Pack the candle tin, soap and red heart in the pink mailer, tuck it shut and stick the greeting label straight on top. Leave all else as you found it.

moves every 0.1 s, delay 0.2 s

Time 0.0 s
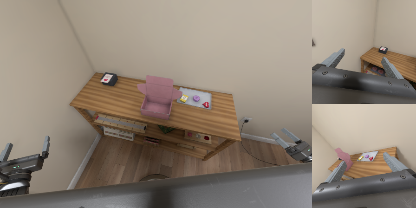C553 R655646312462507592589529534110e638599209 L364626293464507593591522534110e419628173

hold
B500500505
B500500518
R499500501 L499500499 B500500537
B500500554
R498499502 B500500565
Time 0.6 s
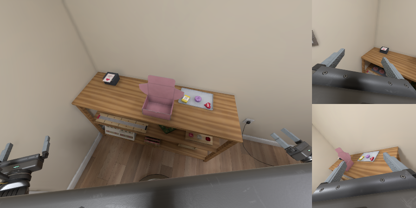C553 R655646312462507592589529534110e638599207 L363626293464507593591522534110e418628175

R499499502 L499501499 B500500568
B500500566
B500500558
L500499500 B500500545
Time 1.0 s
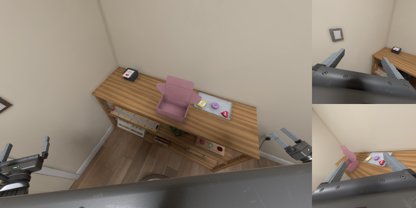C553 R655646313462507592589529535110e638599206 L363626293464507593591522534110e418628175

R500501499 L500499501 B500500526
R501500498 B502500510
R501500497 L501500502 B512500501
B526500499
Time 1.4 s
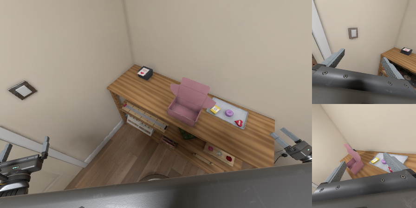C553 R655646313462507592589529535110e638599209 L363626293464507593591522534110e418628173

B541500499
B552500499
B559500500
B561500500
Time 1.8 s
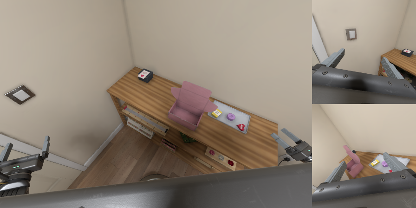C553 R655646313462507592589529535110e638599208 L363626294464507593591522534110e419628172

B556500500
B549500500
B535500500
B520500500
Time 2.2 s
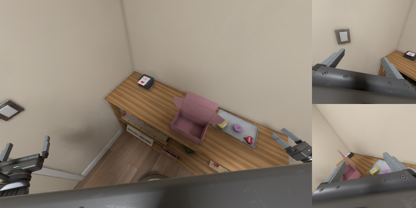C554 R655646312462507592589529534110e639599206 L363626293464507593591522534110e419628170

B507500497
B500500487
B498500472
R501500498 L501499499 B499500457
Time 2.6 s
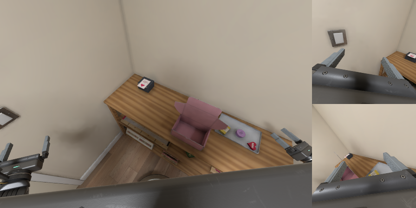C554 R655646312462507592589529534110e638599208 L363626293464507593591522534110e419628172

R501501501 B500500445
L501501504 B501500435
R500500499 B501500429
B500500424
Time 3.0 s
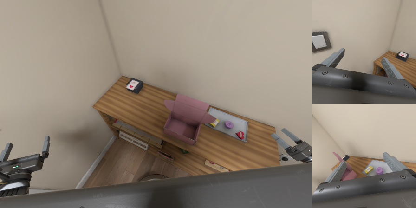C553 R655646312462507592589529534110e639599212 L364626293464507593591522534110e420628171

L500499499 B499500423
B500500424
B500500431
B500500440
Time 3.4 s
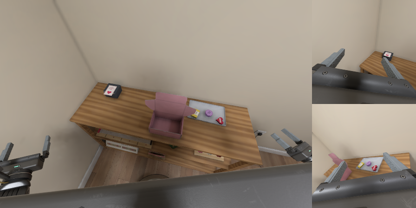C553 R655646312462507592589529535110e638599213 L364626294464507593591522534110e420628172

B500500452
R500500501 L500500499 B500500465
L499500498 B500500479
R499500502
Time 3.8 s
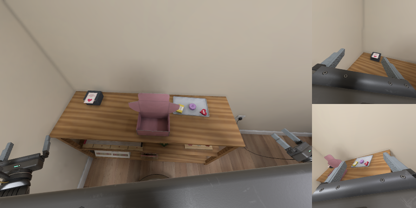C553 R655646311462507592589529535110e638599211 L364626294464507593591522534110e419629173

L499500499
hold
hold
hold
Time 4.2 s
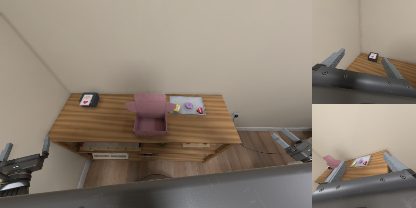C553 R655646312462507592589529535110e638599209 L364626293464507593591522534110e419628173

L500500499
hold
hold
hold
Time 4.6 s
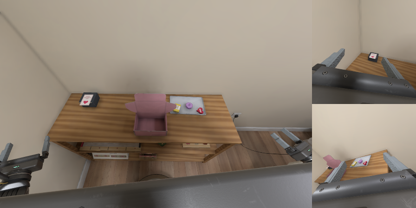C553 R655646312462507592589529535110e638599209 L364626293464507593591522534110e419628173

L500501500
R500503500e500504500 L500503500e500504500
R500509500e500509500 L500508500e500509500
R500514500e500514500 L500514500e499514500
R500519500e500519500 L500519500e500519500
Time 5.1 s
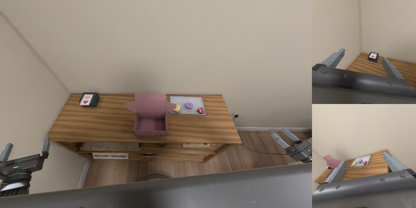C553 R655646312462507592589529535110e638599209 L364626293464507593591522534110e419628173

R500523500e500523501 L500524500e500522500
R500528500e499526502 L500528500e502524501
R500526500e500524502 L500526500e502523501
R500524500e500523501 L500524500e501523501
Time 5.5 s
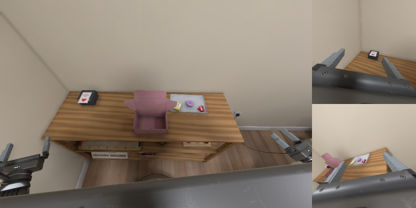C553 R655647312462507592589529535110e638598209 L364627293464507593591522534110e419627173

R500522500e500522500 L500522500e499523500
R500524500e500523500 L500524500e500523500
R500523500e500523500 L500523500e500523500
R500522500e500522500 L500522500e500522500
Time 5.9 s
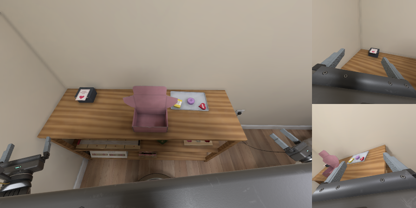C553 R655648312462507592589529535110e638599210 L364628293464507593591522534110e419627173

R500521500e500522499 L500521500e499522500
R500523500e500523500 L500523500e500523500
R500522500e500523500 L500522500e499523500
R500522500e500523500 L500522500e500523500
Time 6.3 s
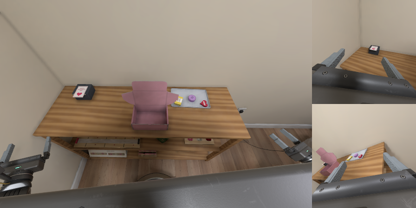C553 R655648312462507592589529535110e638599210 L364628293464507593591522534110e419627173

R500523500e500523500 L500523500e500523500
R500522500e500522500 L499522500e500523500
R500522500e500522500 L499522500e499522500
R500522500e500522500 L500522500e500522500
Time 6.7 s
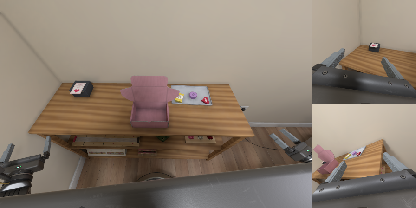C553 R655648312462507592589529535110e638599210 L364628293464507593591522534110e419627173

R500522500e500522500 L500522500e500522500
R500523500e500522500 L500523500e500523500
R500522500e500523499 L500522500e500523500
R499522500e500523499 L500523500e500523500
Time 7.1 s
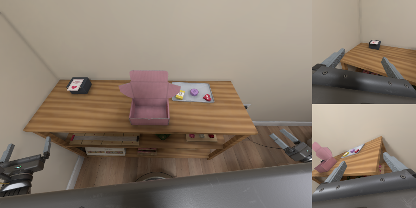C553 R655648312462507592589529535110e638599210 L364628293464507593591522534110e420627174

R499522500e500523499 L500522500e500523500
R500522500e500522499 L500522500e499523500
R500518500e501521498 L500518500e498522499
R500514500e501517497 L500515500e497519499
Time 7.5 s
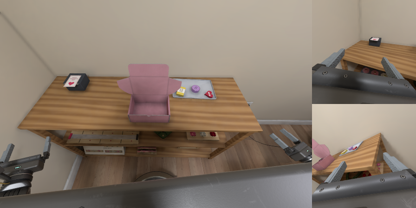C553 R655648312462507592589529535110e638599210 L364627293464507593591522534110e419627174

R500508500e500510498 L499509500e498511500
hold
R500501500
hold
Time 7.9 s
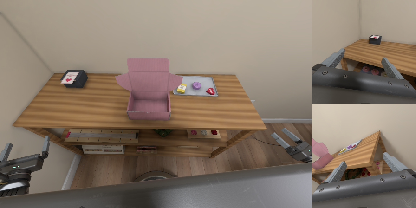C553 R655646312462507592589529534110e638599209 L363626293464507593591522534110e419628173

hold
hold
R495498504 L504500504499503500500
R488496510 L509499508498506500500
R478493518 L517497515496510501500
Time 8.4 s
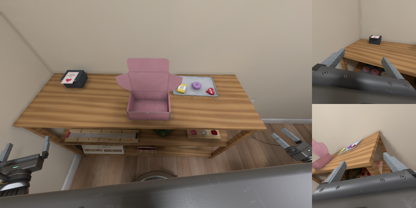C553 R655646312462507592589529534110e638599209 L363626293464507593591522534110e419628173

R470490525499500499497 L523495521494514501497
R465489530496501498500 L527494525493517501500
R463490532494502497494 L528495526493519500491
R462491534491503496500 L529494527493519500500
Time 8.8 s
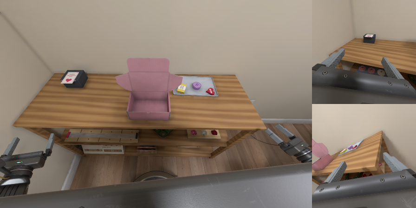C553 R649644317462507592589529534110e637600209 L368625297473510596594524524110e410626174

R463492535490504495490 L530494527492519501494
R464493535489504495500 L530493527492519501500
R465494534489504495497 L530495526493520501493
R466494535489504495500 L529494525493520501500
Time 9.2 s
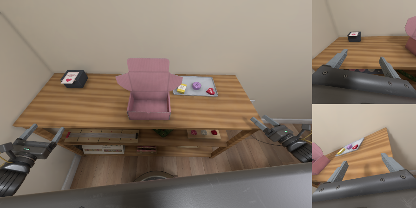C553 R633640332466519592592527528100e639599211 L381622309500521598596526495095e389621180

R466495535488504495497 L529494524493519501494
R465496536488505495500 L529493524492519501500
R465496536489504495497 L529494524492519500494
R465496536489504495500e503504554 L529494524492519501500
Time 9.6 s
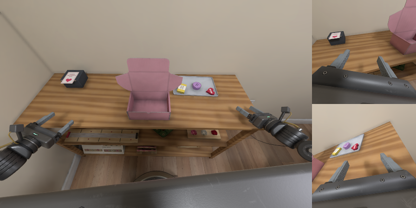C553 R619638346473535590595525519094e643599222 L393620319525530592591525467082e368613195

R467496535488504495497e499504559 L529494523493519501493
R467496535488504494500 L528493523493519501500
R467497536488504494500 L528493523493519500497
R467497536489504495500 L528494522493519500500
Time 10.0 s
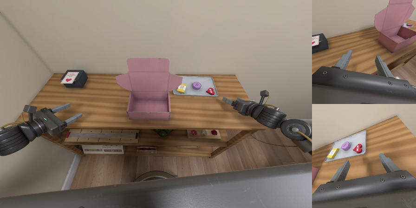C553 R605636360481550585597520509088e644600243 L404618329546540579579522443069e354603216

R466496537489504495500 L528493522493520500500
R466496537489504495500 L528493522493519501500
R465497537489504495500 L528492522493519501500
R465498537489504495500 L528492522492519501500
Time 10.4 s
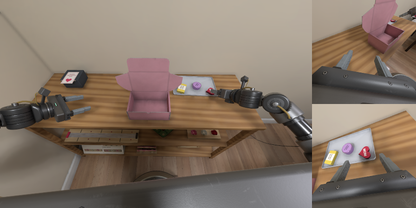C553 R592636374491564576599514501088e636604270 L415615337564547560561515423066e350598240

R466499536489504495500 L527492522492519501500
R467500535489504495500e452481562 L526492521493519501500e517476561
R471502532490503495500 L524492519494517501500e515469553
R478502525492502496500 L518493515495513501500e512472540
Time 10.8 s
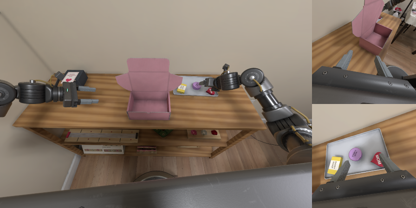C553 R581635387498573568600507494088e618604298 L425613345575553540542508410066e356595266

R485503515495502498500 L512495509497509501500e510480528
R493502506498501499500 L505498504
L502498501
R500500500500500500500 L501500499500500500500
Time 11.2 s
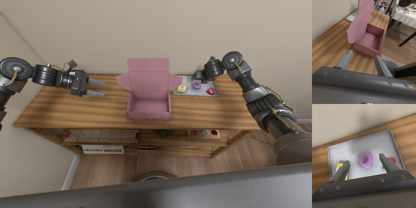C554 R570636399506582557599500489088e603597313 L434610352581556518521500402066e361585282

R500500500
hold
R500503500
R501507501 L500499500
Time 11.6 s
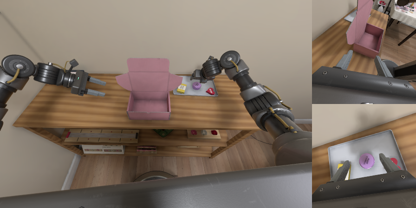C553 R569636400506582557599500489088e602597315 L434610353581556516520500402066e362584284

R503514502
R504521503
R504526504
R503526504
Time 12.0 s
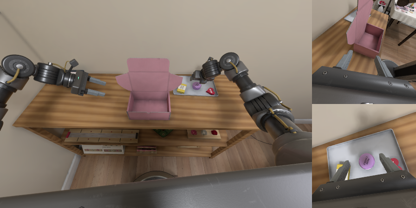C553 R569639400506582557599500489088e603598314 L434610353581556516520500402066e362584284

R501521503
R500515502
R500508502
hold
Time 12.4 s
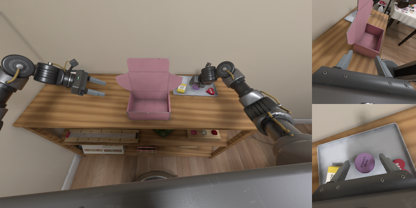C553 R570649401506582557599500489088e604601311 L434610353581556516520500402066e362584284

hold
hold
R500500500500500500466
hold
hold
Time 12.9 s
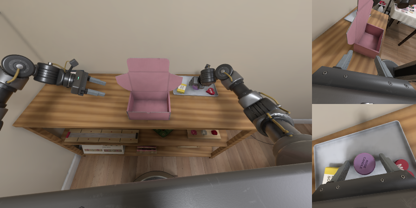C553 R570651402506582557599500489088e604601311 L434610353581556516520500402066e362584284

hold
hold
hold
R500499499
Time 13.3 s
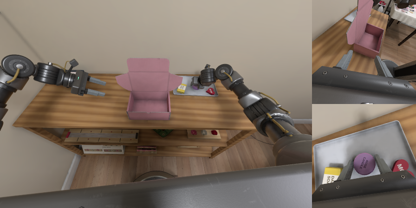C553 R570651402506582557599500489059e604601311 L434610353581556516520500402066e362584284

R499495498
R497490495
R491482486500499500500
R486477476
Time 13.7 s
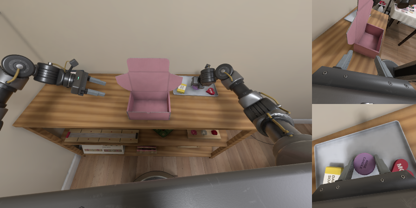C553 R570650402506582557599500489059e604601311 L434610353581556516520500402066e362584284

R485478471500499500500
R485481471500499500500e500494504
R485483473e512472511
R483484470500499500500e520448518
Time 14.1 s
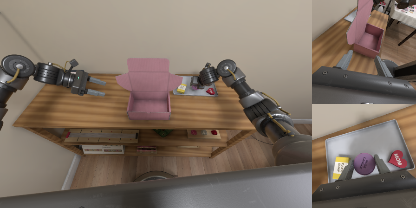C553 R566643394505582558600500490059e604602310 L434610353581556516520500402066e362584284

R482485465499499500500e520435521
R479485459e510429524
R476483457498498500500e495426526
R470481456e477424529
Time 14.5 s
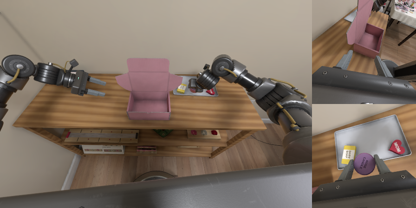C553 R558636380504581559600500492059e609586316 L434610353581556516520500402066e362584284

R465481458e459426530
R460481463499499499500e443431528
R456482470499499499500e433439523
R451484478499499499500e426444516
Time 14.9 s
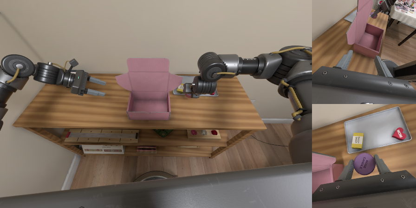C553 R547630366503581558600501494059e603558326 L434610353581556516520500402066e362584284

R446488486499499500500e422450509
R444493493500498500500e422457501
R442497500e425464495
R444503505500498500500e438483494
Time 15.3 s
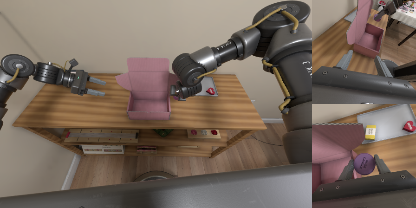C553 R526624356502582557600500496059e575536333 L434610353581556516520500402066e362584284

R447507510e449500495
R454511511
R466511510500499500500
R478508506
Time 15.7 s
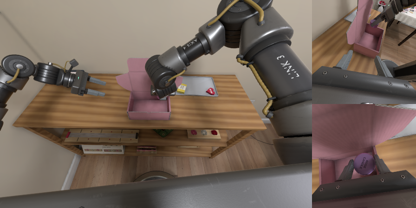C553 R504625359502582557600500498059e549528332 L434610353581556517520500402066e362584284

R490503503
R497501501500499501500
R501500500
hold
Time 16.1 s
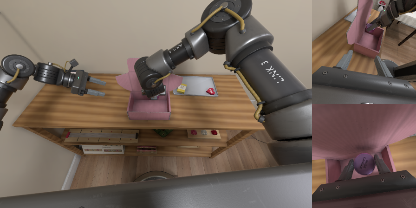C553 R496628361501582557600500498059e541532331 L434610353581556516520500402066e362584284

hold
R500503500
R500509500
R501519501
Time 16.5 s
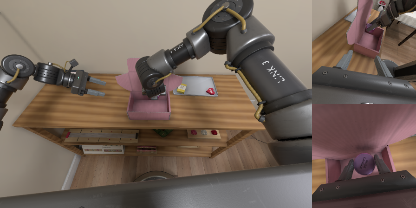C553 R496628361500582557600500499059e542532331 L434610353581556516520500402066e362584284

R501529503
R501535505
R501537506
R501533506
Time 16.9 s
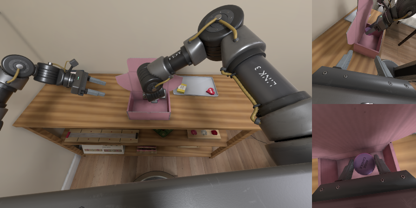C553 R496637362501582557600500499059e541538332 L434610353581556517520500402066e362584284

R501527504
R501519503e502519502
R500512501500500500514e504516501
R500505500e504510501
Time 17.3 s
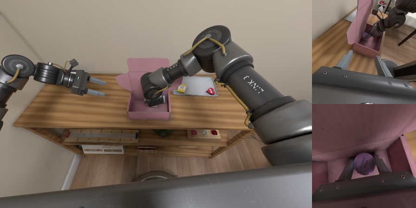C553 R497649364500582557600500499059e540549333 L434610353581556517520500402066e362584284

Re503505501
hold
hold
R501500500
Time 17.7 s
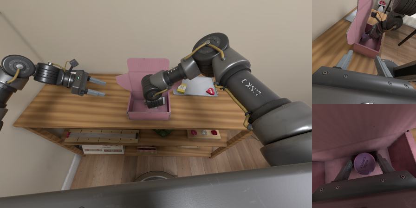C553 R496652364501582557600500499073e542554334 L434610353581556516520500402066e362584284

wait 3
R500496500
R501490499
R502480499
R504471498
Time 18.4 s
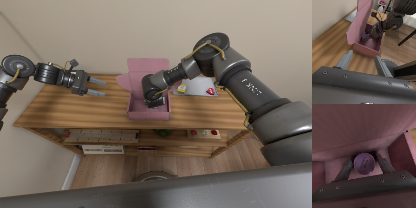C553 R497651364501582557600500499073e542554334 L434610353581556516520500402066e362584284

R506462497
R509457494
R514452493e514459497
R518450493e514449493
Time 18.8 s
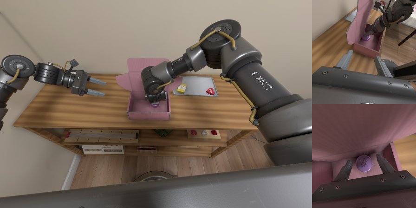C553 R499639363500582557600500499073e545546334 L434610353581556516520500402066e362584284

R524448493e518443489
R528449494e526447488
R533452495
R537454499
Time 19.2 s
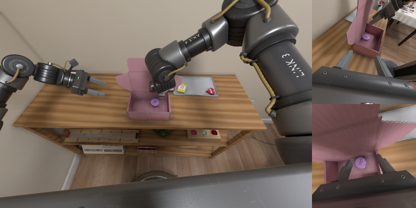C553 R505621361500582557600500499073e551527332 L434610353581556516520500402066e362584284

R541459504499502500500
R544464509497503500503
R545473517495505501500
R545482524493507501500e549495487
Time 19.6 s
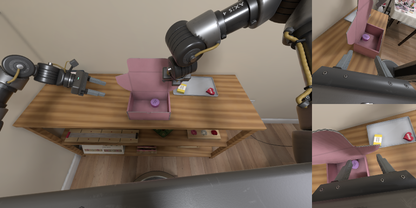C553 R521601360501582557600500498073e567512327 L434610353581556516520500402066e362584284

R542494533491508501500e536504493
R537506539490509501500e524513500
R528520542491509502500e509522508
R520530542491509502500
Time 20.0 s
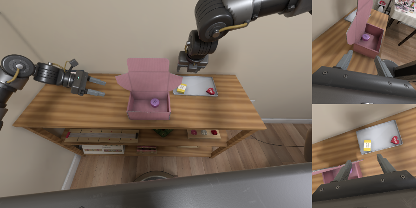C553 R538595371504588548599501489076e586509322 L434610353581556517520500402066e362584284

R512538539491509502500
R506544536491509502503
R501551530491509501500
R498553525492509501500
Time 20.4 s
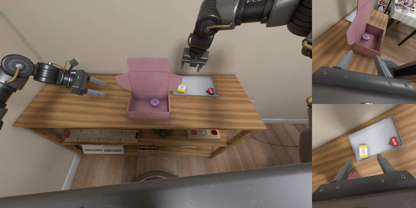C553 R545607387507593535597502476076e586519326 L434610353581556517520500402066e362584284

R495554519494507501500
R496551514496505501500
R496541508
R498527504500501500500
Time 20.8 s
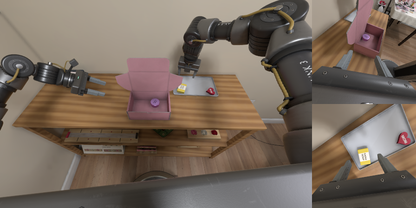C553 R545628396509597524594500466079e575535333 L434610353581556517520500402066e362584283

R499514501
R499505500
hold
hold
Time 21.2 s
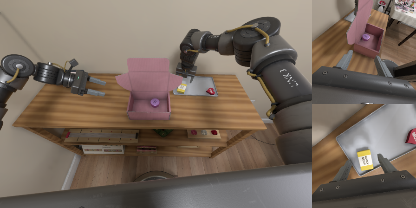C553 R545637398509597523593500464079e570545335 L434610353581556516520500402066e362584284

hold
R500504500
R500510500
R500519501
R500525502
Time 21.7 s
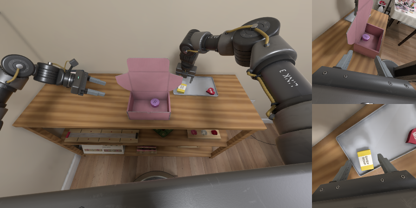C553 R544638398509597523593500464079e569545335 L434610353581556516520500402066e362584284

R500527502
R500525501
R500519501
R500512501
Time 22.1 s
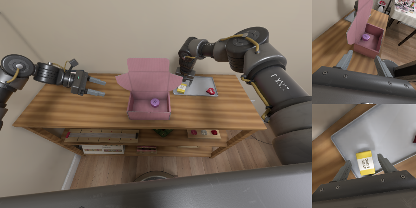C553 R545647398509597523593500464079e567552336 L434610353581556516520500402066e362584284

hold
hold
hold
R501500500500500500468
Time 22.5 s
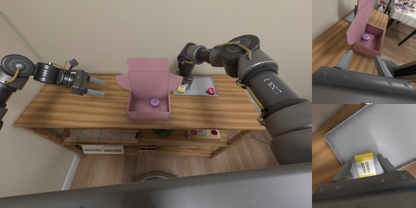C553 R545652399509597523593500464079e566556336 L434610353581556516520500402066e362584284

hold
hold
R500500499
hold
hold
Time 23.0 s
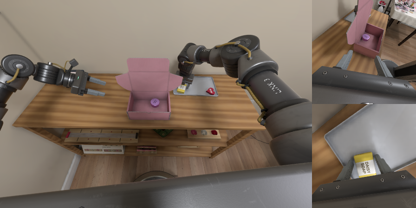C553 R545652399509597523593500464057e566556336 L434610353581556516520500402066e362584284

hold
R500496500500499500500e500494500
R500492500500497500500e501489501
R501482499500493500500e509482501
R502473498500490500500
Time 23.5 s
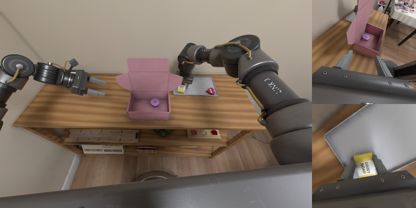C553 R545652399509597523594500465051e566555336 L434610353581556516520500402066e362584284

R506464495500486500500
R509460490499483500500
R514460482499481500500e542468490
R516465473499480500500
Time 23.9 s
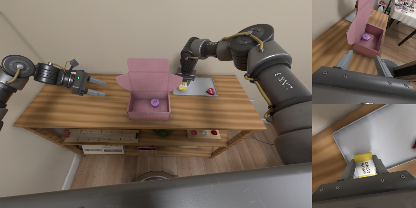C553 R545643398506597524597500477051e571547335 L434610353581556516520500402066e362584283

R517473465500479500500
R515481457500479500500
R508490452499479500500
R500494449499479500500
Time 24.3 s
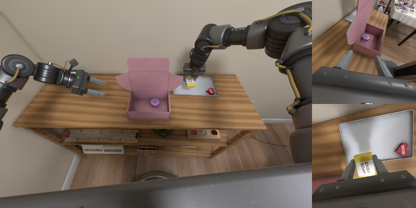C553 R551629388500597525600499504051e589534330 L434610353581556516520500402066e362584284

R489497451499479500500
R479498453499479500500
R469498457499479500500e498491499
R463498462499479500500e487492504
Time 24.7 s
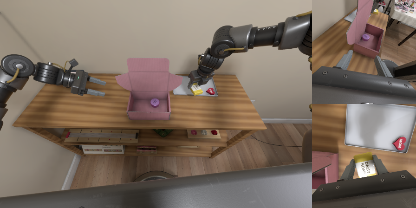C553 R552626369493597524595499532051e603530324 L434610353581556516520500402066e362584284

R458497468500479500500e478494508
R454497473500480500500e474495510
R451497479499480500500e467496512
R449499483499479500500e462497512
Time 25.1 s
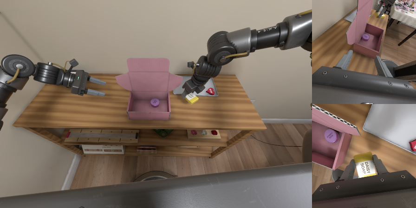C553 R538625354486597520582499558051e599527325 L434610353581556516520500402066e362584284

R448499488499479500500
R447500491500479500500
R447500496500480501500
R447502499500479501500
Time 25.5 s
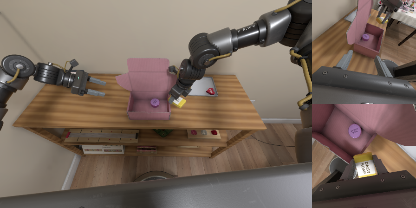C553 R519624347482597515562500578051e584526329 L434610353581556516520500402066e362584284

R448504502500479500500e453504505
R448506504500479500500
R452508507500481500500
R456509508500482501500
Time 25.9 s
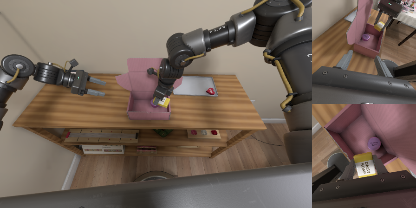C553 R500625346478597509541500591051e567528332 L434610353581556517520500402066e362584284

R467509507501486501500
R478506506501491501500
R490503503500496500500
hold
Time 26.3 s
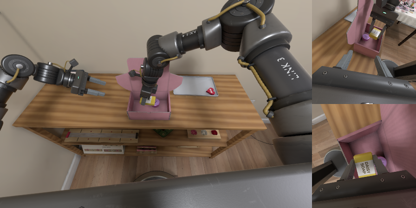C553 R480628349476597503514500599051e551532333 L434610353581556516520500402066e362584284

hold
hold
hold
R498505500
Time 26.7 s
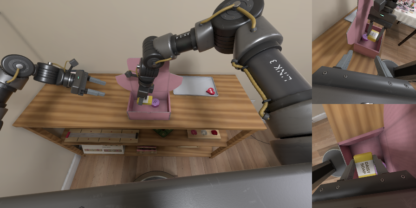C553 R478629350476597502510500599051e548533333 L434610353581556516520500402066e362584284

R495511501
R492522503
R489530505
R490537505
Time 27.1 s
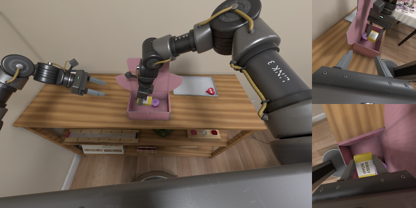C553 R477631350476597502510500599051e546534333 L434610353581556516520500402066e362584284

R492537506501500500500 L500500500
R497532506
R499525503
R501517501
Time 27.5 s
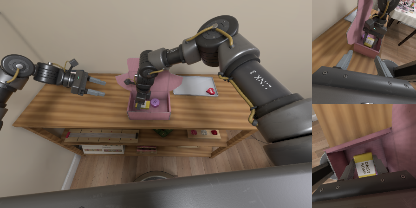C553 R473645352476597502510500599051e541545333 L434610353581556516520500402066e362584284

R500510500500500500513
hold
hold
R500501500
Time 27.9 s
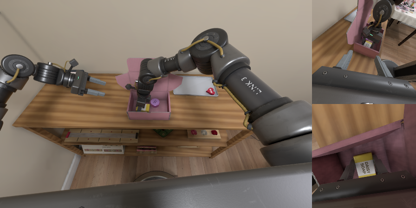C553 R473652353476597502510500599052e539551333 L434610353581556516520500402066e362584284

hold
hold
hold
R500495500500501501500
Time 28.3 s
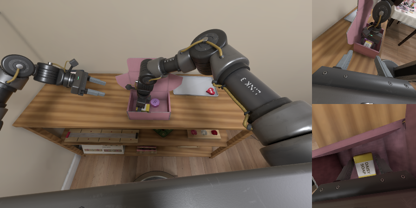C553 R473653353476597502510500599064e539551333 L434610353581556516520500402066e362584284

R501490500501502502500
R503481500501504503500
R506473499502505504500
R511464498502507505500e526473503
R516460496503509506500
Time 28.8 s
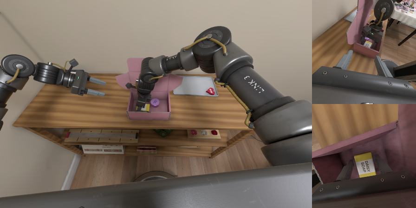C553 R473649353474596504513499599064e542549333 L434610353581556516520500402066e362584284

R524457495503510507500
R530456494503511507500
R537458495503511508500
R541461495503512508500
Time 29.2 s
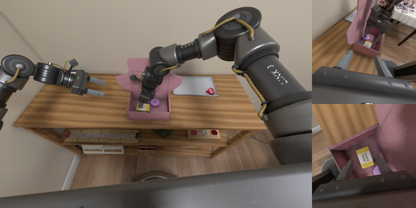C553 R479634352467594511524497597064e555538334 L434610353581556516520500402066e362584284

R545467496503512508500
R548471497503512508500e561484484
R552477499503511508500
R554483502503511508500
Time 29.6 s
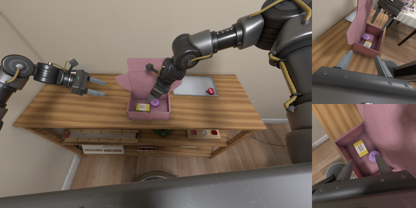C553 R495618350460589521540496592064e578529332 L434610353581556516520500402066e362584284

R555490506503512508500
R556496509503512507500
R556503513503511507500e559518468
R554508516503509507500e553521466
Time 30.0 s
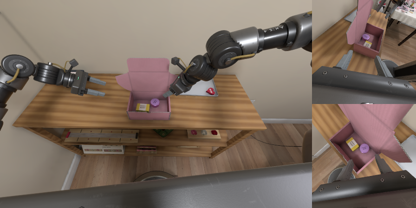C553 R516611351454583532555497584064e604528323 L434610353581556516520500402066e362584284

R553513520502507505500
R552516523501505503500
R550518525
R547519526
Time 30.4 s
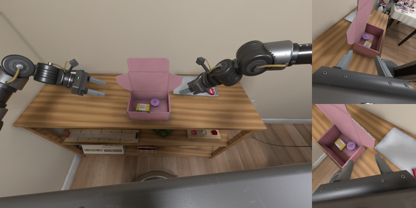C553 R537613357452577542565500576064e626536310 L434610353581556516520500402066e362584284

R547520528
R546519529e511510489
R548517530e508508492
R548515530e505507495
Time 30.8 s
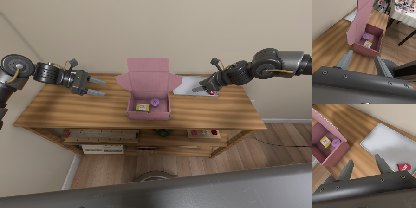C553 R556621367452577542567500574064e635544301 L434610353581556517520500402066e362584284

R549515529e502509498
R547514528e499506502
R544516527
R537520523
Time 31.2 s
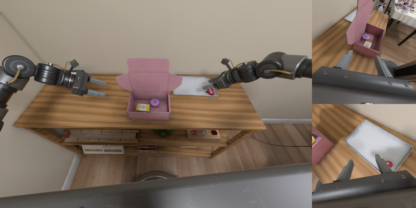C553 R575628378452577542567500575064e637547299 L434610353581556516520500402066e362584284

R525521516
R514517510
R505509504
hold
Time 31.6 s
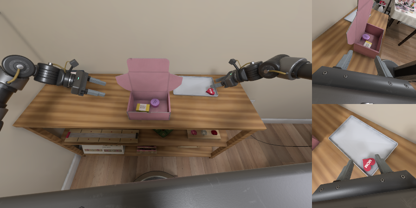C553 R591635387452577542567500575064e635551302 L434610353581556517520500402066e362584284

hold
R500500500
hold
hold
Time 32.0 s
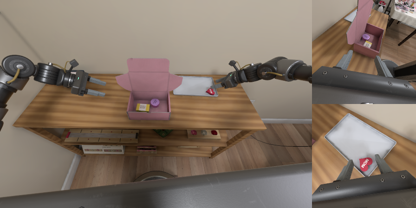C553 R592637389452577543567500574064e634553303 L434610353581556517520500402066e362584284

R499504501
R498510501
R496518502500501500500
R496524504
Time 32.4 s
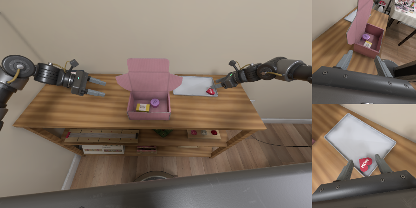C553 R592638389452577543567500574064e634553303 L434610353581556516520500402066e362584284

R496527505
R496525504
R496518502
R498511501
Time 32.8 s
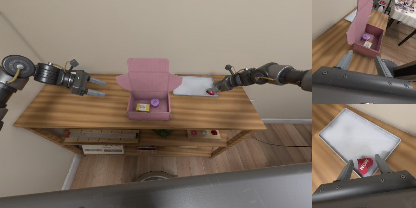C553 R590647390453577543567500574064e631558306 L434610353581556516520500402066e362584284

R499505501
hold
hold
hold
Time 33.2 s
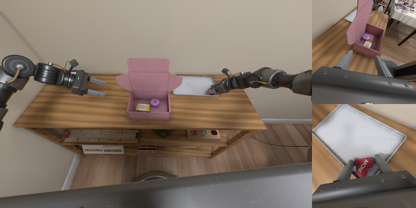C553 R589652391453577543567500574064e629562308 L434610353581556517520500402066e362584284

R500499500500500500483
hold
hold
hold
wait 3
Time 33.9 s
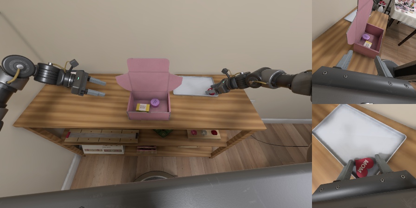C553 R589652391453577543567500574064e629562308 L434610353581556516520500402066e362584284

hold
R500498499
R499494499500499500500
R495487496500498500500
R489479492500496500500
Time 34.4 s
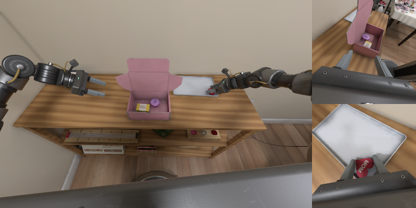C553 R589652391453577543567500574052e629562308 L434610353581556516520500402066e362584284

R480472485500494500500
R471471477500493500500
R462473471500492500500e509480492
R458477468500492500500e507482494
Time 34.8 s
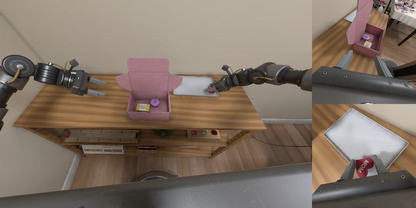C553 R584643387450577540563500578052e631557306 L434610353581556516520500402066e362584283

R455481467500491501500e502485497
R453483466500491501500e499488500
R452486466499491500500e496492504
R450486467499491500500e492493508
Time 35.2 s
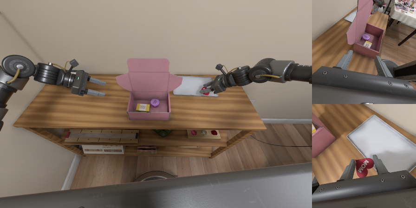C553 R567634375446576535554499584052e634550303 L434610353581556516520500402066e362584284

R448487470500491500500
R448489472500491500500
R447489475500492500500
R445490476499491500500
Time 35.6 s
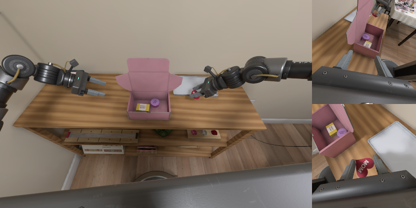C553 R547629362443577528544499590052e631547306 L434610353581556516520500402066e362584284

R444491479499491501500e468493526
R442493483500491501500
R442495487500492500500
R441497490500492500500
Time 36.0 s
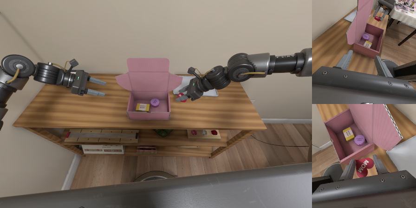C553 R526625353439577521533500595052e621544315 L434610353581556516520500402066e362584284

R441500494500491500500e451499527
R441503498500491500500e447502525
R443506501500492500500e448504521
R445509502500493501500e447509518
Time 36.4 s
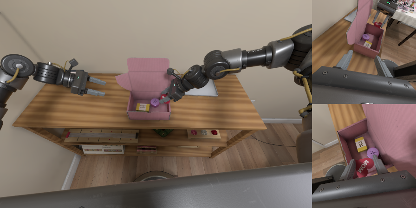C553 R502624350437577513521500598052e603544326 L434610353581556517520500402066e362584284

R453509503501494501500
R467507503501495500500
R482506502500497500500
hold
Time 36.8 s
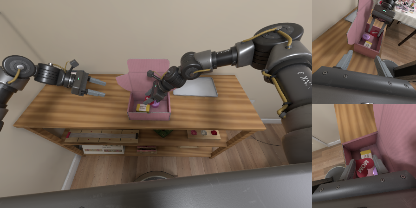C553 R482629351436577507512500599052e583547333 L434611353581556516520500402066e362584283

hold
hold
hold
R498504501500500500507
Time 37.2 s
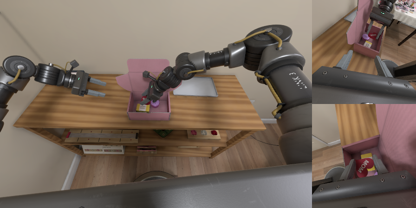C553 R479630351436577506510500600052e578548334 L434611353581556516520500402066e362584283

R496509502
R493518503
R491524504
R491529506
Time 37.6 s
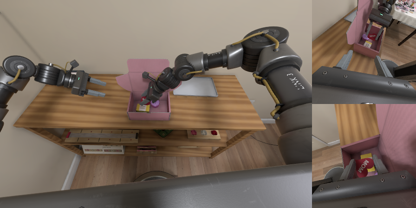C553 R478632352436577506510500600052e577550335 L434611353581556516520500402066e362584284

R492529506501500500500
R495525505
R497519502
R500514501
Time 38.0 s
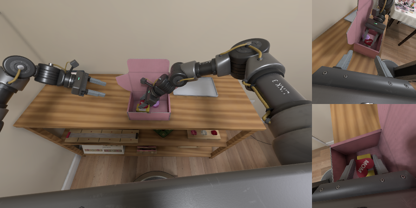C553 R474643354436577506510500600052e572558335 L434611353581556517520500402066e362584283

R500508500500500500513
hold
R500501500
hold
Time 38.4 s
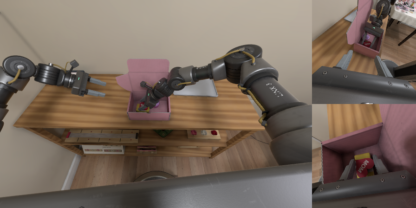C553 R474648354436577506510500600059e571562335 L434611353581556517520500402066e362584284

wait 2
R501496499 L500501505500501499500
R501491499500500501497 L500502512500502499500e505494512
R505482497500499503500 L500504523501504499500e510486520
R510475493500498504497 L500505531502505499500e514476528
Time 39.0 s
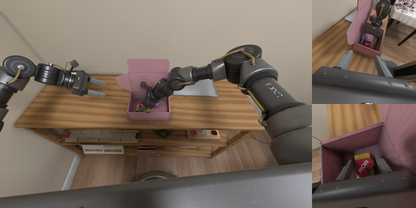C553 R474648354436577506510500600065e571562335 L434611353581556516519500402066e362584284

R518466488500497506497 L502506537502506498500e522469535
R525464483500497507500e541480493 L502508539502506498500e530465540
R532468478500497508497 L504508539502506498500e541465544
R535474474500497508500 L506508538502506499500e554465546
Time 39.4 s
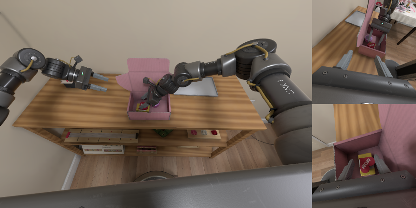C553 R478638352432573505508500600059e579557334 L434612364584553511513501401066e368575294

R536485470500496508497 L509508537502505499500e564473543
R534495469500496507500 L511507535502505499500e565486536
R526504474500497505497 L511505527502504499500e553500524
R517506482500499503500 L509504517501504500500
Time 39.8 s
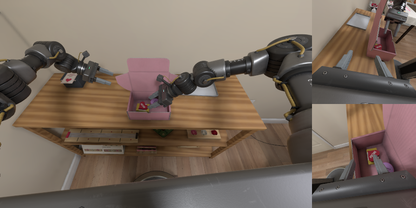C553 R491627342425566503504500600053e598553329 L436615379586551505504504400066e388562312

R507505490500499501497 L505503508
hold
R500500499500500500497
R500500500
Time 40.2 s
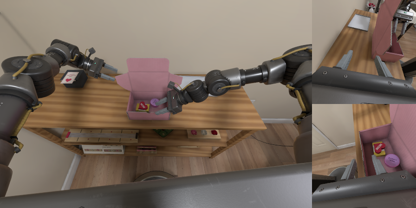C553 R498628334421562501501500600047e608556324 L439616387586550502499505400066e404562319

R500500500500500500497
R500500500
R500500500500500500497 L500500500
hold
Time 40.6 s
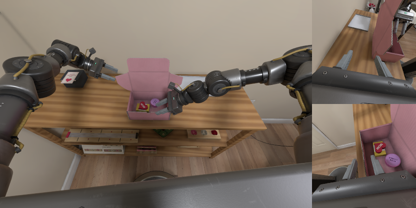C553 R498629334421562501501500600041e608556324 L440617387586550502499505400066e404562319

R500500500500500500497
hold
R500499500500500500497 L500500500
hold
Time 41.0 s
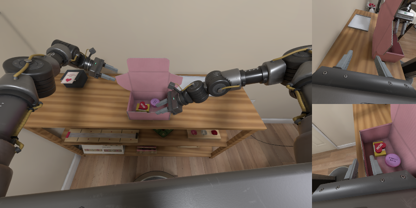C553 R499629334421562501501500600035e608556324 L440617387586550502499505400066e404562319

R500500500500500500497
R500500500
R500500500500500500497
hold
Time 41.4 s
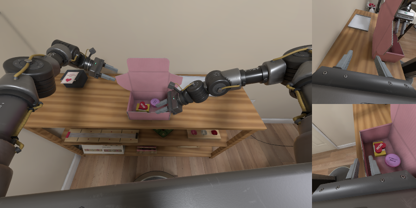C553 R499628334421562501501500600029e608556324 L440617387586550502499505400066e404562319

R500502500500500500497
R500505499 L501500499
R500511499500500500497 L503501499e495499498
R500518500 L504502498e490498497
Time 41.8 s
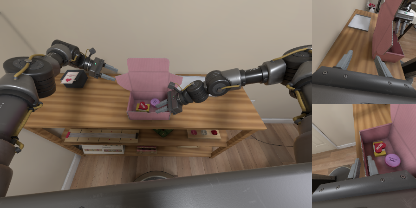C553 R498629334421562501501500600023e608556324 L440617387586550502499505400066e404563319

R500522500500501500497 L505503498e490499497
R500519499 L505504497e491500497
R500513499500500500497 L507504497501501500500e493501497
R500507500 L507503497e494501496
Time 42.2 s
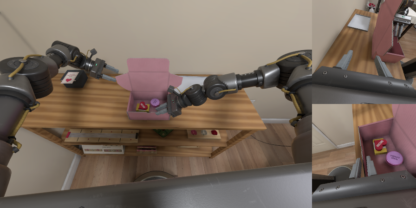C553 R498634334421562501501500600017e607561324 L441617387586550502499505400066e401562318

R500503500500500500497 L506503497e493501497
L506503497e492501497
R500499500500500500497 L506504496e493502496
L506504495e493502498
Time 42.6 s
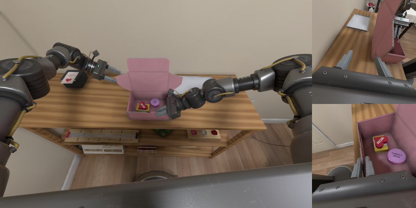C553 R498639334421562501502500600011e607564324 L444619386586550502499506400066e399562317

R500500500500500500497 L506504491e485502494
L506504483e475504488
L508502475e466507482
L511499470e463510479
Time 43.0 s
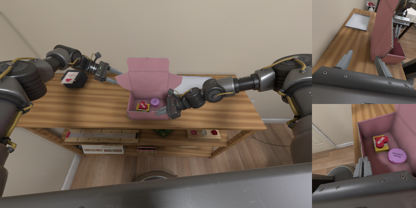C553 R498639334421562501502500600003e607563324 L446621383586550502499506400066e395563315

L518495470e468511480
R499500500500500500507 L526492474e478510485
L531489482
L534487489
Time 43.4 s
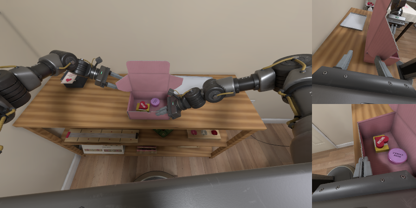C553 R499639334421562501502500600003e607564324 L450621374586550502499506400066e382567307

R500501500 L534486496499500499496
L533488501
L528492504
L520495505
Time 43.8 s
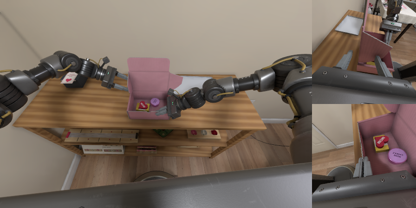C553 R499639334421562501502500600003e607563324 L463616368586550502499506400062e380568306

L512497504
hold
L502499500500500500497
L500500500500500500497
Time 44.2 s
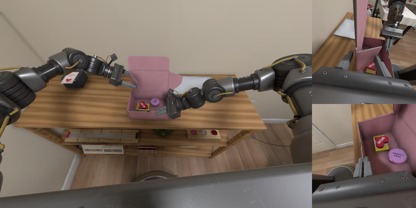C553 R498639334422562502502500600003e607563324 L471614369587550501498505400062e385568309

L500500500500500500460
L500500500501500500460
L500500500500500500490
L500500500500500500490
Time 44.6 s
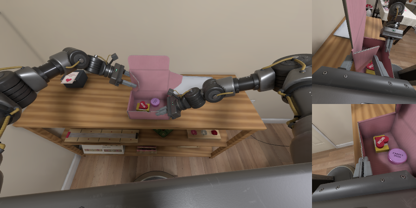C553 R499639334422562502502500600003e607563324 L472614370587550501498505400046e385568310

L500500500500499500490
L500500500500499500472
L500501500500500500500
hold
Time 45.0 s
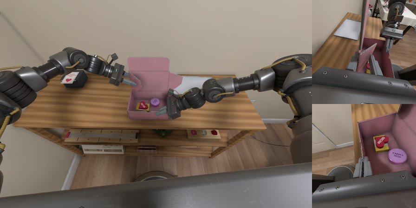C553 R499639334421562501502500600003e607563324 L472614370587550501498506400024e385568309

L501501500
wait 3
R499500500500500500510
hold
hold
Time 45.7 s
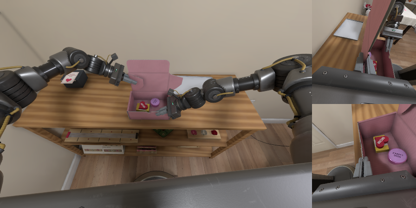C553 R499639334421562501501500600003e607563324 L472614370587550501498506400007e386568310

hold
hold
hold
R501499500500500500509
R501498500
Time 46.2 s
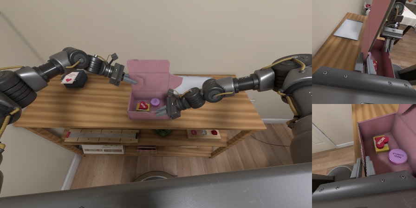C553 R498639334421562501501500600013e607563324 L472614370587550501498506400007e386568310

R502492501
R505482502500501500500
R513475507500502501500
R523473515500504501500
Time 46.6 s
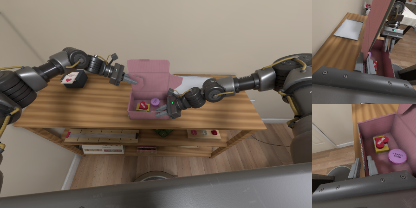C553 R499638334421562501501500600022e607563324 L472614370587550501498506400007e386568310

R533475523500506501497
R541479531500509501500e531483480
R546483535500510501497e531484478
R547484536501511501500
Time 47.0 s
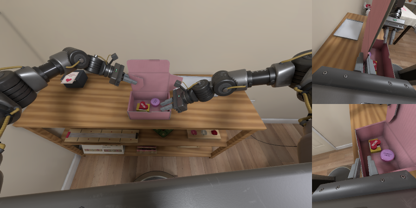C553 R507628339421561505506500600019e616556319 L472614370587550501498506400007e386568310

R547482535501511501497
R547482534500512501500
R543480537500513502497
R534482541500513502500
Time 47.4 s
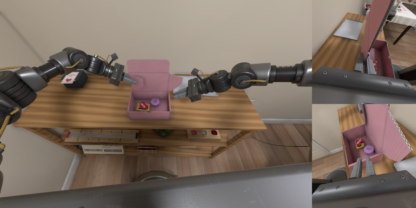C553 R525621353422560517521499598013e627551310 L472614370587550501498506400007e385568310

R520486543501513501497
R499493540501511501500
R482499527500508501497e483500518
R475505507e484500516
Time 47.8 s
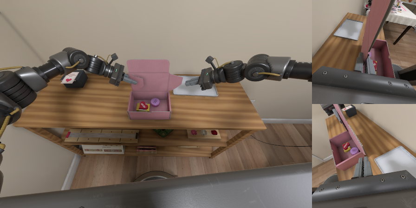C553 R539614368424558531538500593003e632549305 L472614370587550501498506400007e385568310

R477506487500502500500
R484506473
R486503467
R481501467
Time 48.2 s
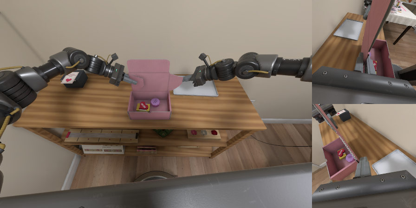C553 R532615373426557536544500590000e627549310 L472614369587550501498505400007e386568309

R474499472 L501501500
R468497479
R467496484 L501501499502499500500
R472497488 L501502496506499500500
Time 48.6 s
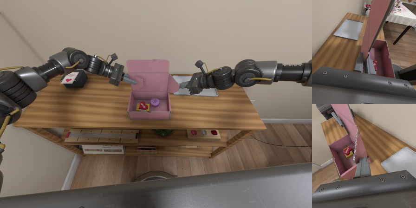C553 R525615361427557537545500589000e627551310 L471614370587550501498506400007e385568310

R482500489e488499510 L500503493511499500500
R491504488 L500504490516499500500
R497507487 L500506488519499499500
R499509486 L500507487520500499500
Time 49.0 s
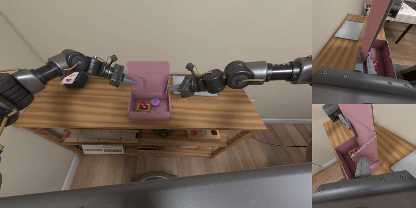C553 R514615356427557536545500589000e622551315 L472614368587550504498513401007e382570307

R500510487 L499509487520500499500
R500512488 L499510487520500499500
R500513488 L499511487519500499500
R500513490 L499511488518500500500
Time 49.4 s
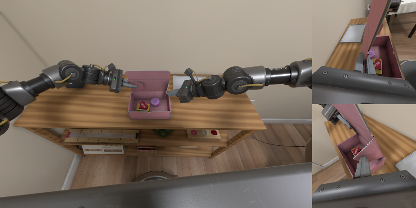C553 R514618351427557536545500590000e622553315 L472615364587546518498539408007e374575300

R499511491 L499511490516500500500
R500509494 L499509493512500500500
R500505496 L499507496507500500500
R500502499
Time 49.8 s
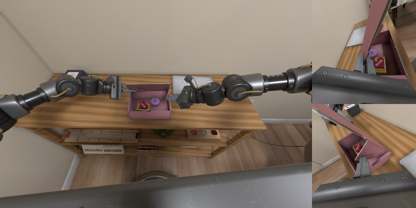C553 R514623346427557536545500590000e623558314 L471618359587539529499561421007e368581293

L500504499
hold
hold
R503496499
R508492497500499500510
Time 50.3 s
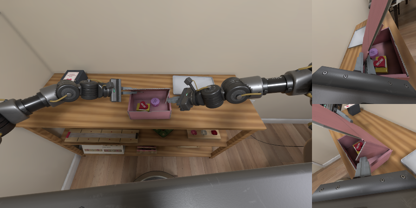C553 R514624345427557536545500590000e623559314 L471619358587537532499566425007e367583291

R515484497498498500507
R519476500496496501527
R517468510493492502500e512470488
R512464520490488502540
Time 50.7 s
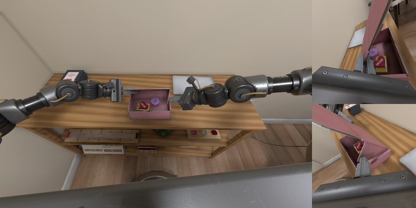C553 R516622344426557536544500590000e626556311 L472619358588537531499566425007e367583291

R503460528487486502540
R492461530486486502540 L498503500
R477467527486486503540
R465476520486485503540
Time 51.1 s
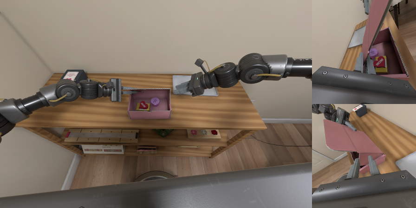C553 R522609349421558521533511594027e628544309 L472618358587537532499567425007e367582291

R455487510486485503531
R452496500487486503500
R459506490490489502500
R470512484493492502500e475508514
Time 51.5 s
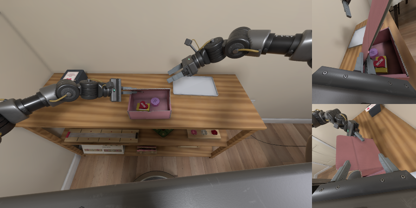C553 R510596359418556490510532594092e612540321 L472618358587537532499567425007e367582291

R484517481497496501500e490509506
R494521481500498501500
R499523484502500500500
R501525488503500500496
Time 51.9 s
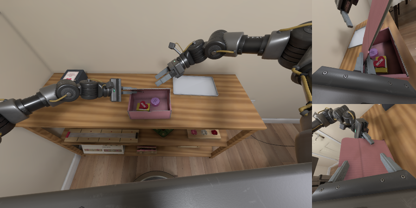C553 R497600354419552474498542591094e601543327 L472618358588537531499567425007e367582291

R501524493506500500500
R501522496509500500487
R501518499514500499500
R501515501518500499487
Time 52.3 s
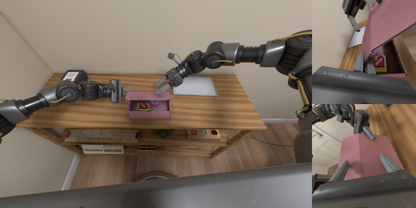C553 R497608349418552476498539592090e603548327 L472620357587537531497568426007e367583291

R501513503521500499500
R501512505521500499488
R501510506519500499500
R501508506517500499495
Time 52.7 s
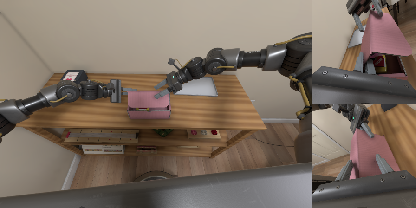C553 R497613349418556487498519598068e605549326 L471620358587537531498567426007e367583291

R501507506513500500500
R501506505508500499500
R501505503504500499500
hold
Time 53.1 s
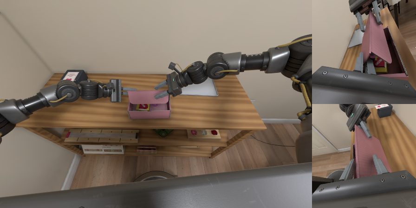C553 R497615351418557500497496600052e606550325 L471619358587537532499567426007e367583291

hold
hold
L500501500499500500510
R500503502 L500501500499500500515
R500503503501501499500
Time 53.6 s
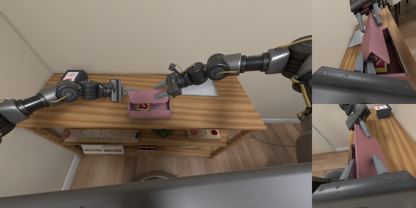C553 R497616351418557502497493600052e607550325 L471619358587537532499567426007e367583291

R500503503 L499499500499500499500
R500503503501500500500 L493496498
R500503502 L485493495
R500504501501500499500e499499501 L475489492
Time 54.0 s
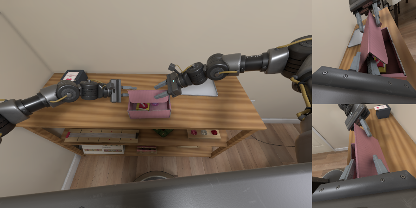C553 R497616352418557503498492600053e606550325 L471620358587537532499566425022e367583291

R500505499503500499500e498497501 L468487490499499499500
R501508497507500499500e502501500 L465489491497498496500
R501511495512500500500e505506498 L466493494494496493500
R501516493516500500500e506514497 L469499498491495490500e489503485
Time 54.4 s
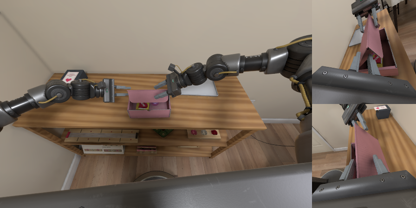C553 R497617352418557503497490599053e606550325 L463616355587537532500566425022e361579285

R501518492518500500500e506518496 L471501501489493487500e488508479
R501517493515500500500e504518497 L471502502488492486500
R501516493510500500503 L471504501488491485500
R501512493500500499500 L471502502487491485500
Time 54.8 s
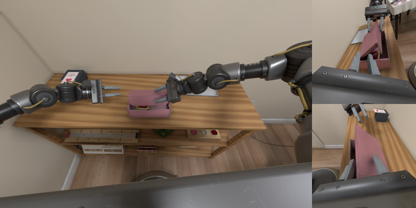C553 R497622349417554515497470595053e608554324 L450614354589529534513556418022e355579276

R501508493490500499506 L471503502487491485500
R501505494483500499500 L471502503488492485500
R501505494480500499500 L471503503488492485503
R501506495479500499500 L471503504487492485500
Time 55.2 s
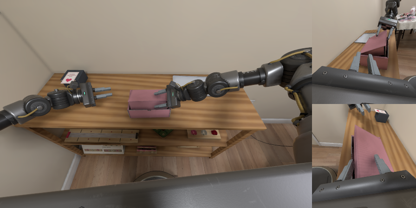C553 R497626346417554516497467594060e609558324 L439615354589518541532537413022e352583268

R501507495478500499503 L471503504487491485500
R501508497479500499500 L470504505488491485500
R500508498480500499500 L471504505488491486500
R500508500485500499500 L471504506488492486500
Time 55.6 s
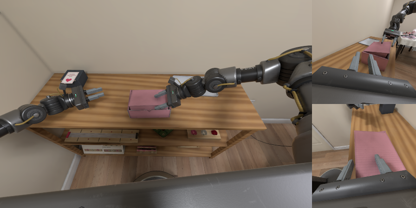C553 R497628344418557501497494600063e607557325 L427616355587508549547513413025e350587261

R500505500489500499500 L471504507487492485500
R501497501e497495502 L471505507487491485500
R501489502498501499495 L471505507487491485503
R504481508502504500500 L470504507488491485500
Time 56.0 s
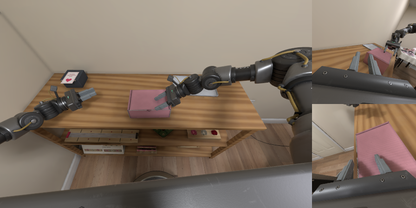C553 R497630344418556489497515599062e604559326 L415618357582500558557489419025e350590256

R508479515504507500471 L470504508488491485500
R514482526506512499500 L471505508487491485500
R518488534507515499463 L471506508487491485500
R521490539509517499500 L470507508487492485500
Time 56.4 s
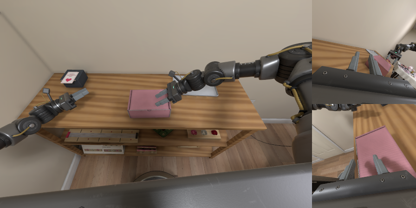C553 R499624347418557493502515599046e606555325 L403620360573495568561463430028e351594252

R521493537509517499481 L470506509488492486500
R516494529507513499500 L471505509488491486500
R511497519504509499500 L471507508488491485500
R505498510502505500500 L470507509487491485500
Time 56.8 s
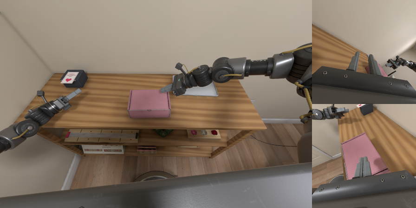C553 R506620361420558517523504597000e612553321 L391622364564494576558439446028e352597250

R502499504501502500500 L470508509487491485503
L470507509487491486500
R500500500 L471508509487491485500
Re499497502 L471507509487492485500
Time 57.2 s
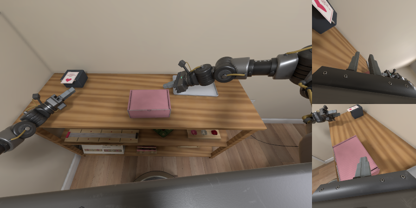C553 R509619366422557526531500595000e614553321 L380625367553496584549421465028e352599248

L471508510488492486500
L471508510488491486500
L471509510487491486500
L471508510487491486500
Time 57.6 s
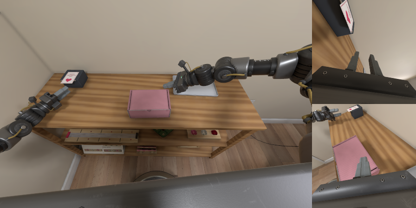C553 R509619366422557526531500595000e613552321 L368628371543501590535407485031e353600249

L472508511487492486500
L475508512488492486500
L476507512489492487500
L483507510491494490500
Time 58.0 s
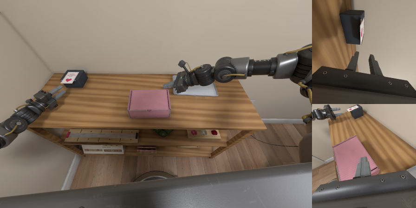C553 R509619366422557526531500595000e613552321 L357632375533510594516401504031e354599252

L489504507494496494500
L495502504497498497500
hold
hold
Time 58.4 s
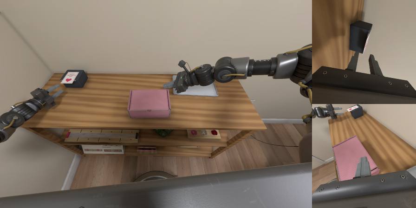C553 R509619366422557526531500595000e613552321 L349634379528517595501402517031e355599257

hold
L501500504
L503500509
L505500517
L506500522501500500500
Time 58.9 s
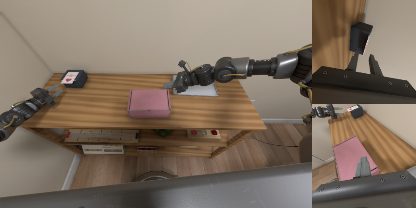C553 R509619366422557526531500595000e613552321 L349634380527518595500402518031e355599258

L507501524
L507502522
L505502517
L503501511
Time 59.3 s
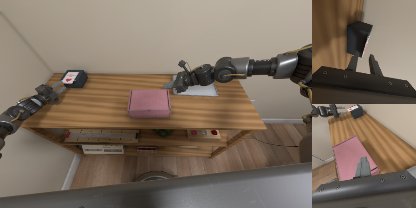C553 R509619366422557526531500595000e613552321 L351635387527517595500402517031e359599266

L501501505
hold
hold
hold
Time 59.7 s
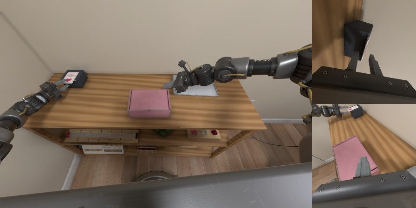C553 R509619366422557526531500595000e613552321 L352635392527517595500401517031e362599272

L500500500500500500469
hold
hold
hold
hold
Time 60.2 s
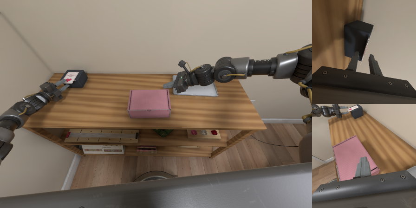C553 R509619366422557526531500595000e613552321 L352636392527517595500402517023e362599272

hold
L500501499
L500499497
L500493494
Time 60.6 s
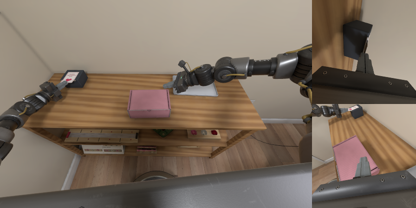C553 R509619366422557526531500595000e613552321 L352635393527516595500401517000e362599273

L500486489
L501477486
L504471484
L511470483500500500500
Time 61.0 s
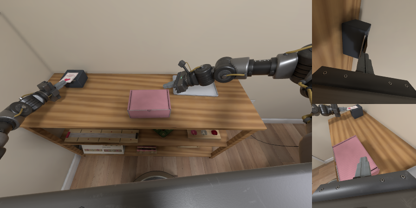C553 R509619366422557525531500595000e613552321 L352631390527517595500402517000e360598268

L522472483
L534477485
L544482485500500500500
L550488485
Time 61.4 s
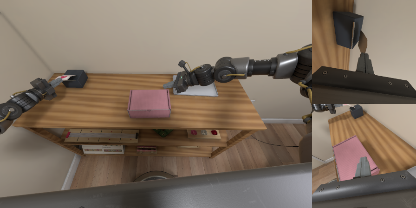C553 R509619366422557526531500595000e613552321 L356621384526517595500402518000e353595257

L552492485
L554495486e501506492
L554497486e503508495
L554498486500500500500e506511498
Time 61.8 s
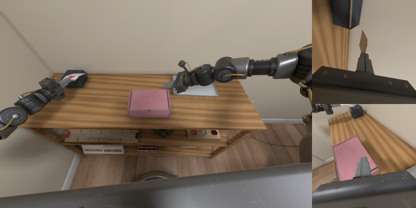C553 R509619366422557526531500595000e613552321 L377616378526517595500402518000e351596250

L554498486
L553498486
L553499486
L553499487501500500500
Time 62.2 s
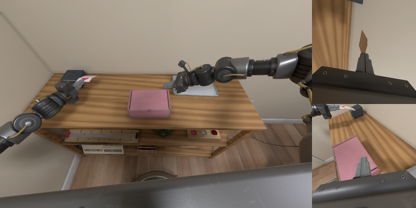C553 R509619366422557526531500595000e613552321 L399615372526517595500402518000e353600249

L553500487
L554499486
L553498486
L553499487500499500500
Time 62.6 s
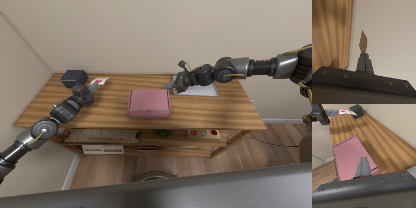C553 R509620366422557526531500595000e613552321 L420615367526517595500402517000e360609250

L553500487
L554500486e547536507
L554500486
L553500486
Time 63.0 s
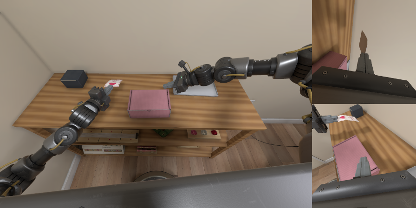C553 R509620366422557526531500595000e613552321 L441614361525517595500402518000e374623254

L554500486
L553501486
L553502486
L551505486501499500500
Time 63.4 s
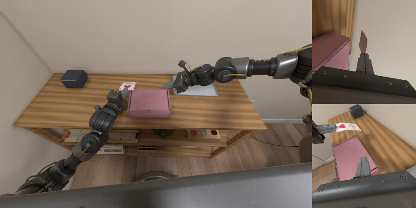C553 R509619366422557526531500595000e613552321 L462615356525517595500402518000e397636254

L549508486
L541510488
L529509491e533503490
L516506495e516501495
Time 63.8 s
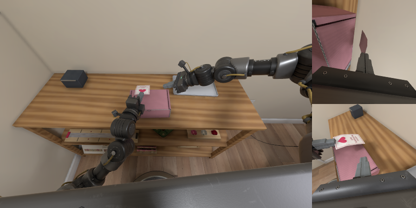C553 R509619366422557526531500595000e613552321 L482617350524516596499401517000e426645248

Le507500498
L501501499
hold
hold
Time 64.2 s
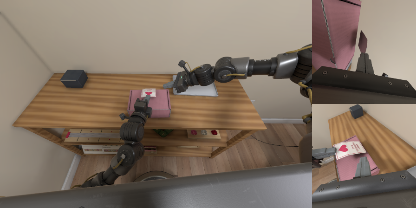C553 R509619366422557526531500595000e613552321 L488619348524516596500401517000e435646245

R498501500 L500502499
R494502500 L500506497499499500500
R483504499 L499512494
R473507499 L499516493
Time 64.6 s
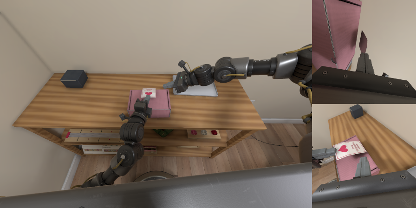C553 R508620366422557526531500595000e613552321 L488620348524516596500401517000e434646245

R464511498 L499519492
R461513499500501500500 L499519493
R464515499 L500516494
R470517499e472512511 L500512496
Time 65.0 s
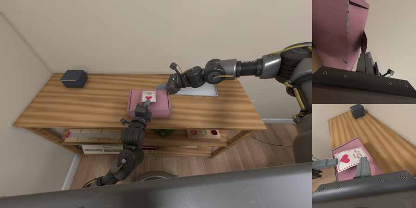C553 R500622366422557525531500595000e606555325 L488625346523517596499402518000e433646241

R480518499 L501507498
R488517499 L500504499500500500510
R495513500 L500501499500500500506
R499509500 L500499499500500500509
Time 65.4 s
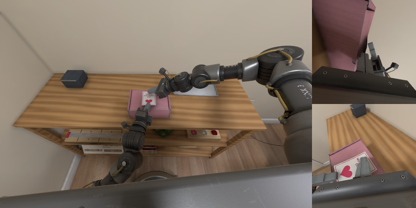C553 R487630365422557526532500595000e595560330 L488631344523517596499402518000e431647238

L500497500
R501505499 L500497500
L500498498
L500499496
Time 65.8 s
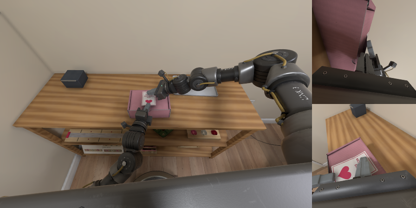C553 R486632366422557526532500595000e593563330 L488630344523517596499402518008e431647238

L501499489
R501503499 L500498484
R501499496 L499496480501501502500
R501496492 L495492480502503504500
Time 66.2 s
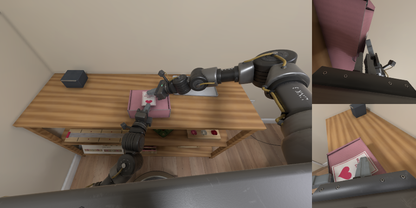C553 R486632366422556527532500595000e593563330 L488630341523517596499402518008e431647236

R500494484 L490487484503506508500e477500496
R500495478 L484483490504508511500e463498507
R500502479 L479481497506511514500
R501507486 L477481501506512516507
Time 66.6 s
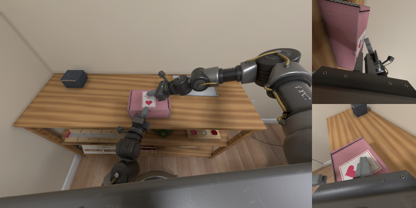C553 R486630361422557526532500595000e594562330 L485626334527516595508401515008e428647231

R500509493 L475482504506512516500
R500506497 L474482504506512516517
R500502498 L474484504506513516500
R501499497 L473485504506513516510
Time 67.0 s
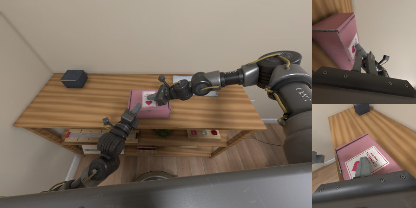C553 R486632356422557526532500595000e596564329 L476618334539516591530405504021e406643239

R500495491 L472487505506513516500
R500492485 L472487504506513516511
R501496479 L472487503506513516500
R501502479 L471488503506513516510
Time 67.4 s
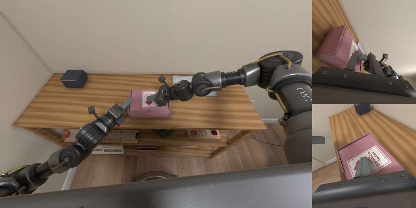C554 R486631353422557526532500595000e597563328 L466613336550518585549414489042e377625251

R501508484e500506499 L471490504506513517500
R500509492 L471491505506512517510
R500507498 L471492505506512516500
L473493504505511514504
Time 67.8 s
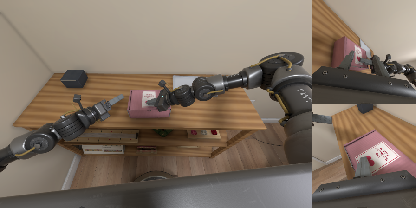C553 R487632347422557526532500595000e598564328 L454608337559524577564428473063e356601256

L479495503504509511500
L486497503502506507500
L493499502501503504500
hold
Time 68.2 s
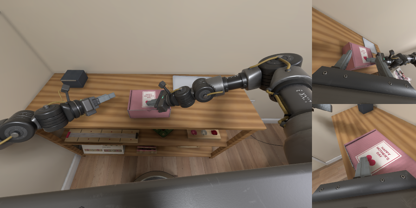C553 R486632347422557527532500595000e598565328 L444605339564530571571443459070e347585255

hold
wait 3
L501501501
hold
hold
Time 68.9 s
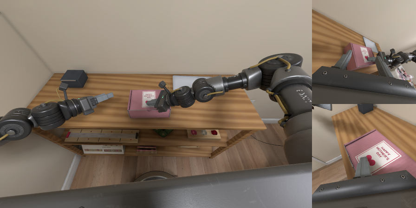C553 R486632347422556527532500595000e598565328 L443605339565531570572445458070e346583254

hold
R501500500
R502494500500500499510
R508485500500501499508
R517476498500503500517
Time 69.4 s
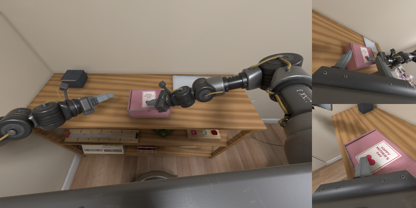C553 R487632346422557526532500595000e598565328 L444605339565531570572445458070e347584254

R531474496500505500500
R542475496500506500530
R548476495500507500500e544478476
R550476495500508500527
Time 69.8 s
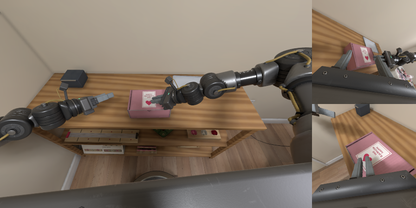C553 R495623345424557530537500593017e605559325 L444605339565531570572445458070e347584254

R550476495500508500500
R551476495500508500515
R549477495500508500500
R545480495500508500505
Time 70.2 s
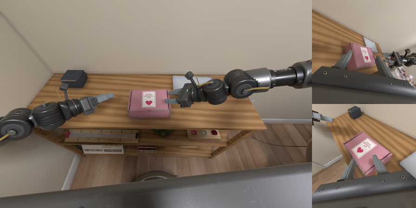C553 R515614343427557538546500589058e623552314 L444605339565531570572445458070e347584254

R535484496500506500500e526489468
R523489498499504500500
R511495500
hold
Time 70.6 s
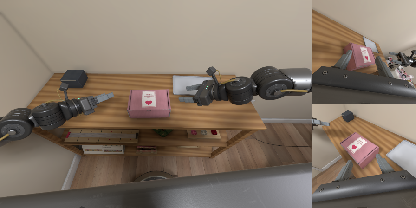C553 R530607342431557545554500584070e637547299 L443605339565531570572445458070e346584254

hold
R500500500
hold
hold
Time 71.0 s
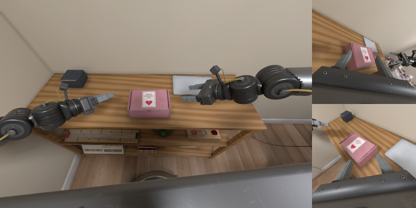C553 R533605341432557545555500583070e639546296 L444605339565531570572445458070e347584254

hold
hold
hold
hold
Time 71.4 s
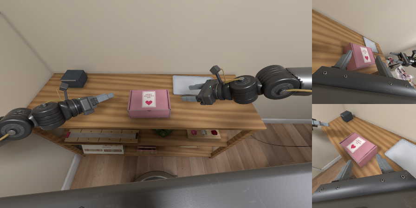C553 R533605341432557545555500583070e639546296 L444605339565531570572445458070e347584254

hold
hold
hold
hold
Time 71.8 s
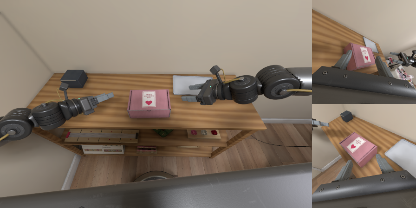C553 R533605341432557545555500583070e639546296 L444605339565531570572445458070e347584254

done
